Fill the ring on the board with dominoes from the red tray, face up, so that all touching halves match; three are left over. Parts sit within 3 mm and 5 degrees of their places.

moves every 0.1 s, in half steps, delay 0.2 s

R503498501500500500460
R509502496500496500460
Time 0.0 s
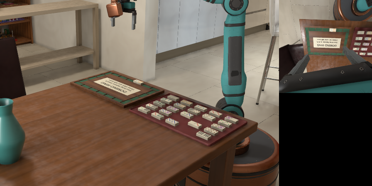C523 R481615738500600500588500452109

R519510489500492500460
R538524476500484500460
R557538461500474500470
R575552448500464500500
R591564434498458501500
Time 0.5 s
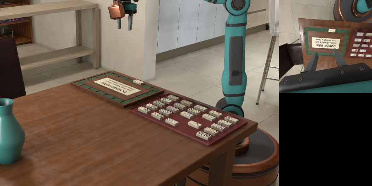C523 R485618735500600500591500458040

R603574427498452501500
R609580421498448501500
R613582420500446500500
R615582419500446500500
R615584419500446500500
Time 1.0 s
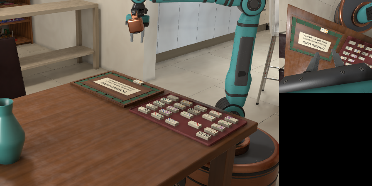C523 R503632721500600500599500488040

R615584419498446501500
R615584419497446499500
R615584419497446499500
R614584417497446499500
R614584417499444498500
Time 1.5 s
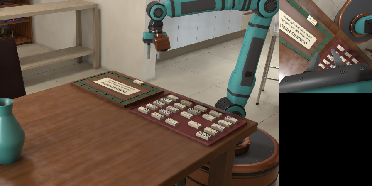C523 R525649706499600501597500524040

R612584418499446498500
R611584421499446498500
R606584425497450499500
R598584431497452499500
R584578439497458499500
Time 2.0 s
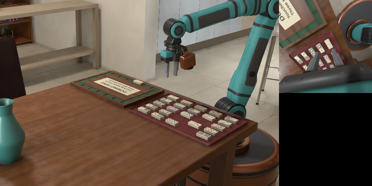C523 R546665690500600501582500557040

R570572451497466499500
R551558463497476499500
R537544474497484499500
R521528484
R512516492500494500500
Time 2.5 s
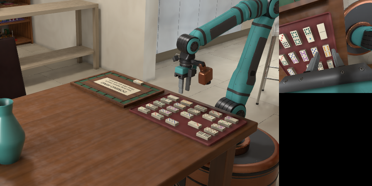C523 R559679680500600500568500573040

hold
hold
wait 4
R499496503
hold
hold
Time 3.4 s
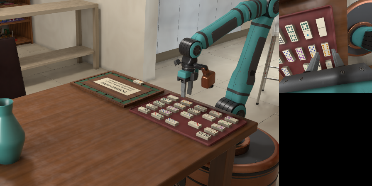C523 R560681679500600500566500575040

hold
R503500501
R506508499
R512516497
R512522497
R508526498
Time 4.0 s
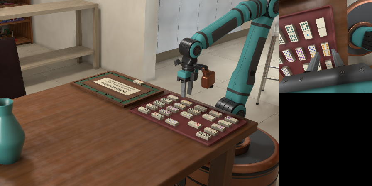C523 R561682679500600500566500575040

R504530500
R501536502
R501536502
R501532502
R501522502
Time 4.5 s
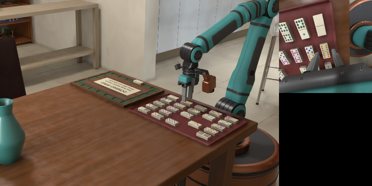C523 R562688679500600500566500575040

hold
hold
hold
hold
R500498500500500500460
hold
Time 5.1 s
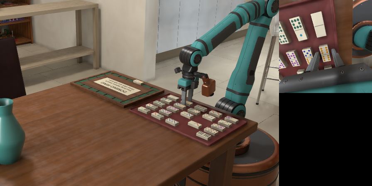C523 R562691679500600500566500575040

hold
hold
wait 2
R501484502
R500468504
R491450513
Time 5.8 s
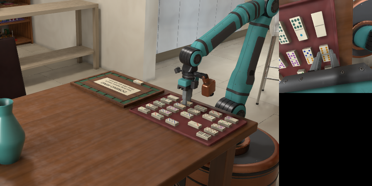C523 R561691679500600500566500575024

R478442528
R453446552500502500500
R432452573
R412466595500504500500
R399476610
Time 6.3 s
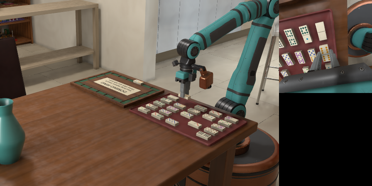C523 R556681685500600500566500575024

R387488622
R379494630503504501500
R376500634
R380504632503504501500
R391508622
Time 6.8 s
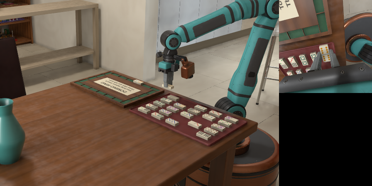C523 R535678706500600499568501573024

R402512608503504501500
R422518589
R440522567
R463522543
R479518525
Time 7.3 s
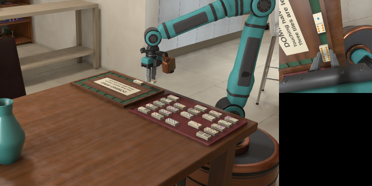C523 R517681726501600499569500572024

R491512513
hold
R501502502
hold
hold
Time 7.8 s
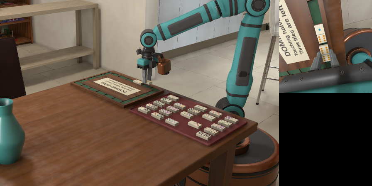C523 R514684729500600500570500572024

hold
hold
R504498498
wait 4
R503506501
R503516501
R501522502
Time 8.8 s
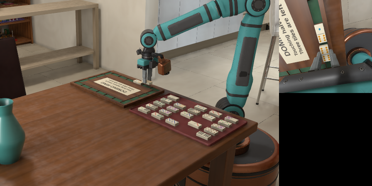C523 R514684729500600500569500572024

R501524502
R501518502
R503512501
R503506501
hold
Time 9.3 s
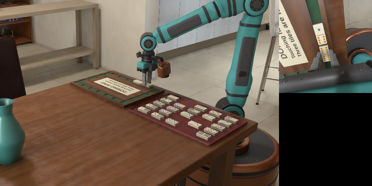C523 R514688729500600500569500572024

hold
hold
R502498499500500500515
hold
hold
R503498501
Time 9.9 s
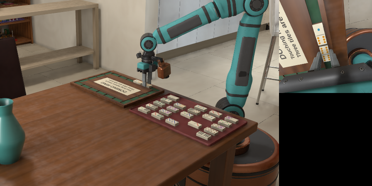C523 R514689729500600500569500572039

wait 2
R503486501
R504472498
R509458487
R522450470
R539452445
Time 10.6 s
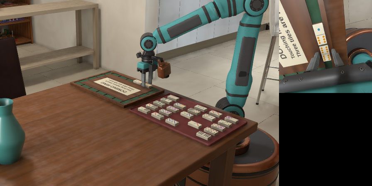C523 R514687729500600500569500572039

R556460420
R571470395
R582480377
R592488364498498501500
R595494357
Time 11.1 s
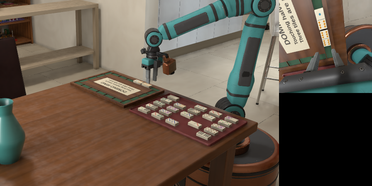C523 R522679716500600501570500572039

R598500354
R597506357
R590512364
R582520377
R569526396
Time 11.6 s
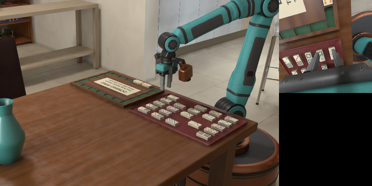C523 R540679689499600501569500572039

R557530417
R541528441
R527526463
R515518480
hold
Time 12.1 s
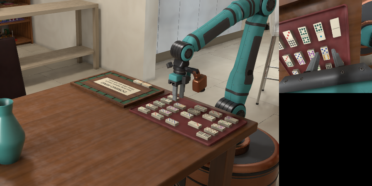C523 R551684671499600501569500572039

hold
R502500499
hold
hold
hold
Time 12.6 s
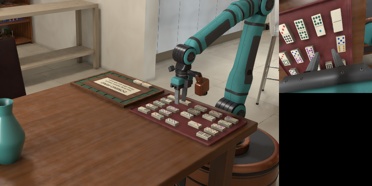C523 R552686669500600500569500572039

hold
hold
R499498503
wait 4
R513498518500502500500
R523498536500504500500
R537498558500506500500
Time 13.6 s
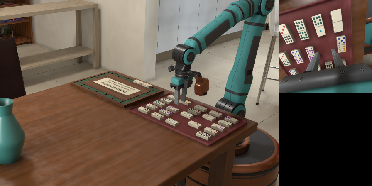C523 R552686669500600500569500572039

R544498568500508500500
R539498561
R530498546
R517500527
hold
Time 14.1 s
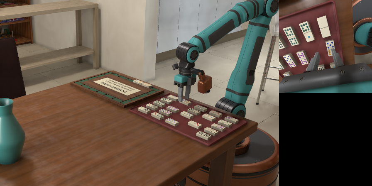C523 R559686679500600500572500570039

hold
hold
hold
R501510502500502500500
R501520502
R501526502
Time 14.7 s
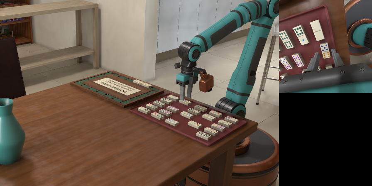C523 R560686682500600500572500569039

R501524502
hold
hold
hold
hold
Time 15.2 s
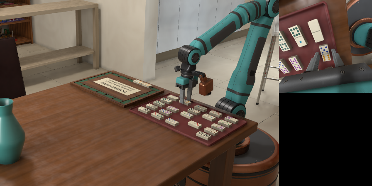C523 R560690682500600500573500569039

R501500502500500500460
hold
hold
hold
hold
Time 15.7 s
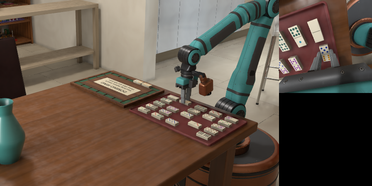C523 R560691682500600500573500569024

hold
R501484502
R501470502
R498452505500508500500
R493444510500520500500
R486446517500540500500
R479452525500558500500
R471466533500576500500
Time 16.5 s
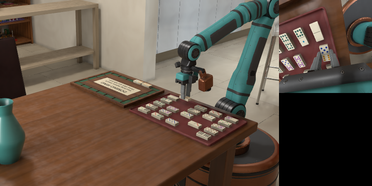C523 R559683683500600500578500563024

R465476538500588500500
R460486542501598502500
R459492545501602502500
R459496545501604502500
R459498545500606500500
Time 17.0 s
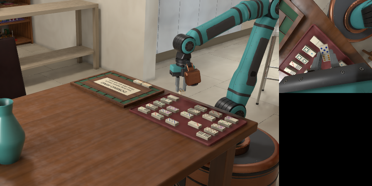C523 R553679689500600500599500510024

R459500545500606500500
R457500546500606500500
R457498546501606502500
R458498548501606502500
R458498548501606502500
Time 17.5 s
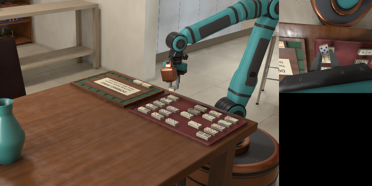C523 R545679698501600499582499443024

R460498547503606501500
R459498545502606499500
R459498545502606499500
R457498546500606500500
R457498546501606502500
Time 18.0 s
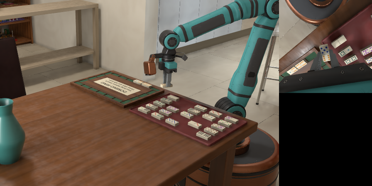C523 R537679707500600500525499403024

R459500545501604502500
R463502543503600501500
R465508540502590499500
R469512534500580500500
R475516527500562500500
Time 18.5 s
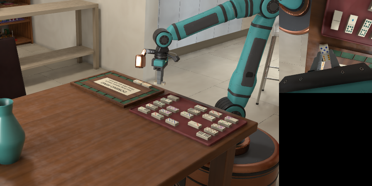C523 R529679715500600500458500409024

R483518521501548502500
R489518514501530502500
R495516509500518500500
R498508505500508500500
R501504502
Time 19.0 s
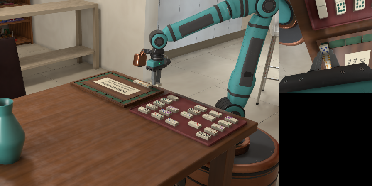C523 R525683719500600500432500427024

hold
hold
hold
R502508499
R502518499
R502524499
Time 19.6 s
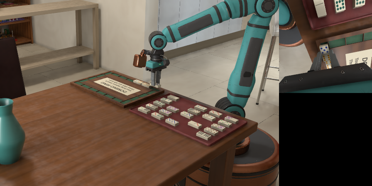C523 R525684719500600500431500428024

R502524499
R502520499
R502514499
hold
R501502502
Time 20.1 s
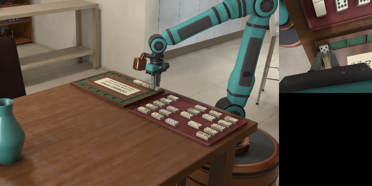C523 R525688719500600500431500428024

hold
hold
R503498501500500500515
hold
hold
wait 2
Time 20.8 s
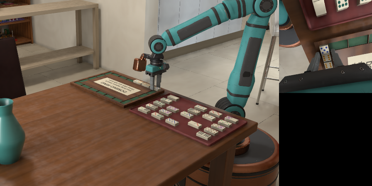C523 R525689719500600500431500428039

hold
R501486502
R502474499
R504460485
R507452468
R511454438
R517460411
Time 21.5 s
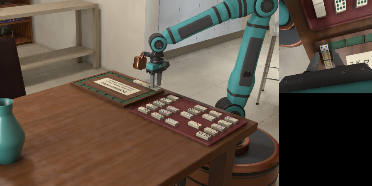C523 R525684717500600500431500428039

R521470383500502500500
R525480361
R527490347
R529494337498502501500
R530498335
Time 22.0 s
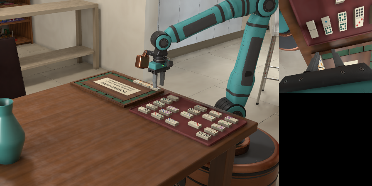C523 R528679695500600501430501429039

R531498332
R531500332497502499500
R529498333
R530502335497502499500
R529506337497502499500
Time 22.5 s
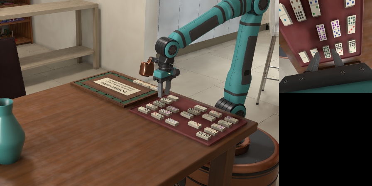C523 R533678664499600501429500429039

R529512346
R526518360
R522526384
R517530407497502499500
R512530435
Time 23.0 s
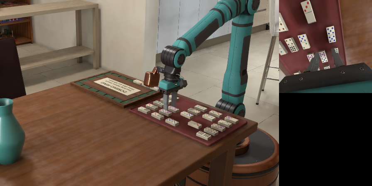C523 R538681635500600501429500430039

R509526456
R506518475
hold
hold
hold
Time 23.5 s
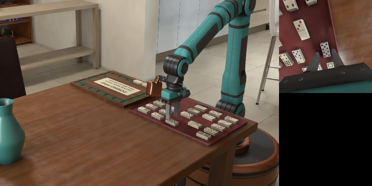C523 R540686626500600500428500430039

R501498502
hold
R501500502
R501510502
R503522501
R503528501
R503526501
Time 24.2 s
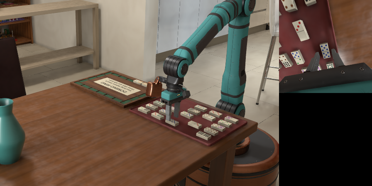C523 R540687626500600500428500431039

hold
R501508502
hold
hold
hold
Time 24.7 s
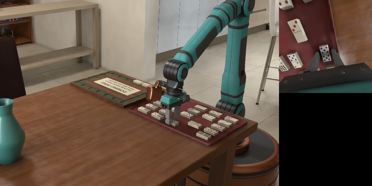C523 R540691626500600500428500431039

R500498500500500500460
hold
hold
R503498501
hold
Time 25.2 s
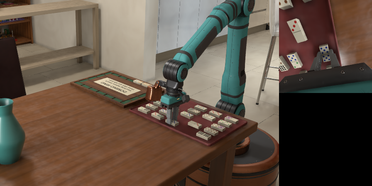C523 R540691626500600500428500431024

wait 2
R501484502
R500468504500502500500
R497450517500508500500
R492440536500518500500
R485442568500536500500
R478450600500552500500
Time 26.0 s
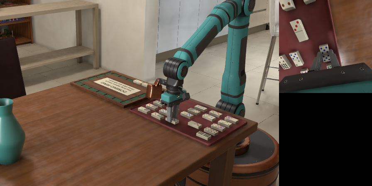C523 R539687627500600500427500432024

R470464631500570500500
R464476653501582502500
R460486668503590501500
R458492678503594501500
R458496682503596501500
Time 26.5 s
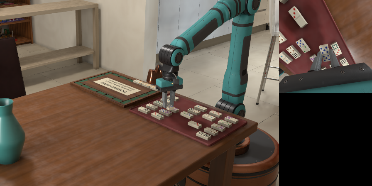C523 R534679648500600499406500465024

R458498682503598501500
R459500679503596501500
R461504674502592499500
R463508660502584499500
R468514642502574499500
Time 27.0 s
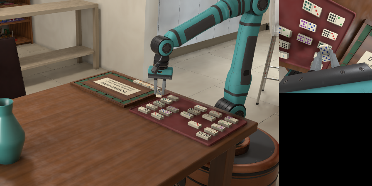C523 R526678682500600499404500528024

R475518613503560501500
R482522585503544501500
R487522554503530501500
R493520532
hold
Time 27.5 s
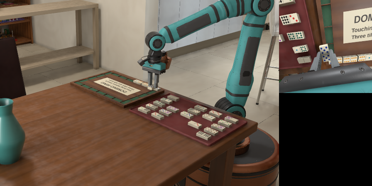C523 R521682705500600499425501566024

hold
hold
hold
R503508501
R503518503500502500500
R503524503
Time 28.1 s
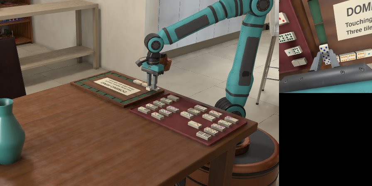C523 R520684708500600500428500569024

R501524502
R501520502
R503514501
hold
hold
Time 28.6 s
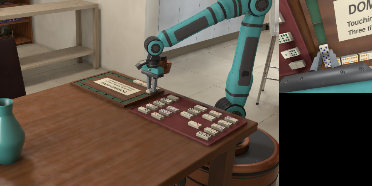C523 R520688708500600500428500570024

hold
R500500500500500500515
hold
hold
R503498501
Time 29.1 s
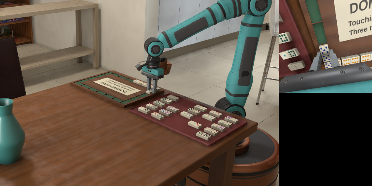C523 R520689708500600500428500570039

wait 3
R503484501
R504472498500498500500
R509456487500490500500
R522450470500478500500
R538452443500458500500
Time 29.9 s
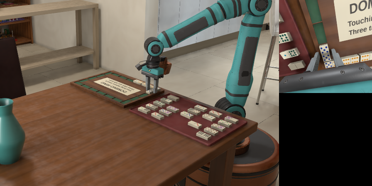C523 R520687708500600500428500570039

R554458416500440500500
R570470389500422500500
R581480370500410500500
R591488357500400500500
R594494349497394499500
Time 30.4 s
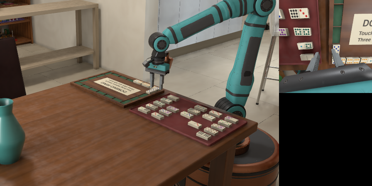C523 R528679694500600501409499542039

R597498346497392499500
R596504348497392499500
R591512357497400499500
R583520370497408499500
R569526391497424499500
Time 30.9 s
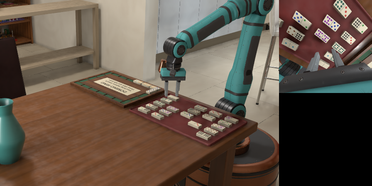C523 R545679666499600501403500475039

R557530412497438499500
R541530440499456498500
R527526459499470498500
hold
hold
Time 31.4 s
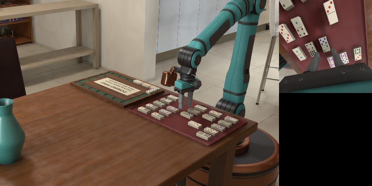C523 R557684647499600501424500435039

R504504498
hold
hold
hold
R502510499
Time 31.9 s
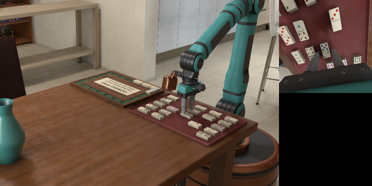C523 R558686645500600500427500431039

R502522499
R502530499
R501528502
hold
R501508502498500501500
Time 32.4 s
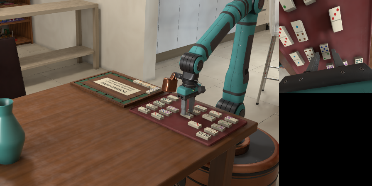C523 R558689645500600501427500431039

hold
hold
hold
R501498502500500500460
hold
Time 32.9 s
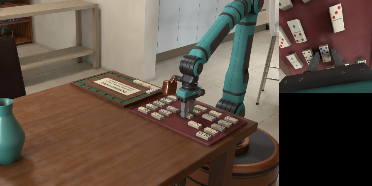C523 R558691645500600500427500431039

hold
hold
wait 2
R503482501
R501468502500498500500
R492450510500492500500
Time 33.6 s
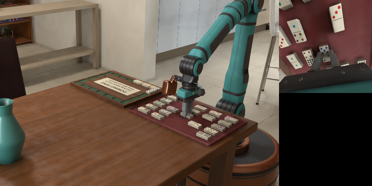C523 R558691645500600500427500431024

R480440523500480500500
R461442544500462500500
R441450564500444500500
R424464583500428500500
R410476596501416502500
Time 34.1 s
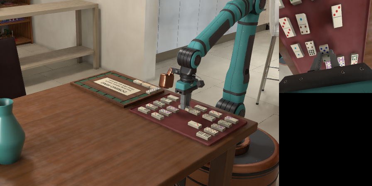C523 R553682650500600500440500420024

R402486608501406502500
R396492614501400502500
R393496617501398502500
R391498618501398502500
R393500617501400502500
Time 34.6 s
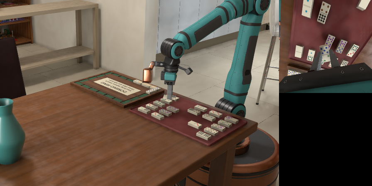C523 R535679669501600499496499400024

R398504613501404502500
R408510602501412502500
R418514590502422504500
R436520571501436502500
R452522555501452502500
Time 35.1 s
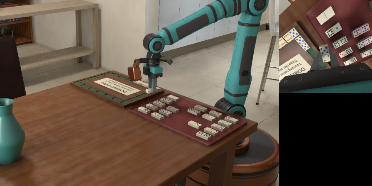C523 R516680690501600499554499416024

R470522536501470502500
R483518521501482502500
hold
R498506505
hold
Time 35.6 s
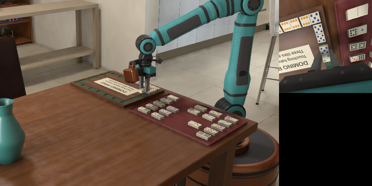C523 R509684697500600500572500430024

hold
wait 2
R503506501
R503516501
R503524501
R503524501
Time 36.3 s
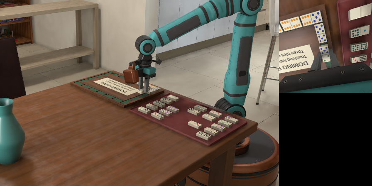C523 R509685697500600500572500431024

R503518501
R503512501
hold
hold
hold
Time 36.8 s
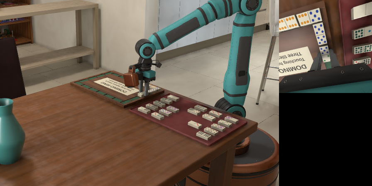C523 R509689697500600500572500431024

hold
R502498499500500500515
hold
hold
R503498501
hold
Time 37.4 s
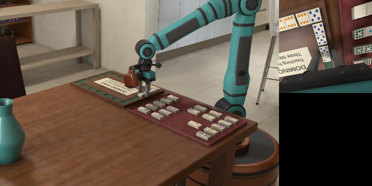C523 R509689697500600500572500431039

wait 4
R504496500
hold
hold
R503486501
R504472498
R514456492500506500500
R529448478500514500500
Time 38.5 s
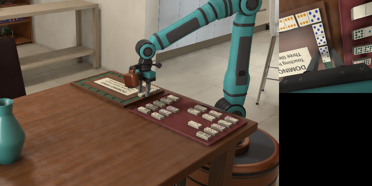C523 R510689697500600500572500431039

R554450460500526500500
R578458440500538500500
R602470420500548500500
R618480407500558500500
R629488397500564500500
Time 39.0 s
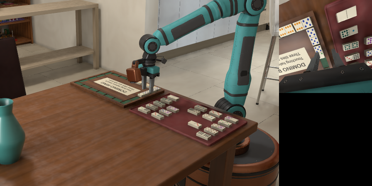C523 R518680691500600500562500421039

R638494393500568500500
R641496389497568499500
R643498389497570499500
R643498389497570499500
R643498389497570499500
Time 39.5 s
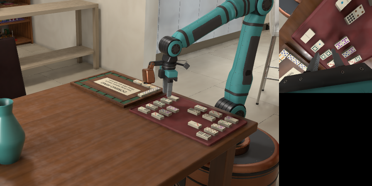C523 R542679671499600501524501403039

R643500389497570499500
R643500389497570499500
R641502389499570498500
R637506391499568498500
R629512397498564496500
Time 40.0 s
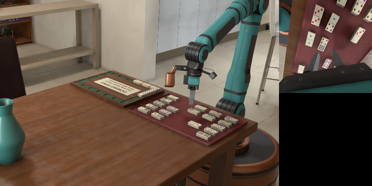C523 R569679649499600500477500403039

R618518407497558497500
R600524421497548497500
R582530438499538498500
R557530456499526498500
R538526472499518498500
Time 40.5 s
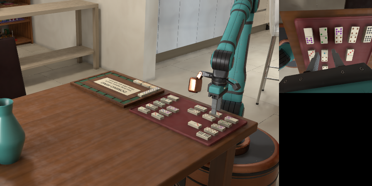C523 R591682631499600500442500419039

R521518484
hold
hold
hold
hold
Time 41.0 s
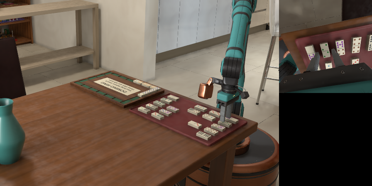C523 R597686626500600500434500425039

hold
hold
R499498503
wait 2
R499512503
R499524503
R499530503
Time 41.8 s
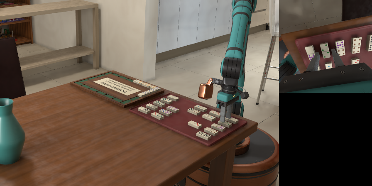C523 R597686626500600500434500425039

R501526502
R501516502
hold
hold
hold
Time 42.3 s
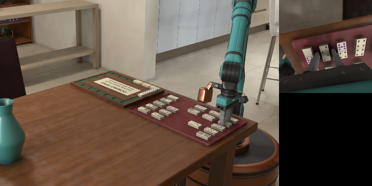C523 R597691626500600500434500425039

hold
R501498502500500500460
hold
hold
hold
hold
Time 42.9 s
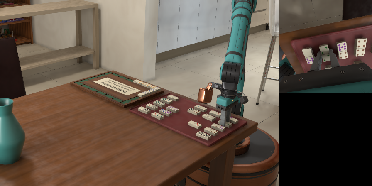C523 R597691626500600500434500425024

hold
R500484500
R499468503
R487450510500494500500
R468442521500486500500
R439444539500474500500
R410452554500462500500
R386464572500450500500
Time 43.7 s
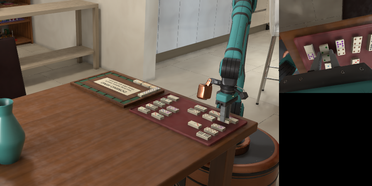C523 R595684628500600500437500423024

R365476584501440502500
R352486594499432503500
R343492598499430503500
R338496603500428504500
R336498603502428504500
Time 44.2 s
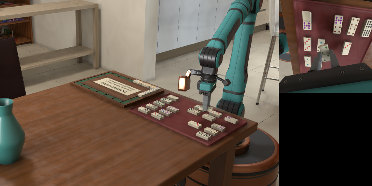C523 R572679641501600499468500405024

R336498603502426504500
R336498603502426504500
R336500603502426504500
R336498603502428504500
R340502602501428502500
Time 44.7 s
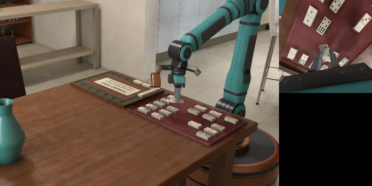C523 R541679660501600499515499401024

R345504599501432502500
R361510590501436502500
R376514579501444502500
R403518562501456502500
R427520547503466501500
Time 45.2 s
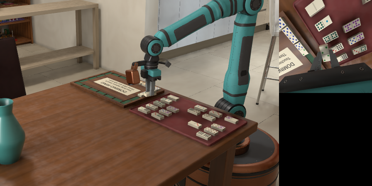C523 R511679679501600499557499418024

R452520531
R473518519501488502500
R489512509501494502500
hold
hold
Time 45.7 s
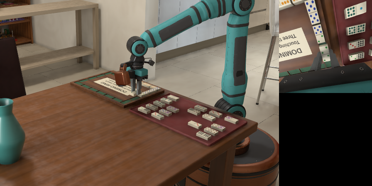C523 R499683686500600500571500430024

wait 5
R504498500
hold
hold
R502506499
R502516499
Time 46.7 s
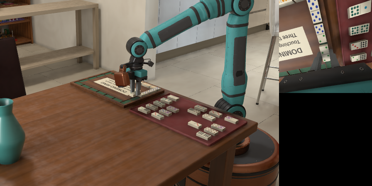C523 R499684686500600500572500431024

R502522499
R502522499
R502518499
R502512499
hold
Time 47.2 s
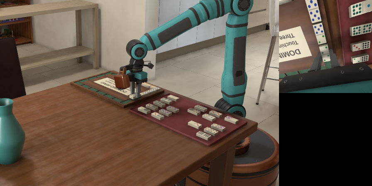C523 R499688686500600500572500431024

R503504501
R503502501
hold
hold
R503498501500500500515
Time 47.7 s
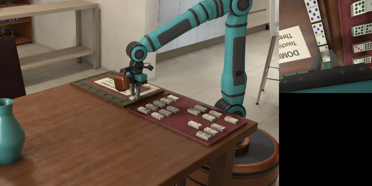C523 R499689686500600500572500431024

hold
hold
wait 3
R502484499
R502472499
R506458493500508500500
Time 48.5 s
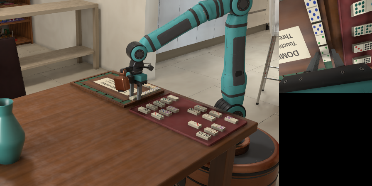C523 R499689686500600500572500431039

R509450485500522500500
R514452472500542500500
R517458459500560500500
R522470446500578500500
R523478435498592501500
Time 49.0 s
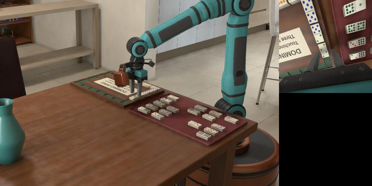C523 R500682683500600500563500422039

R527486428498602501500
R529492425498606501500
R531498424500608500500
R529504425500606500500
R527512430500600500500
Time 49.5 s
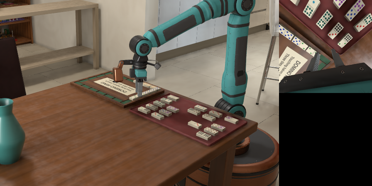C523 R504679671500600500505500400039

R526518436500592500500
R522524446500578500500
R518528457498562501500
R513528470498544501500
R509524481498528501500
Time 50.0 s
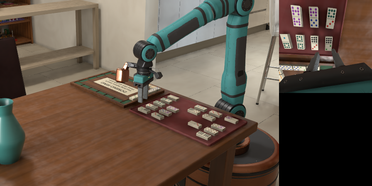C523 R509682658500600501446500416039

R507514490500516500500
hold
hold
R502498499
hold
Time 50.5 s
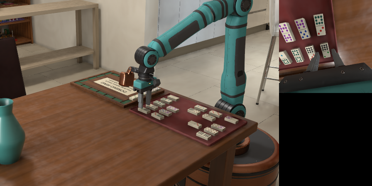C523 R510686655500600500433500426039

hold
R503510501
R503522501
R503530501
R502528499
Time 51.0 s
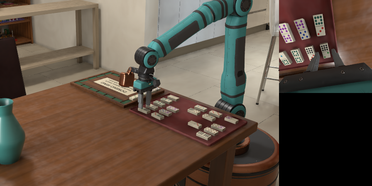C523 R510687655500600500433500426039

hold
hold
hold
hold
R501498502500500500460
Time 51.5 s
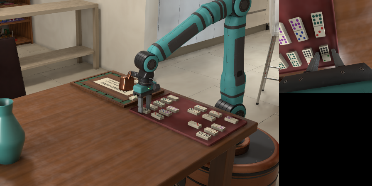C523 R510691655500600500433500426039

hold
hold
R503498501
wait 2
R503484501
R503468501
R498450505498508501500
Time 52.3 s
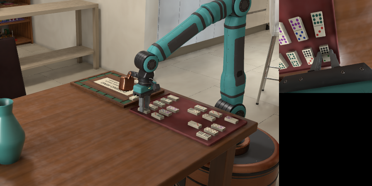C523 R510691655500600500433500426024

R493440510498520501500
R484442518500538500500
R477450526500554500500
R467464533500572500500
R463476539500584500500
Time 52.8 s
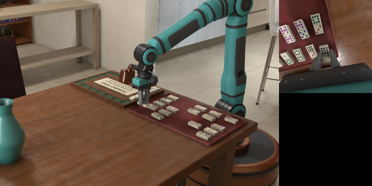C523 R508681657500600500422500438024

R458486543500594500500
R457492546500598500500
R455496547500600500500
R455496547500600500500
R457500546500598500500
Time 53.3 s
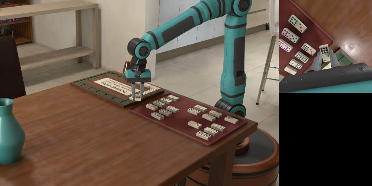C523 R500679665500600500400500493024

R459502545500594500500
R463508539502586499500
R466512536502576499500
R473516528500560500500
R481520522500546500500
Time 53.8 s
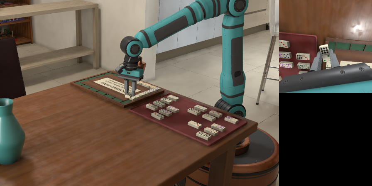C523 R492680673500600500414500552024

R489520514500530500500
R495518509
hold
hold
hold
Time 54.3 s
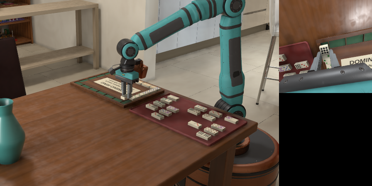C523 R489684676500600500427500569024

hold
R500508500
R499518498500502500500
R499524498
R502522499
R502516499
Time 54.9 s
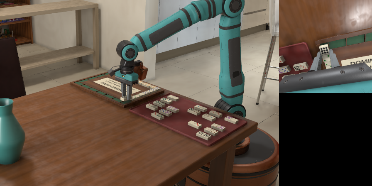C523 R489686675501600500428500569024

R503512501
hold
hold
hold
R503500501499500503515
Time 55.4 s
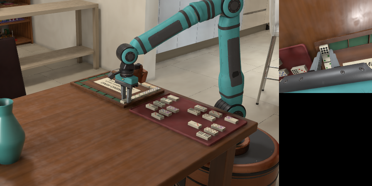C523 R489689675500600500428500569024

hold
hold
R500496500500500500500
R500496500
hold
hold
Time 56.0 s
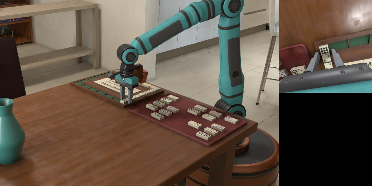C523 R489689675500600500428500569039

hold
R503486501
R504472500500498500500
R515456489500494500500
R529448476500486500500
R549450453500474500500
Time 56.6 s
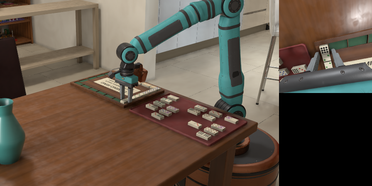C523 R489687675500600500427500569039

R573458434500460500500
R594470413500448500500
R610480399500440500500
R620486388498434501500
R627492383498430501500
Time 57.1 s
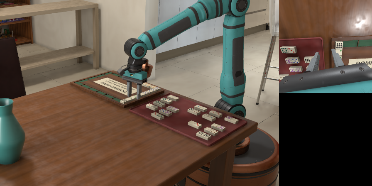C523 R502679662500600501412500548039

R629496379497428499500
R631498378499428498500
R633498378499428498500
R633498378499428498500
R633498378499426498500
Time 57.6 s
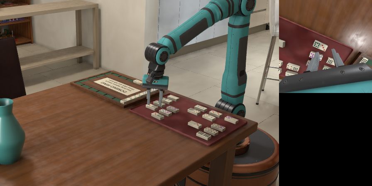C523 R526679639500600501400500504039

R633500378499426498500
R631502378499428498500
R628504380497430499500
R620510388497434499500
R610518399497440499500
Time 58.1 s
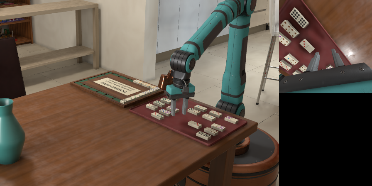C523 R550679616500600501410500457039

R592526416499450498500
R574530431499460498500
R552528450499472498500
R534524469497480499500
R519516485
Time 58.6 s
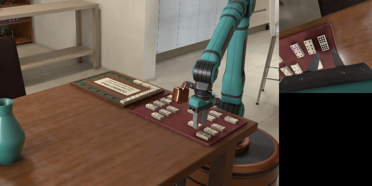C523 R567684599500600501428500430039

R508508494
hold
R502500499500500500500
hold
hold
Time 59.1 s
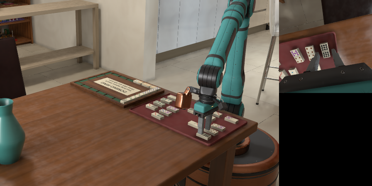C523 R570686597500600500432500427039

R501510502
R503522501
R503528501
R503526501
R501518502
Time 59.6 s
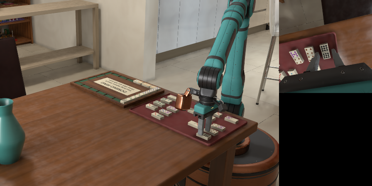C523 R570689597500600500432500427039

hold
hold
hold
hold
hold
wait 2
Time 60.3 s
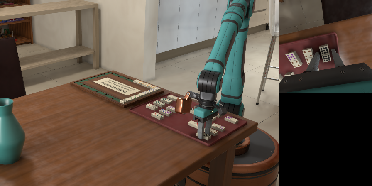C523 R570691597500600500432500427039

R499498503
hold
hold
R501498502500500500460
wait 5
R500482500
R499466503
R488448512
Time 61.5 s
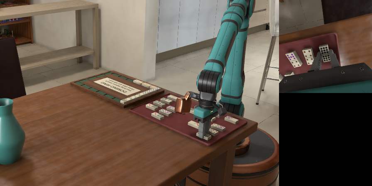C523 R570691597500600500432500427024

R474440525
R449444547
R426452569
R404466588
R387476604
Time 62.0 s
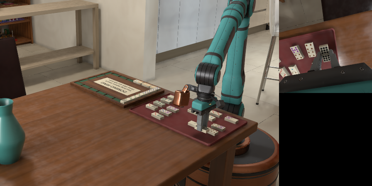C523 R565682601500600500432500427024

R376486614
R371492621
R368496624501502502500
R366498625
R364498626
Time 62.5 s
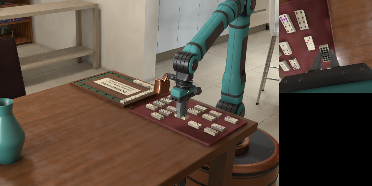C523 R543679621501600499432500427024

R364498626
R364498626
R367498627
R366498625
R366498625
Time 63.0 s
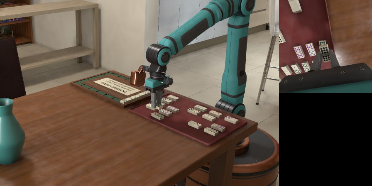C523 R517679644501600499431500427024

R370502623
R372504620
R384510608
R398512595
R420518576503502501500
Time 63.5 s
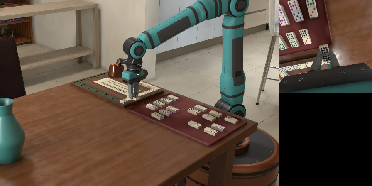C523 R492679667501600499431500427024

R441520558
R462522537
R479518521501500502500
R492512510
R497506503
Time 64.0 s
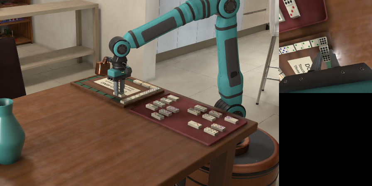C523 R479683680501600500431500428024

hold
hold
hold
hold
hold
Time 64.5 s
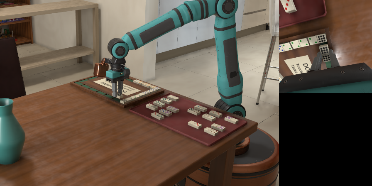C523 R478684681500600500431500428024

hold
R504496500
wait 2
R502506499
R502516499
R502522499
R502522499
R503516501
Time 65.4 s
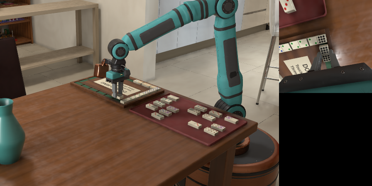C523 R478686681500600500431500428024

R503512501
hold
hold
hold
hold
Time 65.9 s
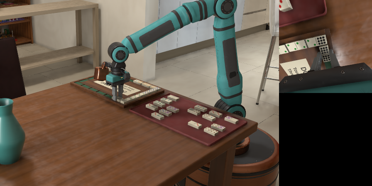C523 R478689681500600500431500428024

R502498499500500500515
hold
hold
hold
R503496501
hold
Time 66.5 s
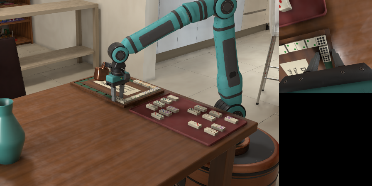C523 R478689680500600500431500428039

hold
R503484501
R504472500
R516456497
R533448491
R562450482
R590456476500502500500
R616468469
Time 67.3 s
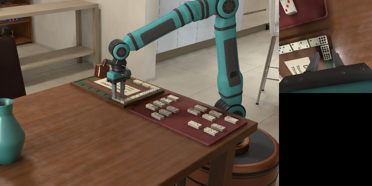C523 R480683680500600500431500428039

R637478464
R650488458
R658494456
R662496455
R663498456
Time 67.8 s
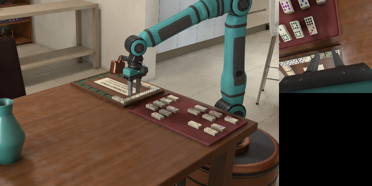C523 R503679673499600500430500428039

R664498456
R664498456
R663502456499502498500
R659504458
R649512460
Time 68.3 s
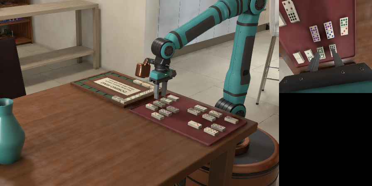C523 R534678664499600501430500428039

R635518463
R614526470
R592530475
R565528483
R543526489
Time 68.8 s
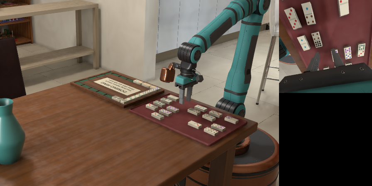C523 R560682657499600501429500429039

hold
R512510497
hold
hold
hold
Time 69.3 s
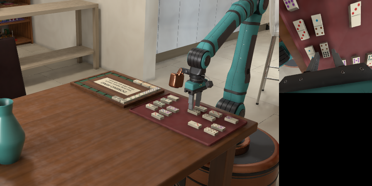C523 R567686655500600500430500429039

hold
hold
hold
R499498503
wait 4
R501512502
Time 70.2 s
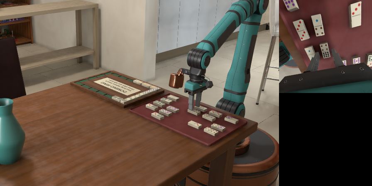C523 R567686655500600500430500429039

R503524501
R503530501
R503526501
R501516502
R501508502
hold
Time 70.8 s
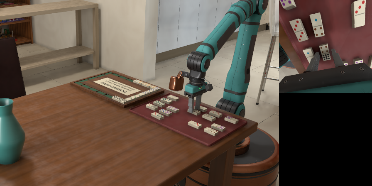C523 R567690655500600500430500429039

hold
hold
R501498502498500501460
hold
hold
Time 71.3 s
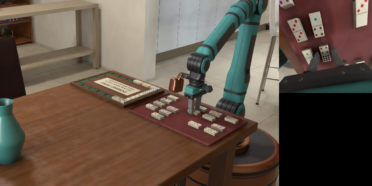C523 R567691655500600500430500429025

R501498502500500500500
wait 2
R500484500
R498468501500498500500
R491450504500490500500
R478442510500478500500
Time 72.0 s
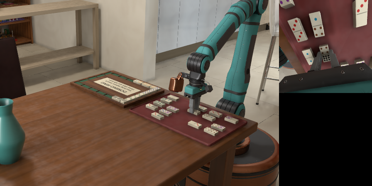C523 R567690655500600500430500429024

R457444517500460500500
R436452525500442500500
R416466532500424500500
R400476537501410502500
R389486542501402502500
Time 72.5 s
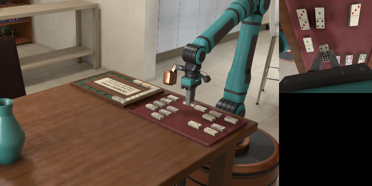C523 R559680658501600500451500413024

R384492544501396502500
R382496545501394502500
R380496546499392503500
R380498546499392503500
R380498546501390502500
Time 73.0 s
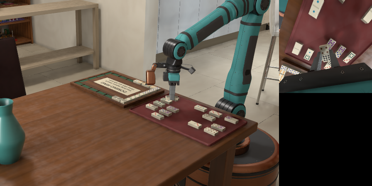C523 R537679665501600500517500401024

R380500546501390502500
R379498544501390502500
R379498544501392502500
R382498545501392502500
R382498545501392502500
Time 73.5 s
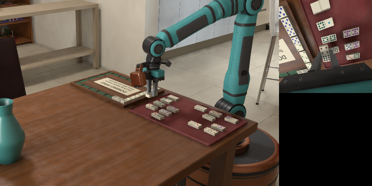C523 R514679674500600500578500438024

R382498545500390500500
R381498543500390500500
R381498543500392500500
R384500544501394502500
R389502542501398502500
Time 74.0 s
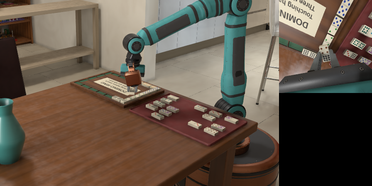C523 R491679682500600499600500505024

R398508538501406502500
R412512534501418502500
R431518527501434502500
R448520521501452502500
R468520512501468502500
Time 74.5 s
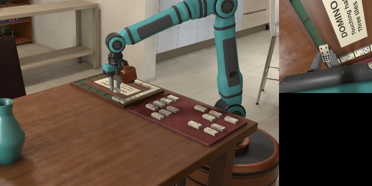C523 R472681689500600499579500561024

R484518507
R493512503
R499504503500496500500
hold
hold
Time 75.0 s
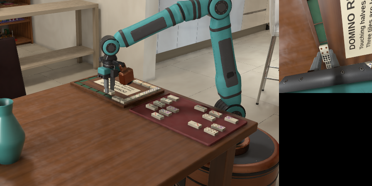C523 R467684691500600500570500572024

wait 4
R504496498
hold
hold
R503496501
hold
hold
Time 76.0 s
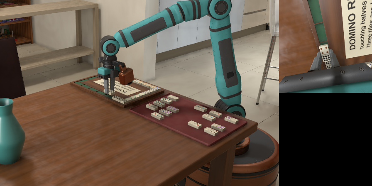C523 R467684691500600500569500572024

R501506502
R501516502
R501524502
R501522502
R503518501
R503512501
hold
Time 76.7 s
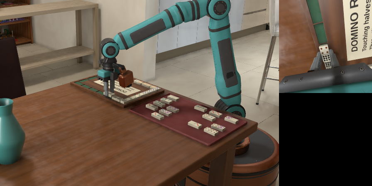C523 R467688691500600500569500572024

hold
hold
hold
R503498501500500500515
hold
hold
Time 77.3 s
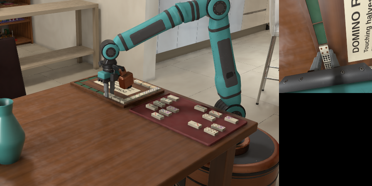C523 R467689691500600500569500572028

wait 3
R502484499
R504470498
R514456492
R530448480
R555450462
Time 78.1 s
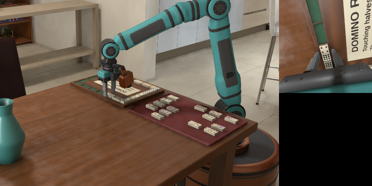C523 R467686691500600500569500572039

R579456442500502500500
R604468424
R620478412500502500500
R634488404
R640492398
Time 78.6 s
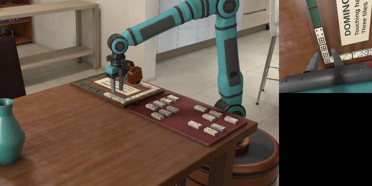C523 R482679680500600500570500572039

R644496397498502501500
R645498394
R647498393
R647498393499502498500
R647498393
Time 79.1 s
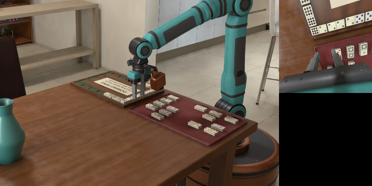C523 R508678660499600500571500571039

R648498395
R645498394
R646498396497502499500
R645498394
R645498394
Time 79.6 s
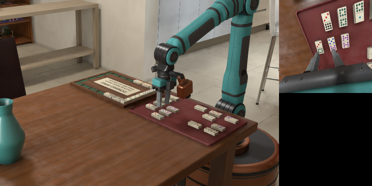C523 R536678639499600501571500570039

R645502394499502498500
R642506398
R634512404
R623518413
R603524427
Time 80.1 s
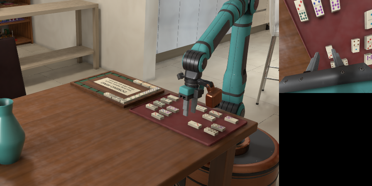C523 R562679619499600501572500569039

R581530441
R558530458497502499500
R539526474
R522516486
R510508493499500498500
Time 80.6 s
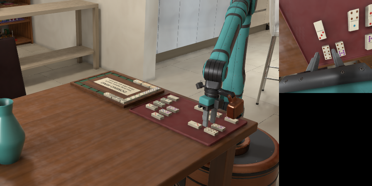C523 R578685608499600501573500569039

hold
hold
hold
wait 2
R499498503
hold
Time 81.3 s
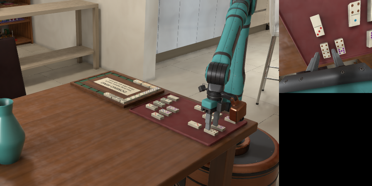C523 R579686607500600500573500569039

hold
R499512503
R501524502
R501530502
R501526502
R501516502
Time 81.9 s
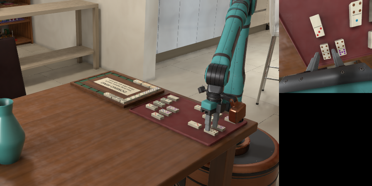C523 R579689607500600500573500569039

R501508502
hold
hold
hold
R501498502500500500460
hold
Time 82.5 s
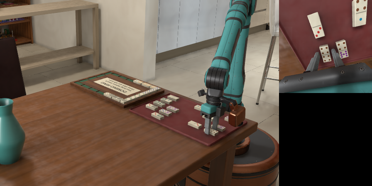C523 R579691607500600500573500569039

hold
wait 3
R501484502
R499468503
R488450512
R471440524
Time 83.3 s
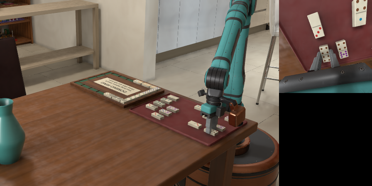C523 R579690607500600500573500569024

R445442543
R418450562
R394464581500498500500
R377478596
R366488605
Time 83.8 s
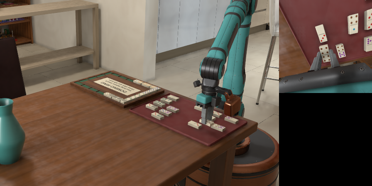C523 R570681613500600500573500569024

R358494613
R355496615
R354498618502498504500
R353498616
R354498618
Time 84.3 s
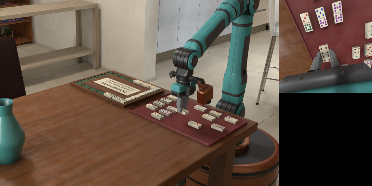C523 R544679633501600499572500569024

R353498616501498502500
R351498617
R351498617
R352498618
R354498618503498503500
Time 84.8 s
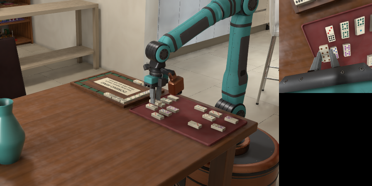C523 R516678655501600499571500570024

R354500618
R353500616
R353500616501498502500
R356500612
R361504610
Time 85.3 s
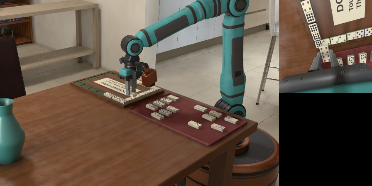C523 R488679677500600499570500571024

R374508599503498501500
R389514588
R412518571
R434522552
R459522534
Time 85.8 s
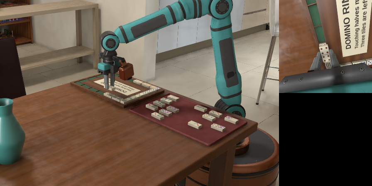C523 R463680696501600499570500572024

R478518519
R489512509
hold
hold
hold
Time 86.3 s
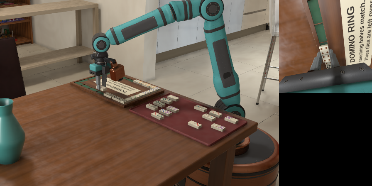C523 R456684702500600500569500572024

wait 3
R504496500
hold
hold
R504506500
R504516500
R504522500
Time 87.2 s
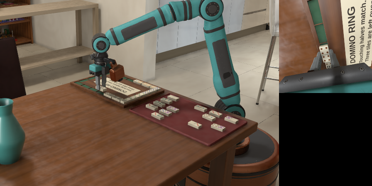C523 R456684702500600500569500572024

R502522499
R502518499
R502512499
R503506501
R503502501
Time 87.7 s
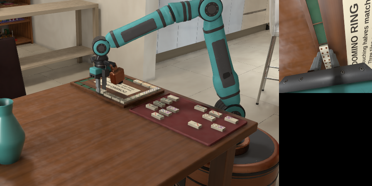C523 R456688701500600500569500572024

hold
hold
R503498501498498501515
hold
hold
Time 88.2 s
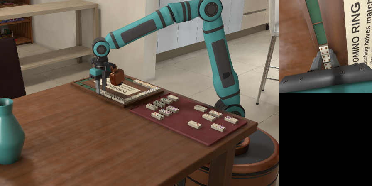C523 R456689701500600500569500572030

R503496501500500500500
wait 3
R502484499
R504472498
R516456491
R531448481
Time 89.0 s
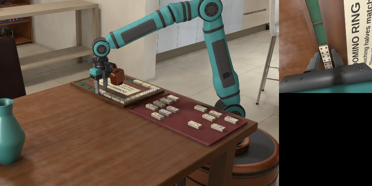C523 R456688701500600500569500572039

R559450464
R586458447
R612470431500498500500
R630478419
R642486411
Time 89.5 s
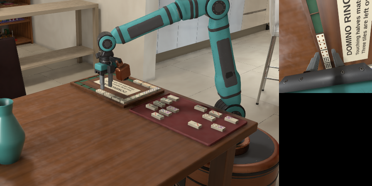C523 R467680694500600500569500572039

R651492407
R655496405
R656498404499498498500
R656498404
R656498402
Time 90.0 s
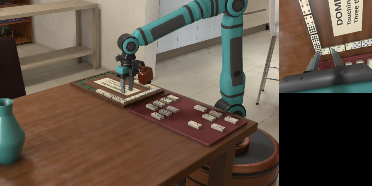C523 R495678676499600501568500573039

R657498402497498499500
R657498402
R658498403497496499500
R656498402
R656498402
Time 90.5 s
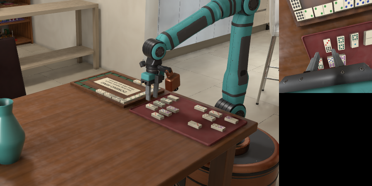C523 R524679657499600500567500574039

R656498402499498498500
R658498403
R657498402499498498500
R656500404
R651506407
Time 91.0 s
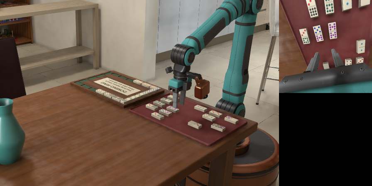C523 R553679638499600501566500575039

R642512411499498498500
R630518419
R610524432
R588528447
R561528461497498497500
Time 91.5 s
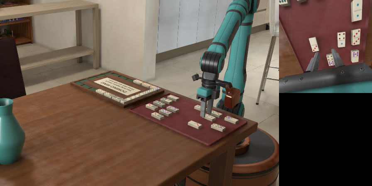C523 R579681622499600501566500576039

R541526475
R522518486
hold
R504502498500500500500
hold
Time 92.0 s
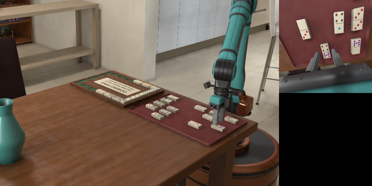C523 R588686616500600500565500576039

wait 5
R499498503
hold
hold
R501512502
R501524502
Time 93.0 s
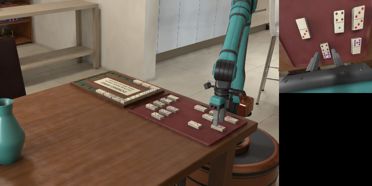C523 R588686616500600500565500576039

R501530502
R501526502
R501516502
hold
hold
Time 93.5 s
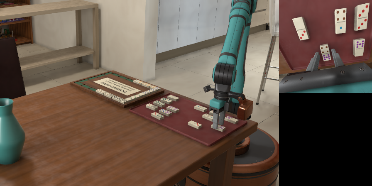C523 R588690616500600500565500576039

hold
hold
R501498502500500500460
hold
hold
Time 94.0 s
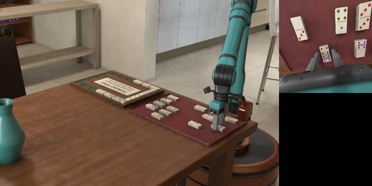C523 R588691616500600500565500576027

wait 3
R500484500
R499468503500502500500
R487450510500508500500
R471440522500520500500
R441442540500538500500
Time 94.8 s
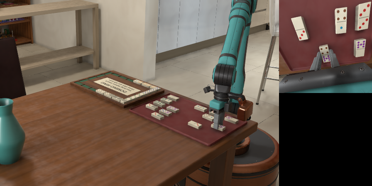C523 R588689617500600500565500576024

R417452558500554500500
R389466575500572500500
R369476589500584500500
R355486597501592502500
R347492603501598502500
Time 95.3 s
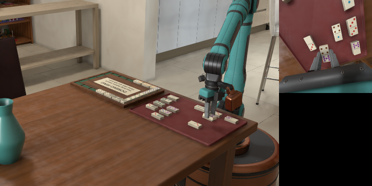C523 R574680625501600500585499553024

R344496606502600504500
R342498607502600504500
R343498609502600504500
R343498609501602502500
R343498609501602502500
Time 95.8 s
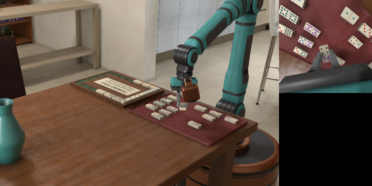C523 R545679644501600499600499491024

R342498607503602501500
R342500607503600501500
R342500607503600501500
R343500609503602503500
R343498609503602503500
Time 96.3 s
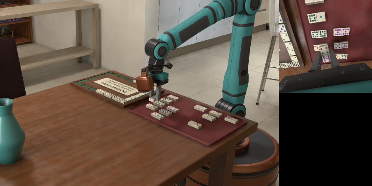C523 R516678664501600499572498431024

R343498609503602503500
R344498606503600501500
R344500606501600502500
R344500606501600502500
R346502606501600502500
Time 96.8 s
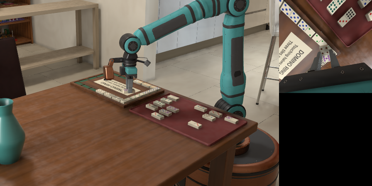C523 R486678685501600499513499401024

R352504600503596501500
R366508592503588501500
R383514580503576501500
R406518565503560501500
R430522549501546502500
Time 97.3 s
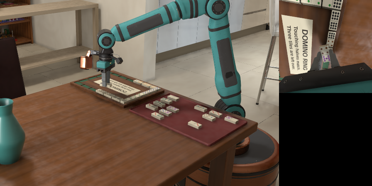C523 R458679704500600499452500412024

R455520532501530502500
R475518518
R489512509500508500500
hold
hold
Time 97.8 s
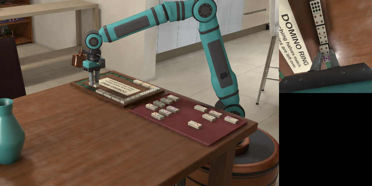C523 R446683711500600500431500427024

hold
R502496499
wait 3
R504496500
hold
hold
R504506498
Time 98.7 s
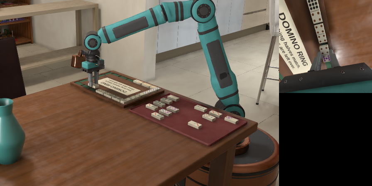C523 R446684712500600500431500428024

R502516499
R502522499
R503522501
R503516501
R503510501
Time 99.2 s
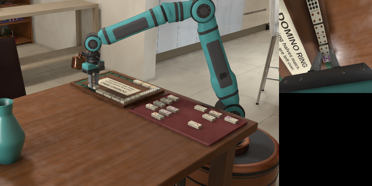C523 R446687711500600500431500428024

hold
R503502501
hold
hold
hold
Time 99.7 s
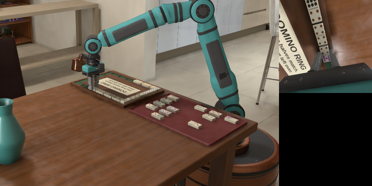C523 R446689711500600500431500428024

R503498501500500500515
hold
hold
hold
hold
hold
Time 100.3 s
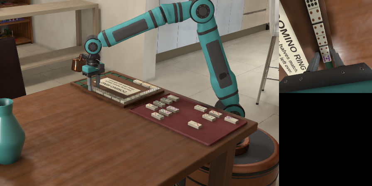C523 R446689712500600500431500428039

R502484499
R504470498
R516456493
R533448485
R559450471
R586456456
R612468442
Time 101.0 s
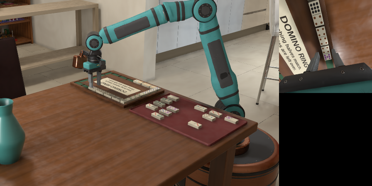C523 R449682709500600500431500428039

R631478431500502500500
R644488425
R651492422
R655496420
R657496420
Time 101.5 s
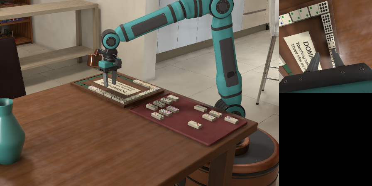C523 R473679697500600500430500429039

R659498419500502500500
R659498419
R659498419
R657498420
R655500420497502499500
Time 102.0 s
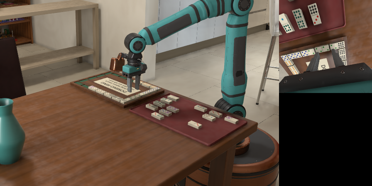C523 R503679681499600501429500429039

R651504422
R643512428
R632518433
R611524445
R589528455
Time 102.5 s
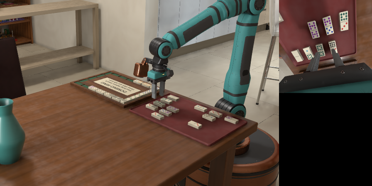C523 R531680666499600500429500430039

R563528469
R541524479
R523516487
hold
hold
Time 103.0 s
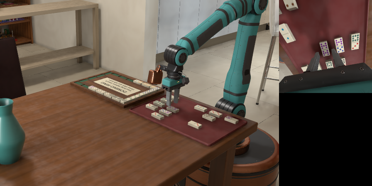C523 R543685660500600500429500430039

R503500501
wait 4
R501500502
hold
hold
R500512500
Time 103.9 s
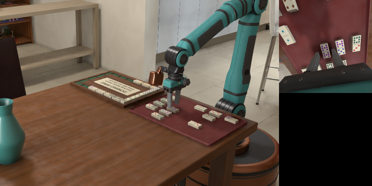C523 R543686659500600500429500430039

R500522500
R501530502
R501526502
R501516502
hold
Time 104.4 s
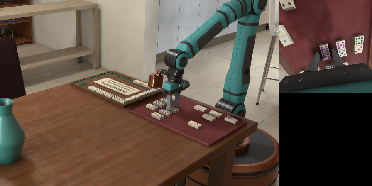C523 R543690659500600500429500430039

hold
hold
hold
R501498502500500500460
hold
hold
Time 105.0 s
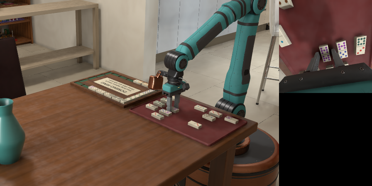C523 R543691659500600500429500430029

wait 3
R503484501
R499468503
R488450508
R469442519
R441444536
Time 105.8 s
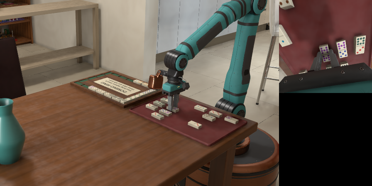C523 R543689660500600500429500430024

R415452550
R388464567
R368476578
R355486586
R346494590503498501500
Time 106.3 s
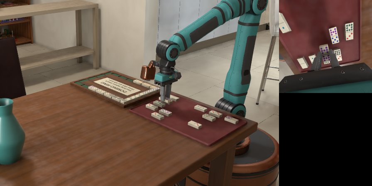C523 R529680667500600499429500430024

R343496594
R341498595
R341498595501498502500
R341498595
R341500595
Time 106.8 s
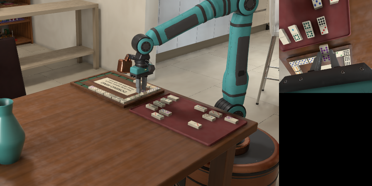C523 R500678684501600500429500429024

R341500595
R341500595
R341498595
R345500593501498502500
R351504588
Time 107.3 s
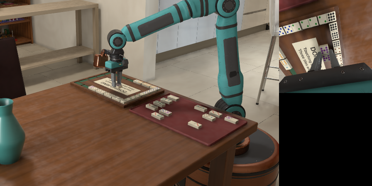C523 R469679702501600499430500429024

R363508580
R380514570
R405518557
R430522543
R455520527
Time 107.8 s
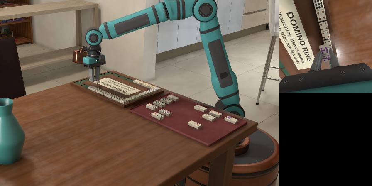C523 R443680718501600499430500428024

R476518515
R490510507
hold
R501500502
hold
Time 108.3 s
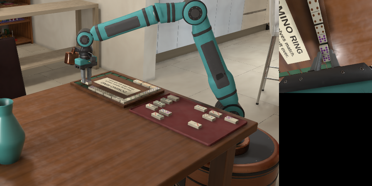C523 R435684722500600500430500428024

hold
R500506500500498500500
R500516500
R500522500
R501522502
R501516502
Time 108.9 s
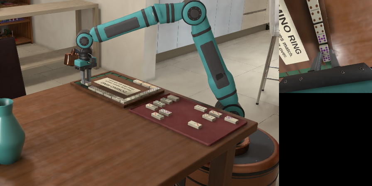C523 R435686722500600500431500428024

R501512502
hold
hold
hold
R503500501501500502515
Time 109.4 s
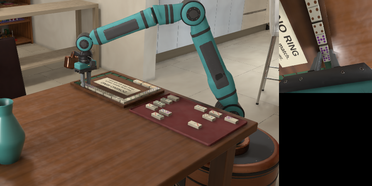C523 R434689722500600500431500428024

hold
hold
R502496499500500500500
hold
hold
R503496501
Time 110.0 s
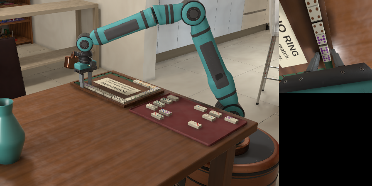C523 R434689722500600500431500428039

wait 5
R504496500
hold
hold
R503484501
R504472500
R516456493
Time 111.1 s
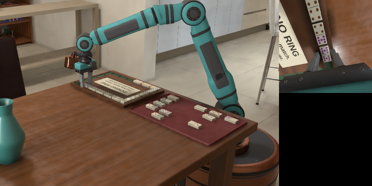C523 R435689722500600500431500428039

R535448484
R565448468
R594456455
R623468442
R644478430
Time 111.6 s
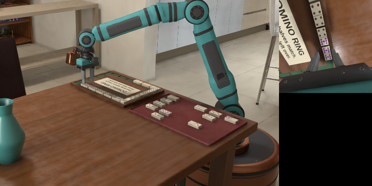C523 R440682719500600500431500428039

R658488423
R667492419
R671496417
R673496417
R672498415
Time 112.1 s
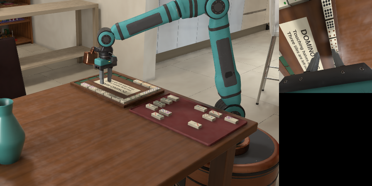C523 R468679705499600500431500428039

R673498417
R673498417499498498500
R673498417
R672498415
R672498415
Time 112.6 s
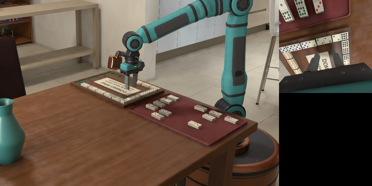C523 R500679689499600501431500427039

R673498417
R673498417
R673498417
R673498417
R671498417
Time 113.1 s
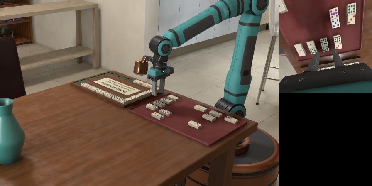C523 R532679673499600501432500427039

R671498417
R668498416
R667498417
R663500419
R660502422
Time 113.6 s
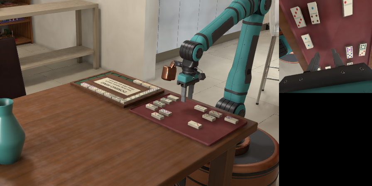C523 R565679656499600501432500427039

R653508426
R644516430
R624522439
R603528451
R574528464
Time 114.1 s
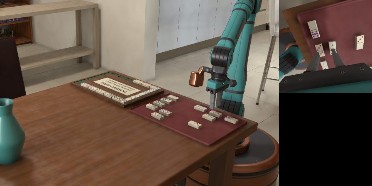C523 R594680642499600501432500427039

R551526477
R529518487
hold
hold
hold
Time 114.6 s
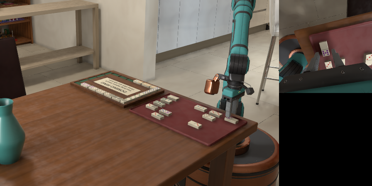C523 R606686636500600500432500427039

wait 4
R500500500
hold
hold
hold
R501512502
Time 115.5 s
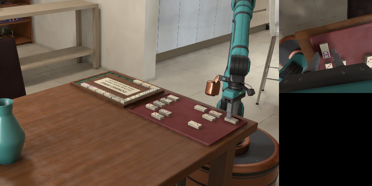C523 R606686635500600500432500427039

R501524502
R501530502
R501526502
R501516502
R501508502
hold
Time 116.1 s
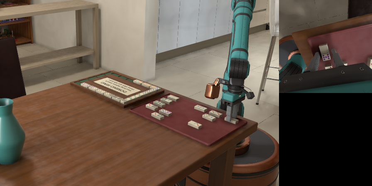C523 R606690635500600500432500427039

hold
hold
R501498502500500500460
hold
hold
hold
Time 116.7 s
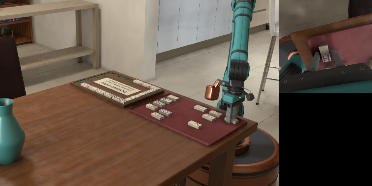C523 R606691635500600500432500427029

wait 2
R501484502
R499468503498498501500
R486450508498492501500
R469440519500484500500
R441444534500470500500
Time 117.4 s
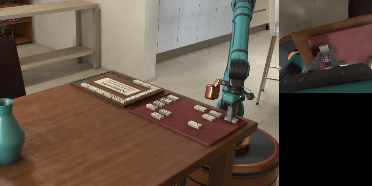C523 R606689635500600500432500427024

R413452546500458500500
R387464561501444502500
R368476571501436502500
R356486579501430502500
R349494582501426502500
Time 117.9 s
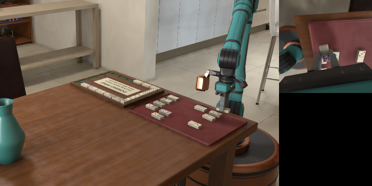C523 R592680642501600499451500413024

R346496586502424504500
R342498588500422504500
R340498588500422504500
R338500589502422504500
R338500589502422504500
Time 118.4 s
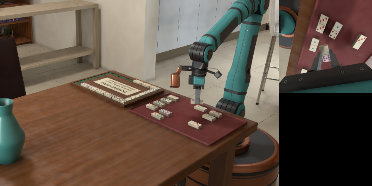C523 R564679658501600499499499400024

R338500589502420504500
R338498589501420502500
R338498589501420502500
R338500587501422502500
R338500587501422502500
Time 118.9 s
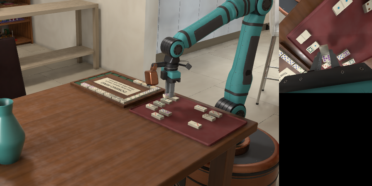C523 R533678674501600499549499413024

R338500589501420502500
R338500589503420501500
R338500589503420503500
R338500587503420503500
R339500587501420502500
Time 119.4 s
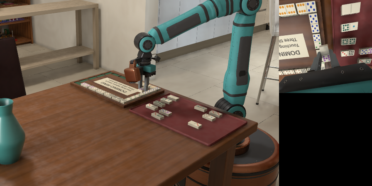C523 R502678690501600499586499449024

R339498587501422502500
R339498587501422502500
R339498587501422502500
R339500587501420502500
R339500587501420502500
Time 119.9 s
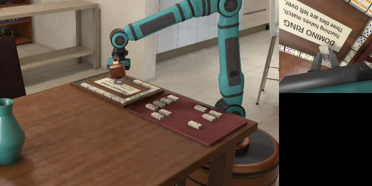C523 R472678707500600499600500498024

R343502585501422502500
R350504582503426501500
R363508576503432501500
R379512566503440501500
R403518553501452502500
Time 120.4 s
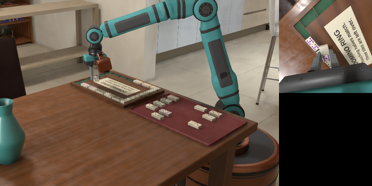C523 R441679723500600499588500548024

R428522540501464502500
R454520525501476502500
R474518514
hold
hold
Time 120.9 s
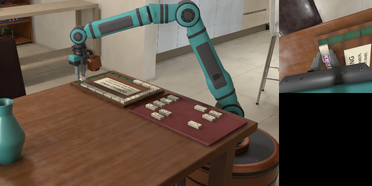C523 R425683732500600500571500571024

hold
hold
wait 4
R503506501500498500500
R503516503
R502522504
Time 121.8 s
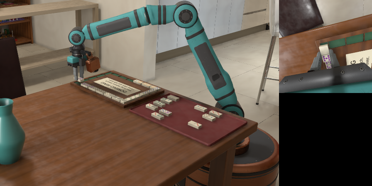C523 R424684732500600500570500572024

R501522502
R501518502
R502512499
R503506501
hold
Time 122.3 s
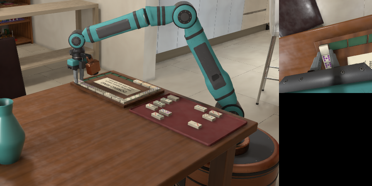C523 R424689733500600500569500572024

hold
hold
R503498501500500500515
hold
hold
hold
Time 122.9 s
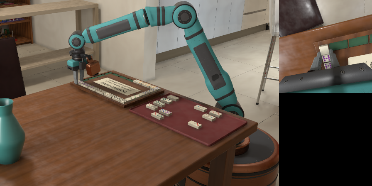C523 R424689733500600500569500572039

R502496499
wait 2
R503484501
R504470500
R518456496
R537448490
R568450480
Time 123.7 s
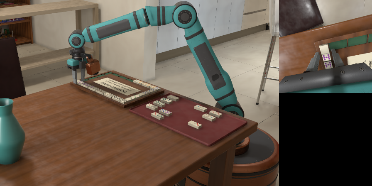C523 R424686732500600500569500572039

R597454471
R625468460
R646478453498498501500
R662486450
R672492448
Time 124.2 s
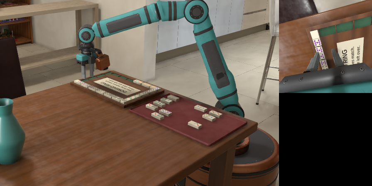C523 R442679726500600500569500572039

R675494446
R675496446
R675498446
R677498445499498498500
R677498445
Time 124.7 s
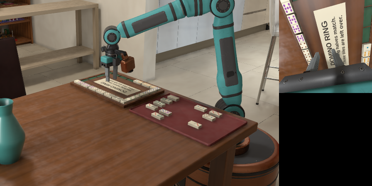C523 R474678716499600500569501573039

R677498445
R675498446
R675498446
R674500447
R672504448
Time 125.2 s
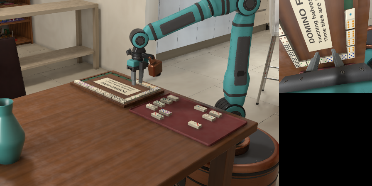C523 R508679705499600500568500573039

R662510450
R647518455499498498500
R623524461
R599528470
R570528479
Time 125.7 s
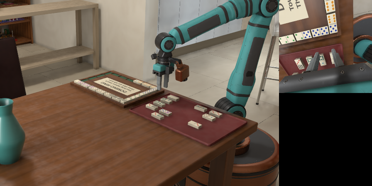C523 R537681696499600500568500574039

R545524488
R525516493
hold
hold
hold
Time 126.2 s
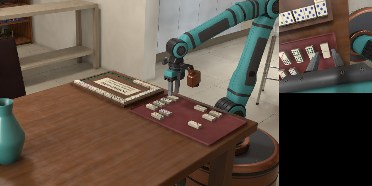C523 R547686693500600500567500574039

hold
hold
hold
R499500503
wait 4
R501510502
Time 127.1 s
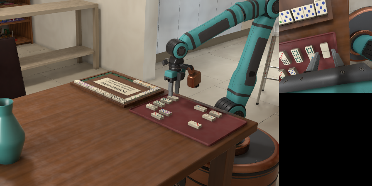C523 R547686693500600500567500574039

R501522502
R501530502
R501528502
hold
hold
hold
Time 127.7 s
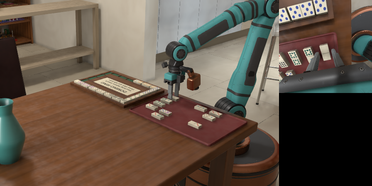C523 R547690693500600500567500574039

hold
R500500500500500500460
hold
hold
R503498501
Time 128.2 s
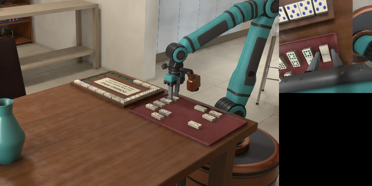C523 R546691693500600500567500574025

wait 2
R501498502
R501496502
R501484502
R499468503
R486452508500506500500
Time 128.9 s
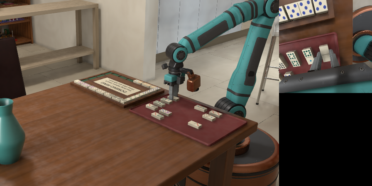C523 R547691693500600500567500574024

R467442515500512500500
R436444529500524500500
R406452541500536500500
R377466554500548500500
R355478564501556502500
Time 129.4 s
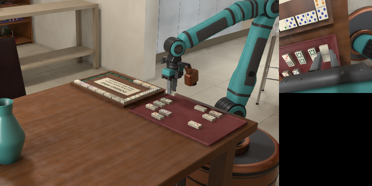C523 R541682695500600500573500569024

R341488571501562502500
R334494574503566501500
R330498576503568501500
R327498575503568501500
R326498575501566502500
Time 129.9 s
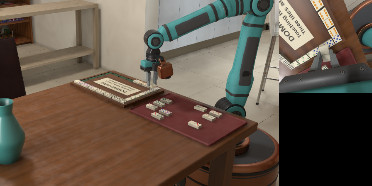C523 R513679707501600499593500537024

R326498575501566502500
R328500576501566502500
R328500576501568502500
R327500575502568504500
R327498575502568504500
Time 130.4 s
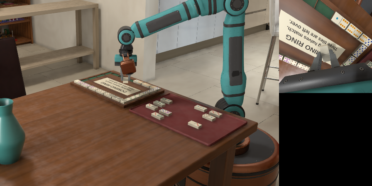C523 R480679721501600499600499493024

R333500572501566502500
R338502570501564502500
R353508563501558502500
R370512557501550502500
R397518545501540502500
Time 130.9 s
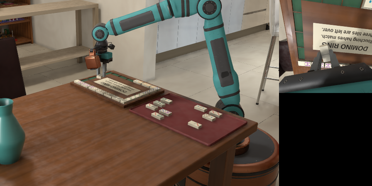C523 R447679735501600499587499451024

R424520535501530502500
R452520520501520502500
R474516510
R487510506
R496504502
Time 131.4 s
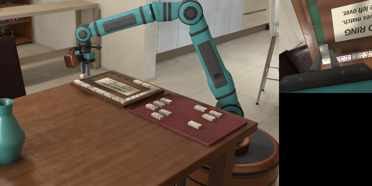C523 R430683743500600499573500432024

hold
hold
hold
hold
hold
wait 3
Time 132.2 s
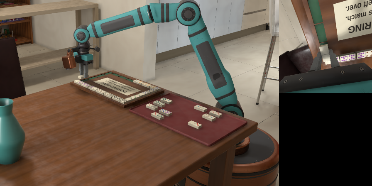C523 R429684743500600500572500431024

R503506501
R503514503500502500500
R503522503
R503522501
R503518501
R503512501
hold
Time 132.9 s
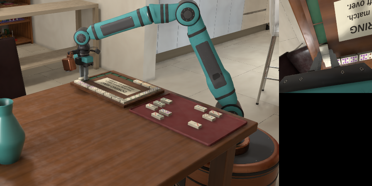C523 R429688743500600500572500430024

hold
hold
hold
R502498499500500500515
hold
hold
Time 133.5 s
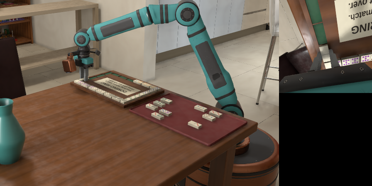C523 R429689743500600500572500430030

hold
R503496501
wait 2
R503484501
R504472498
R515456489500504500500
R530448475500510500500
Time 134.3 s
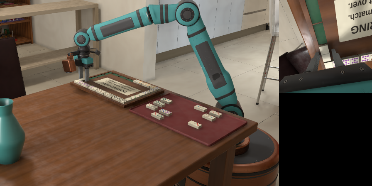C523 R429688743500600500572500430039

R557450452500518500500
R580456430500526500500
R605470408500534500500
R623478393500540500500
R635486381500544500500
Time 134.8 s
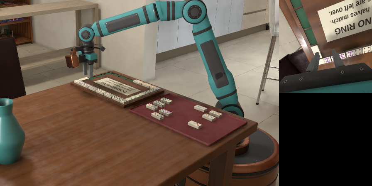C523 R439680734500600500563500422039

R641492376500546500500
R645496374500546500500
R647496374498546501500
R649496373498548501500
R648496371497548499500
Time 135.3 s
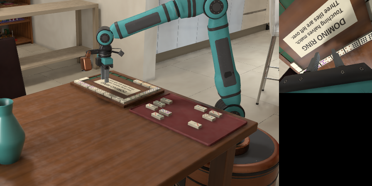C523 R465679710500600501537501407039

R646498372497548499500
R646498372499548498500
R648498371499548498500
R648496371499548498500
R648496371497548499500
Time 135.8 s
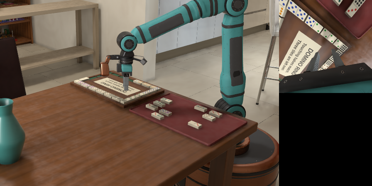C523 R493679685500600501506501400039

R648496371498548501500
R648498371498548501500
R648498371497548499500
R645498370497546499500
R646498372499546498500
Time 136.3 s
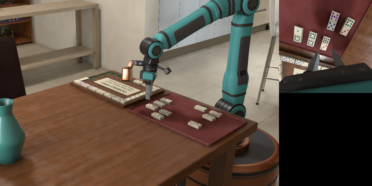C523 R520679660499600501474500403039

R646500372499546498500
R642504373499546498500
R633510382497544499500
R622516391497540499500
R602524410497534499500
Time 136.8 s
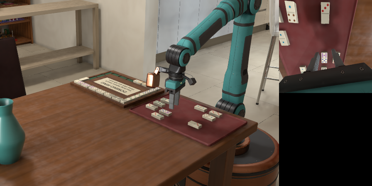C523 R547679636499600501446500416039

R583528427498526496500
R558528449498518496500
R539524465499512498500
R522516481
hold
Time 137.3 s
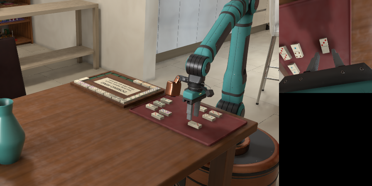C523 R563685622500600501432500427039

hold
hold
R500498500
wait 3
R499498503
R499500503
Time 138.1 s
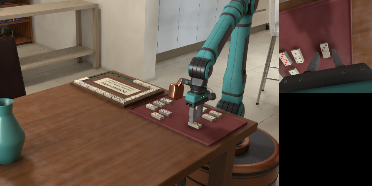C523 R564686621500600500431500427039

hold
hold
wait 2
R501510502
R503522501
R503528501
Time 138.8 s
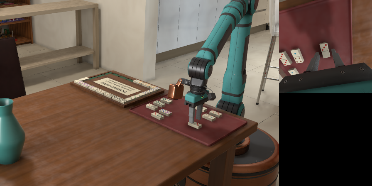C523 R563686621500600500431500427039

R503526501
R501518502
hold
hold
hold
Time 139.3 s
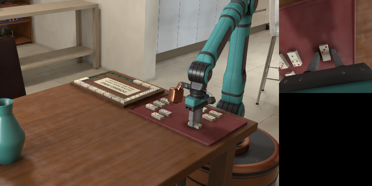C523 R564691621500600500431500427039

hold
R503498501500500500460
hold
hold
hold
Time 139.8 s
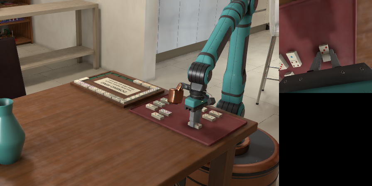C523 R564691621500600500431500427024

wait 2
R500482500
R499468503
R489450514498496501500
R476440529500490500500
R453442552500482500500
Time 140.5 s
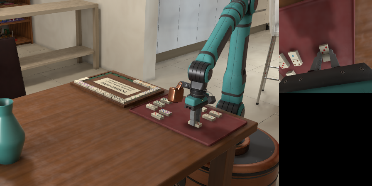C523 R563688622500600500431500427024

R432450573500476500500
R410464596500468500500
R395476612500464500500
R384486626501458502500
R378492633501456502500
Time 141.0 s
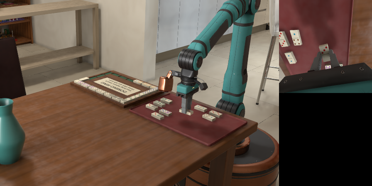C523 R551679635501600500444500417024

R375496636501456502500
R374498637501456502500
R374500637501454502500
R374500639502454504500
R374498639503454503500
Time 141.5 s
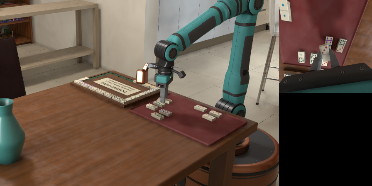C523 R527678660501600499470499404024

R374498639503454503500
R374498637503454501500
R374500637501454502500
R374498639501454502500
R374498639501454502500
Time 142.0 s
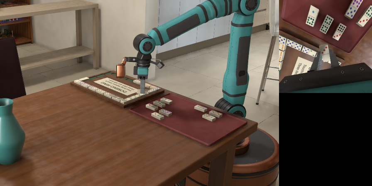C523 R503678686501600499501499400024

R374498639503454501500
R374498637503454501500
R374500637503454501500
R374500637501454502500
R374500637501454502500
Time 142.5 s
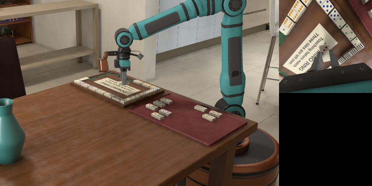C523 R479678712501600499530499405024

R375500636501456502500
R377500635501456502500
R382504631503458501500
R393508617503460501500
R406514602503466501500
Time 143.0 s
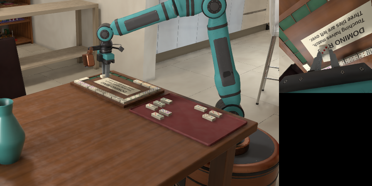C523 R455679737500600499557499418024

R426518582501472502500
R445520563501480502500
R465520540501486502500
R481518522
R492512510
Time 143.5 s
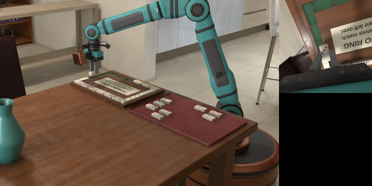C523 R440682753500600500571500429024

hold
hold
hold
hold
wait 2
R504496500
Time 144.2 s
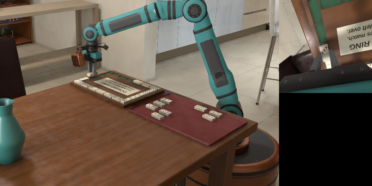C523 R439684754500600500572500431024

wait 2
R502506499
R502516499
R502522499
R502522499
R502516499
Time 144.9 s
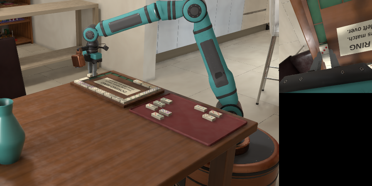C523 R439686754500600500572500431024

R502512499
hold
R503502501
hold
R503498501
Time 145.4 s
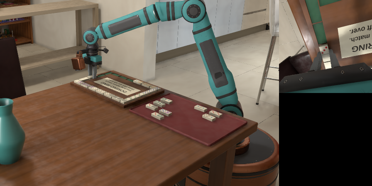C523 R439689754500600500572500431024

hold
hold
R503498501500500500515
hold
hold
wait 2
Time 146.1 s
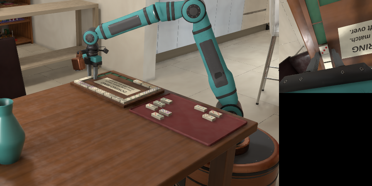C523 R439689754500600500572500431039

hold
R502484499
R504470498
R516456491500504500500
R531448481500508500500
R558450463500516500500
R583456447498524501500
R610468428498532501500
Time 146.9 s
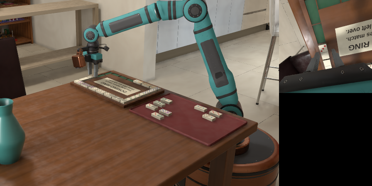C523 R442684752500600500570500429039

R629476417500536500500
R640486407500540500500
R647492402500542500500
R650496401500544500500
R652498400497544499500
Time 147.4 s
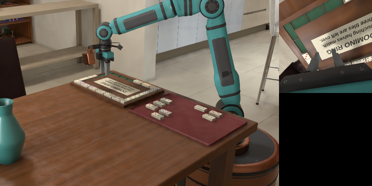C523 R463679737500600500553501415039

R654498399497544499500
R654498399497544499500
R654496399499544498500
R654498399500544500500
R654498399500544500500
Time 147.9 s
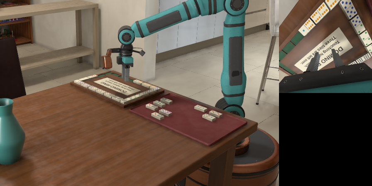C523 R491679718500600500527500404039

R654498399498544501500
R652498400497544499500
R652496400497544499500
R652498400497544499500
R654496399499544498500
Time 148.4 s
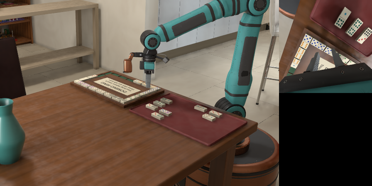C523 R520679698499600501497501400039

R654498399499542498500
R652498400499542498500
R647498402497542499500
R644498406497542499500
R640500407497540499500
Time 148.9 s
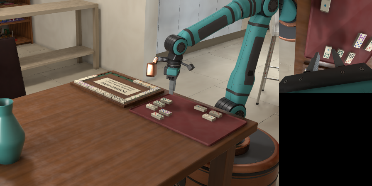C523 R549679679499600501469501405039

R637502409497540497500
R631508411497538497500
R625514417497536497500
R611522425499532498500
R594526437499526498500
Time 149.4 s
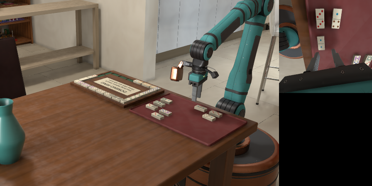C523 R575680661499600500445500417039

R571528452499520498500
R547526468
R528520480
R514510492499504498500
R507504497499502498500
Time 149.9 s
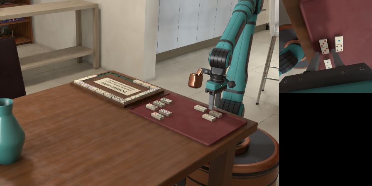C523 R590685651499600500433500426039

hold
hold
hold
hold
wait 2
R499498503
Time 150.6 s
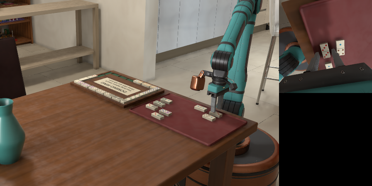C523 R591686650500600500432500427039

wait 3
R501500502
R501512502
R503524501
R503530501
R503526501
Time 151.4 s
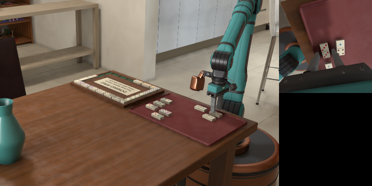C523 R591687650500600500432500427039

R501516502
hold
hold
hold
hold
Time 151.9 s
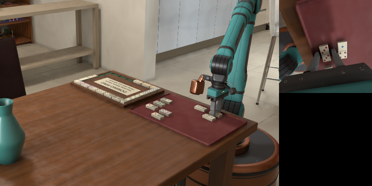C523 R591691650500600500432500427039

R501498502500500500460
hold
hold
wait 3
R500484500
R499468503
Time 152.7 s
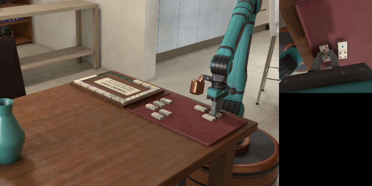C523 R591691650500600500432500427024

R488450512500504500500
R473442523500510500500
R447444544500518500500
R424452564500524500500
R403464582500532500500
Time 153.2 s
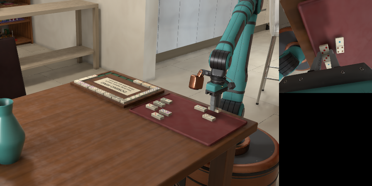C523 R588683653500600500429500430024

R388476593501536502500
R380486599501538502500
R376492603502540504500
R375496606502540504500
R373498607503542503500
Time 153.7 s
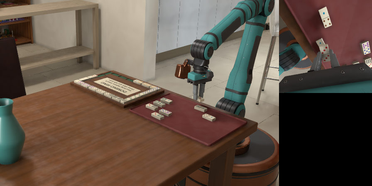C523 R568679669501600499415500447024

R369500608503542501500
R363500613503544501500
R358500618503544501500
R357500620503546501500
R355498621503546501500
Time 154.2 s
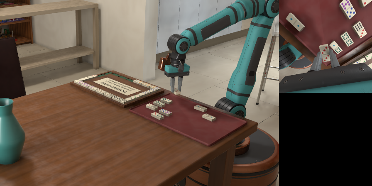C523 R543679689501600499404501473024

R355498621503548501500
R355498621503548503500
R355500621503548503500
R355500621503546501500
R355500621501546502500
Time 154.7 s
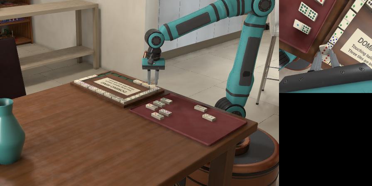C523 R515678711501600499400501504024

R357500620501546502500
R357500620501546502500
R356500619503546501500
R356500619503546501500
R356500619503546501500
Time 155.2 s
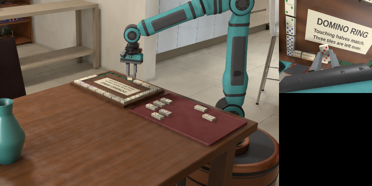C523 R488678734500600499406501533024

R362502616501546502500
R367506609501544502500
R380510599501540502500
R398516584501534502500
R421520567501526502500
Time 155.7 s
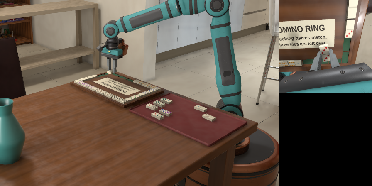C523 R462679755500600499420500559024

R443522548501518502500
R466520531500512500500
R482516515
hold
R499502503
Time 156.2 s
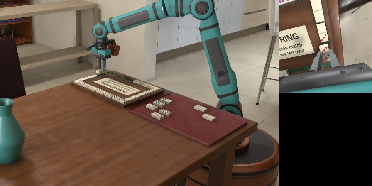C523 R450683765500600499428500569024

R501500502
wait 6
R504496500
hold
hold
hold
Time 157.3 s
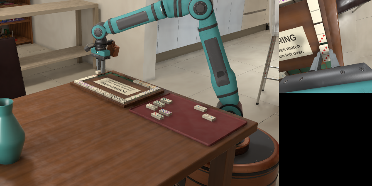C523 R450684765500600499428500569024

R500506500
R500516500500498500500
R500522500
R501522502
R503518501
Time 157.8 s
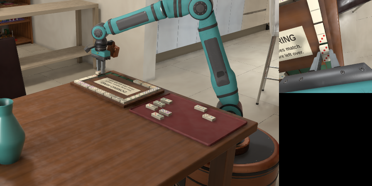C523 R450686765500600499428501569024

R503512501
hold
hold
hold
hold
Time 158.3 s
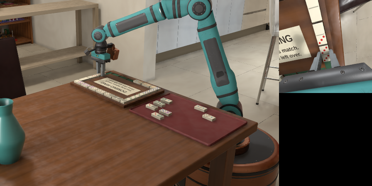C523 R450689765500600500427500569024

R503498501501500502515
hold
hold
R502496499500500500500
hold
hold
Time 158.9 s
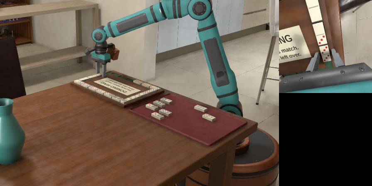C523 R450689765500600500427500569039

hold
R503486501
R504472498
R510456489500496500500
R522448470500490500500
R537452441500480500500
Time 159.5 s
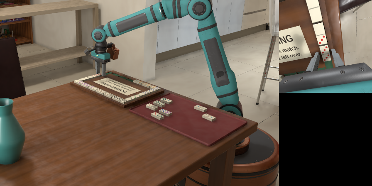C523 R450687765500600500427500569039

R555458413500470500500
R572468388500460500500
R583478370500454500500
R590488355500448500500
R596494348500446500500
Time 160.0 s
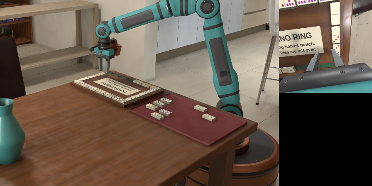C523 R458679751500600500417500556039

R598496345498446501500
R599496342498446501500
R599496342497444499500
R599498342499444498500
R599498342499444498500
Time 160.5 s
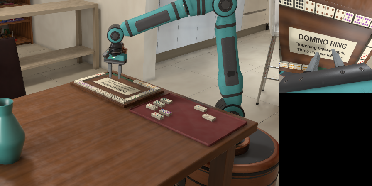C523 R476678722499600501403499524039

R599498342497444499500
R599498342498444501500
R599498342498444501500
R599498342497444499500
R599498341497446499500
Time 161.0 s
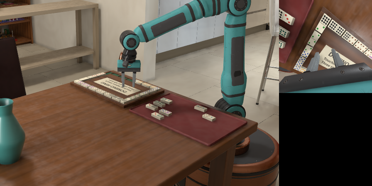C523 R494679691500600501401500487039

R598500343497446499500
R597504346497448499500
R590510355499450498500
R582518368499454498500
R570524389497460499500
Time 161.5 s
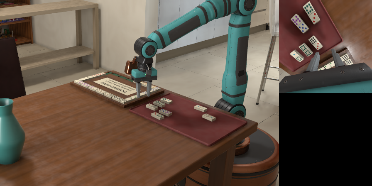C523 R512679661499600501412500453039

R556528411497468499500
R540528438497478499500
R526526460498486501500
R514518478
hold
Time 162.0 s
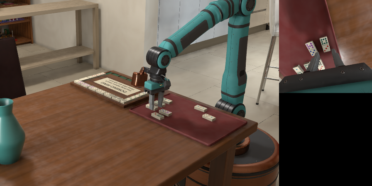C523 R524684643500600501425500434039

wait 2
R502498499
hold
R502500499
R503510501
R503522501
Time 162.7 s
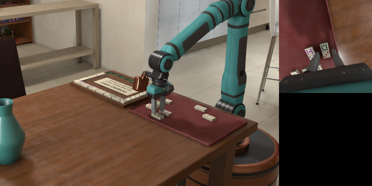C523 R525686640499600500427499432039

R503528501
R502526499
hold
R503508501
hold
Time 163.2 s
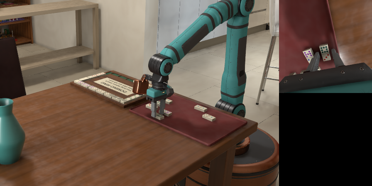C523 R525691640499600500427500432039

hold
hold
R500498500500500500460
hold
hold
R503498501
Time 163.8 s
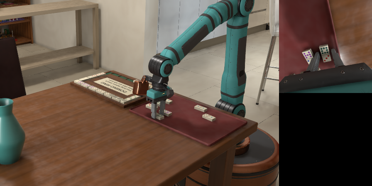C523 R525691640499600500427500432025

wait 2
R503482501
R502468504
R494450516500494500500
R486440533500488500500
R471442562500478500500
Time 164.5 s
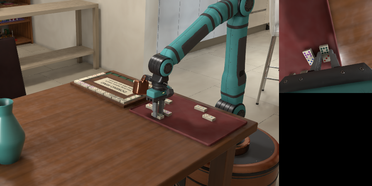C523 R525689640500600500427500432024

R459450589500470500500
R446464617500460500500
R437476637500454500500
R429486649503450501500
R427492659503446501500
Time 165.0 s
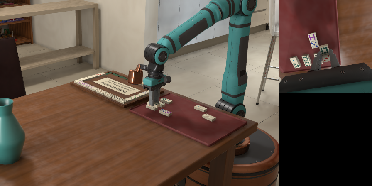C523 R518680654500600499440499420024

R425496662503444501500
R425498664501444502500
R424498665501444502500
R424498665501444502500
R424498667503444501500
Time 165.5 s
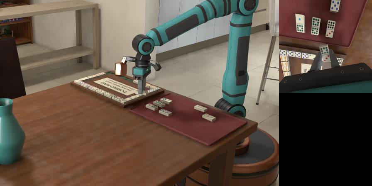C523 R504679684501600499471499404024

R424498665503444501500
R424498665503444501500
R424498665503444501500
R424498667503444501500
R424498667501444502500
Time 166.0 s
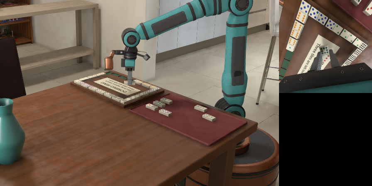C523 R489678715501600499508499400024

R424498667501444502500
R424498665501444502500
R425500662503444501500
R428504654503446501500
R435508642503452501500
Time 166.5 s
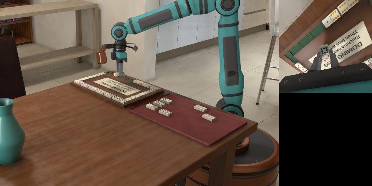C523 R474678746500600499544499410024

R443514625503458501500
R455518600503466501500
R466522575501474502500
R478520548500482500500
R488518527
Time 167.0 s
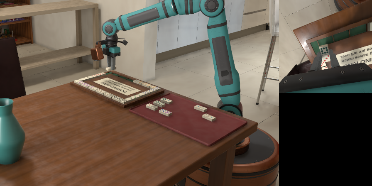C523 R463681771500600500568500427024

hold
hold
R502500504501500502500
hold
hold
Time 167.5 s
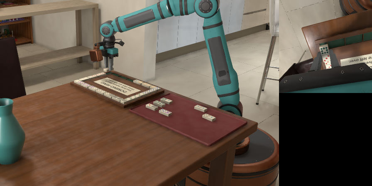C523 R460684775500600500572500431024

hold
R501506502
R501516502
R501524502
R503524501
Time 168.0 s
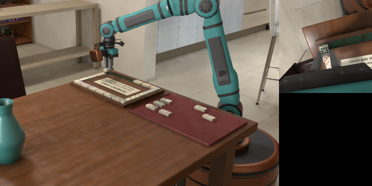C523 R460685776500600500572500431024

R503518501
R503512501
hold
hold
hold
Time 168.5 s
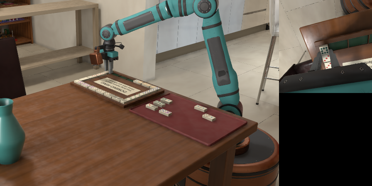C523 R460689776500600500572500431024

hold
R503498501500500500515
hold
hold
hold
hold
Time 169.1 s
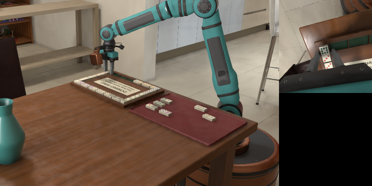C523 R460689776500600500572500431039

hold
R502486499
R504472498
R509456487500494500500
R521448473500488500500
R538450448500476500500
R555458422500466500500
R572470397500456500500
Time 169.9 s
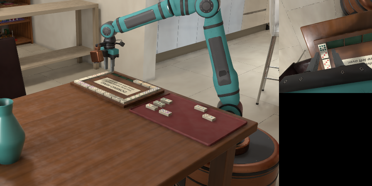C523 R462682772500600500576500434039

R584478380500448500500
R591486368500442500500
R596492364500440500500
R598496358497438499500
R600498358497438499500
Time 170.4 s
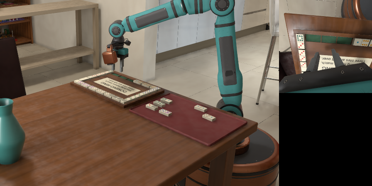C523 R477679750499600501593501463039

R602498357497438499500
R602498357499438498500
R602498357499436498500
R599498356499436498500
R599498356497436499500
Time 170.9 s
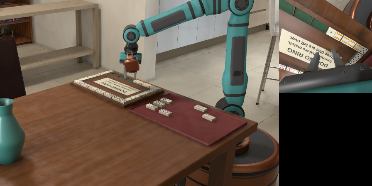C523 R495679723500600501600500504039

R600498358497438499500
R600502358497438499500
R597504361497440499500
R592512370497442499500
R584518380497448499500
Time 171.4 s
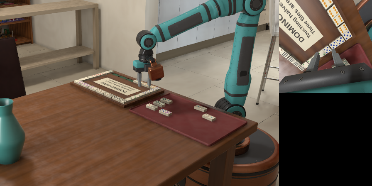C523 R514679695500600501590500544039

R571524400497456499500
R557528419499464498500
R540528442499476498500
R527526463499484498500
R515518480
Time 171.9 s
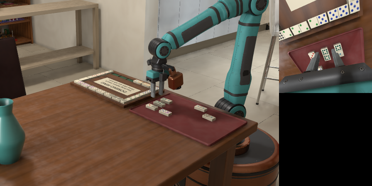C523 R527684676500600501574500568039

R507510490498496501500
R505502496
hold
R503498501
hold
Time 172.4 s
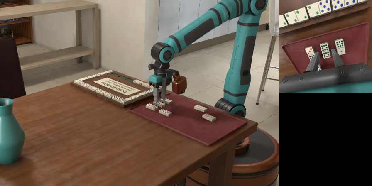C523 R528686674500600500571500570039

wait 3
R501498502
hold
hold
R500512500
R500524500
R500530500
R503526501
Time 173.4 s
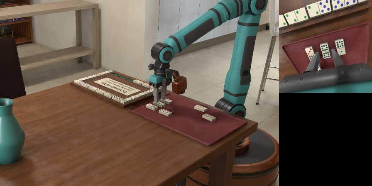C523 R528688674500600500571500570039

hold
R503506501
hold
hold
hold
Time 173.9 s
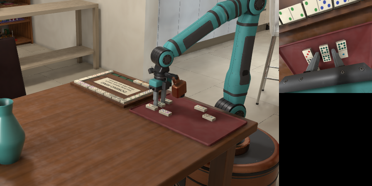C523 R528691674500600500571500570039

R501498502500500500460
hold
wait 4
R503484501
R501468502
R493450514
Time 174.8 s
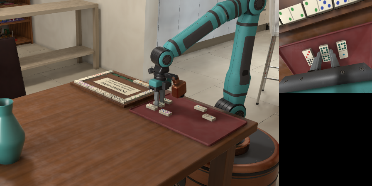C523 R528691674500600500571500570024

R484440532
R466442560
R450452589500498500500
R432466615
R421478635
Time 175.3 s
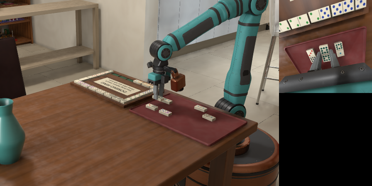C523 R525682679500600500571500570024

R412488650
R409492658
R407496661
R406498664
R406498664
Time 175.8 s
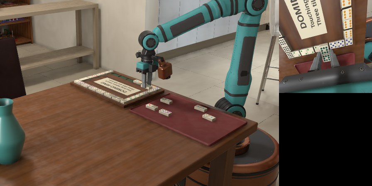C523 R509679705500600499570501571024

R406498664503498501500
R406498664
R406500664
R409502661
R412504654
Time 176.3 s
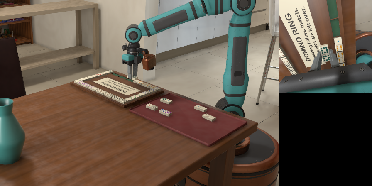C523 R491678735500600499570501572024

R419508640
R429514625
R445518600
R460522576503498501500
R473520547
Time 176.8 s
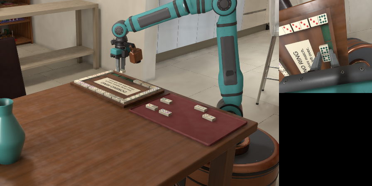C523 R475680763500600499570501572024

R486518528
R493512514
R498506505
hold
hold
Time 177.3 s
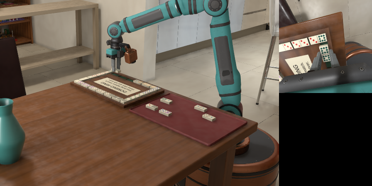C523 R471684771500600500569500572024

hold
R503506501
R503516501
R503522501
R503524501
R503518501
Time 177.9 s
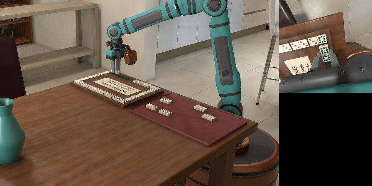C523 R470686771500600500569500572024

R503512501
hold
hold
hold
R501498502500500500515
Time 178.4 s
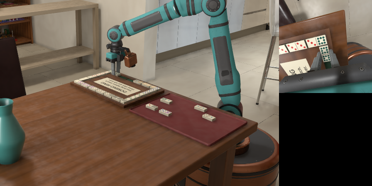C523 R471689771500600500569500572024

hold
hold
R502498499
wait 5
R503496501
hold
hold
R503484501
R504472498
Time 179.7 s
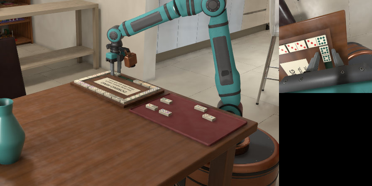C523 R471689771500600500569500572039

R512456488
R525450473
R542450448
R561458426
R579470402
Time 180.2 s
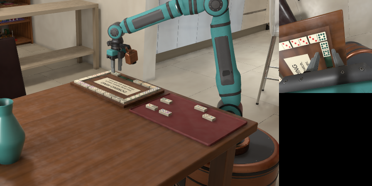C523 R473682767500600500569500572039

R591480386500498500500
R601488375
R605492369
R608496365498498501500
R609498362
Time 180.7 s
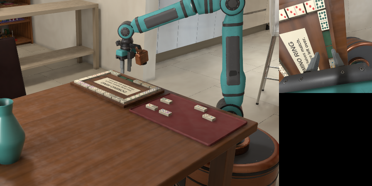C523 R489679746500600501569500573039

R610498362497498499500
R610498362
R611498363497498499500
R609498364
R609500364497496499500
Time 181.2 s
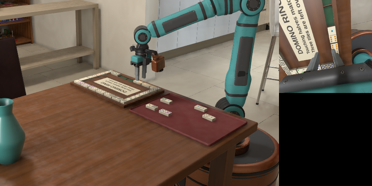C523 R509679720500600501568500573039

R606504366
R601512375
R591518386
R578526405
R562530423
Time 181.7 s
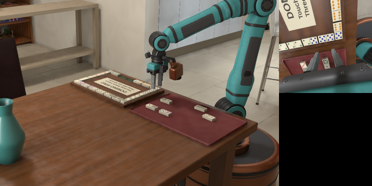C523 R529680695499600501567500574039

R543530445497498499500
R527526463
R515518480
hold
hold
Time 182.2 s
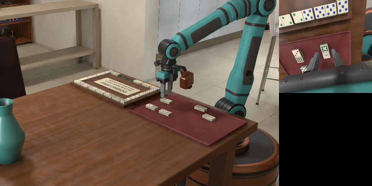C523 R537686684500600500566500575039

R502498499500500500500
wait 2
R503510501
R503522501
R501530502
R501526502
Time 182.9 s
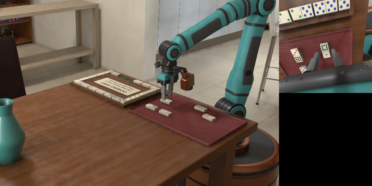C523 R538687683500600500566500575039

R501518502
hold
hold
hold
hold
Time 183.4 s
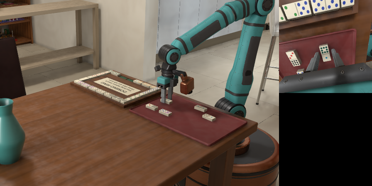C523 R537691683500600500566500575039

hold
R503498501500500500460
hold
hold
hold
hold
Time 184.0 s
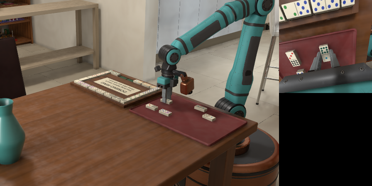C523 R538691683500600500566500575024

hold
R500482500
R499468503
R491450513
R481442531
R461442555
R444450580
R425464605500502500500
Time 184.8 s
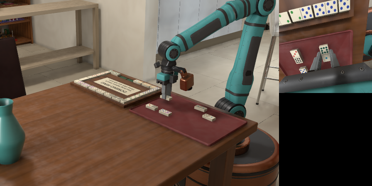C523 R536684685500600500566500575024

R413476623
R404488636503504501500
R398494643
R396498647
R395498649503502501500
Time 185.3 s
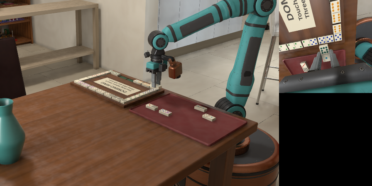C523 R521679706501600499567501574024

R395498649
R395500649503504501500
R397502646
R402504642
R410508629
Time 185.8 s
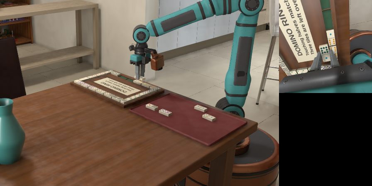C523 R501678734500600499568500573024

R422514613
R438520590501502502500
R454522567
R470522545
R483518525
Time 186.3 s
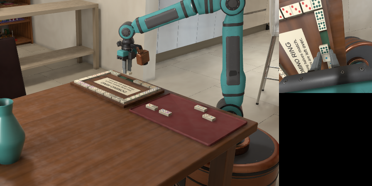C523 R485681756500600499569500573024

hold
hold
hold
hold
R503510501
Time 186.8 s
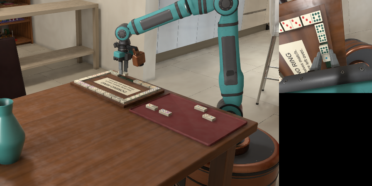C523 R482684760500600500569500572024

R503518503
R502526504
R501524502
R501520502
R502512499
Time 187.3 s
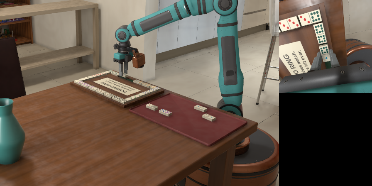C523 R482687760500600500569500572024

R503506501
hold
hold
R503500501500502500515
hold
hold
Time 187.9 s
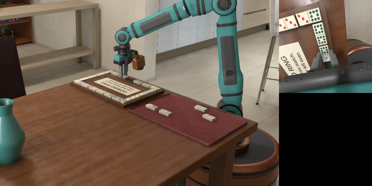C523 R482689760500600500569500572024

R502498499500500500500
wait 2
R503486501
R504472498
R515456489
R528448474
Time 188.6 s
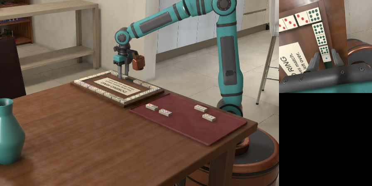C523 R482689760500600500570500572039

R552450450
R575456428500498500500
R599468404
R616478388
R626488376500498500500
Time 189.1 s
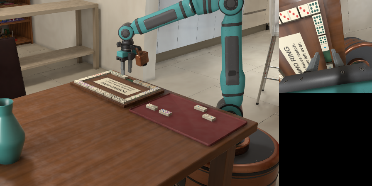C523 R489681752500600500569500572039

R632494369
R635496368
R637498367497498499500
R639498366497498499500
R639498366
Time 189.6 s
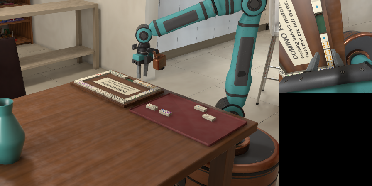C523 R513679728500600501569500573039

R638498364497496499500
R636498365
R632498371
R628500376
R621500381497498499500
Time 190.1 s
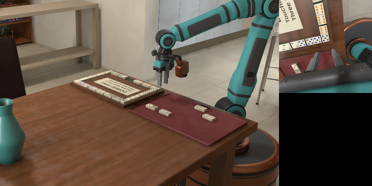C523 R538679702499600501568500574039

R619504384
R616508388
R611514392
R602520401497498499500
R586526414
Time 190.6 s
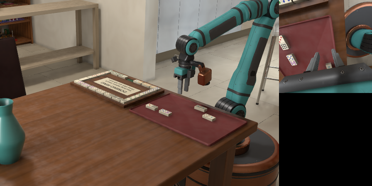C523 R561679680499600501567500574039

R569530433
R547528454
R530522473
R515512484
hold
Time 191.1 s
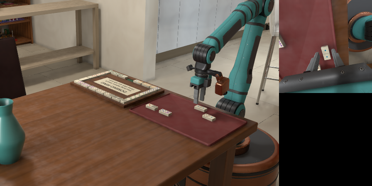C523 R575685665499600501567500575039

R504502498
hold
hold
hold
hold
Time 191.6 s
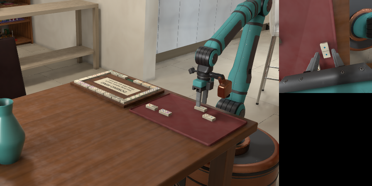C523 R577686664499600500566500575039

hold
R498498501
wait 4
R501512502
R501524502
R501530502
R501526502
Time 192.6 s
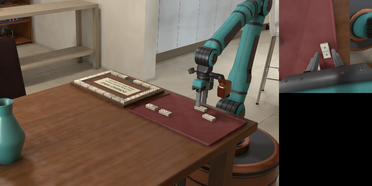C523 R576687664499600500566500575039

R501516502
R501508502
hold
hold
hold
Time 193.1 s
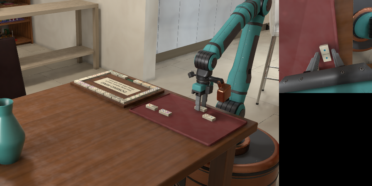C523 R576691664500600500566500575039

R501498502500500500460
hold
hold
hold
hold
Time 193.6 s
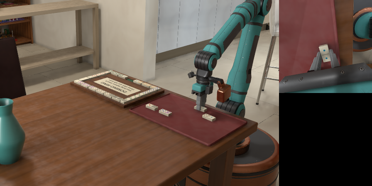C523 R576691664500600500566500575024

hold
R501484502
R499468503
R490450511
R477442526
R454444549
R435452569
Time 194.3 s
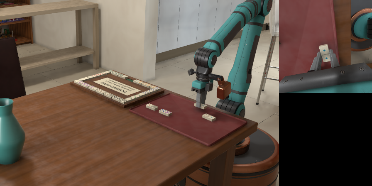C523 R575686665500600500566500575024

R415466587
R405478601
R396488609503502501500
R391492613
R387496618
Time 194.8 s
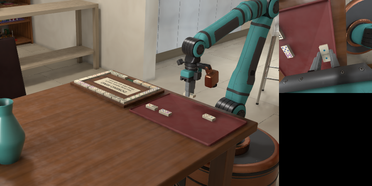C523 R560679681500600499566501575024

R382498622503502501500
R377500626
R375500630503504501500
R375500632
R375500632
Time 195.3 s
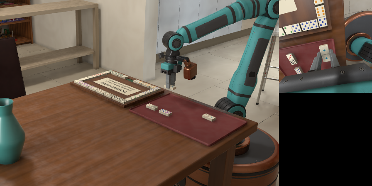C523 R538679703501600499567500574024

R377500631
R376500629
R378500628503502501500
R381502625
R389508617
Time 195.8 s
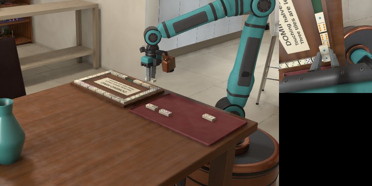C523 R514679727501600499568500573024

R401514605501502502500
R418518586
R439522568
R457522546
R476522529
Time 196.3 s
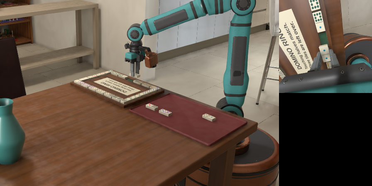C523 R496681747501600499569500572024

R487514515
R496508506
hold
hold
hold
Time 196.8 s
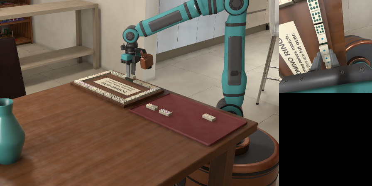C523 R492684750500600500569500572024

hold
hold
hold
R504496500
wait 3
R503500501
R503506501501502502500
R502516499501504502500
R502520499
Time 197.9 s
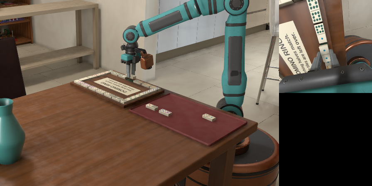C523 R492685750500600500569500572024

R502522499500502500500
R503518501
R503512501
hold
hold
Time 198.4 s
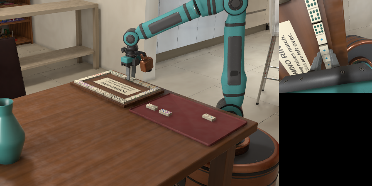C523 R492689750500600500570500571024

hold
R503498501500500500515
hold
hold
hold
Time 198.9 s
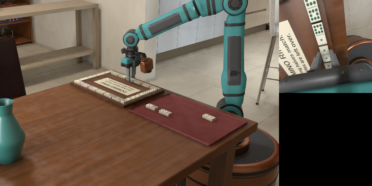C523 R492689750500600500570500571039

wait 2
R502482499500500500540
R502462499500500500540
R506432499500500500540
R513408499500500500538
R528386498
R540374495
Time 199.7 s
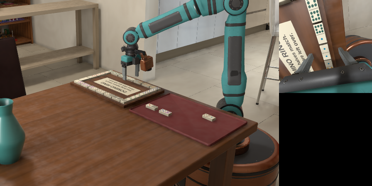C523 R493683750500600500570500571100

R557370494
R567376492
R567394492
R560414492
R541444494
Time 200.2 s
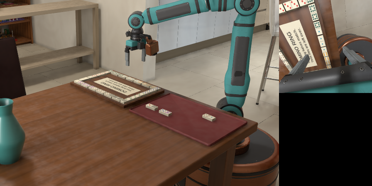C523 R501660749500600500570500571109

hold
hold
hold
hold
hold
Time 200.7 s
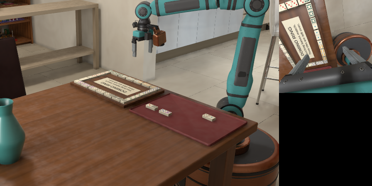C523 R507652747500600500570500571109

hold
hold
hold
hold
hold
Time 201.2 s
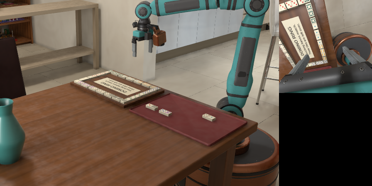C523 R507652747500600500570500571109

hold
hold
hold
hold
hold
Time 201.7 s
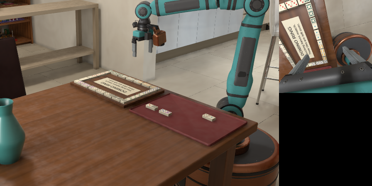C523 R507652747500600500570500571109

done
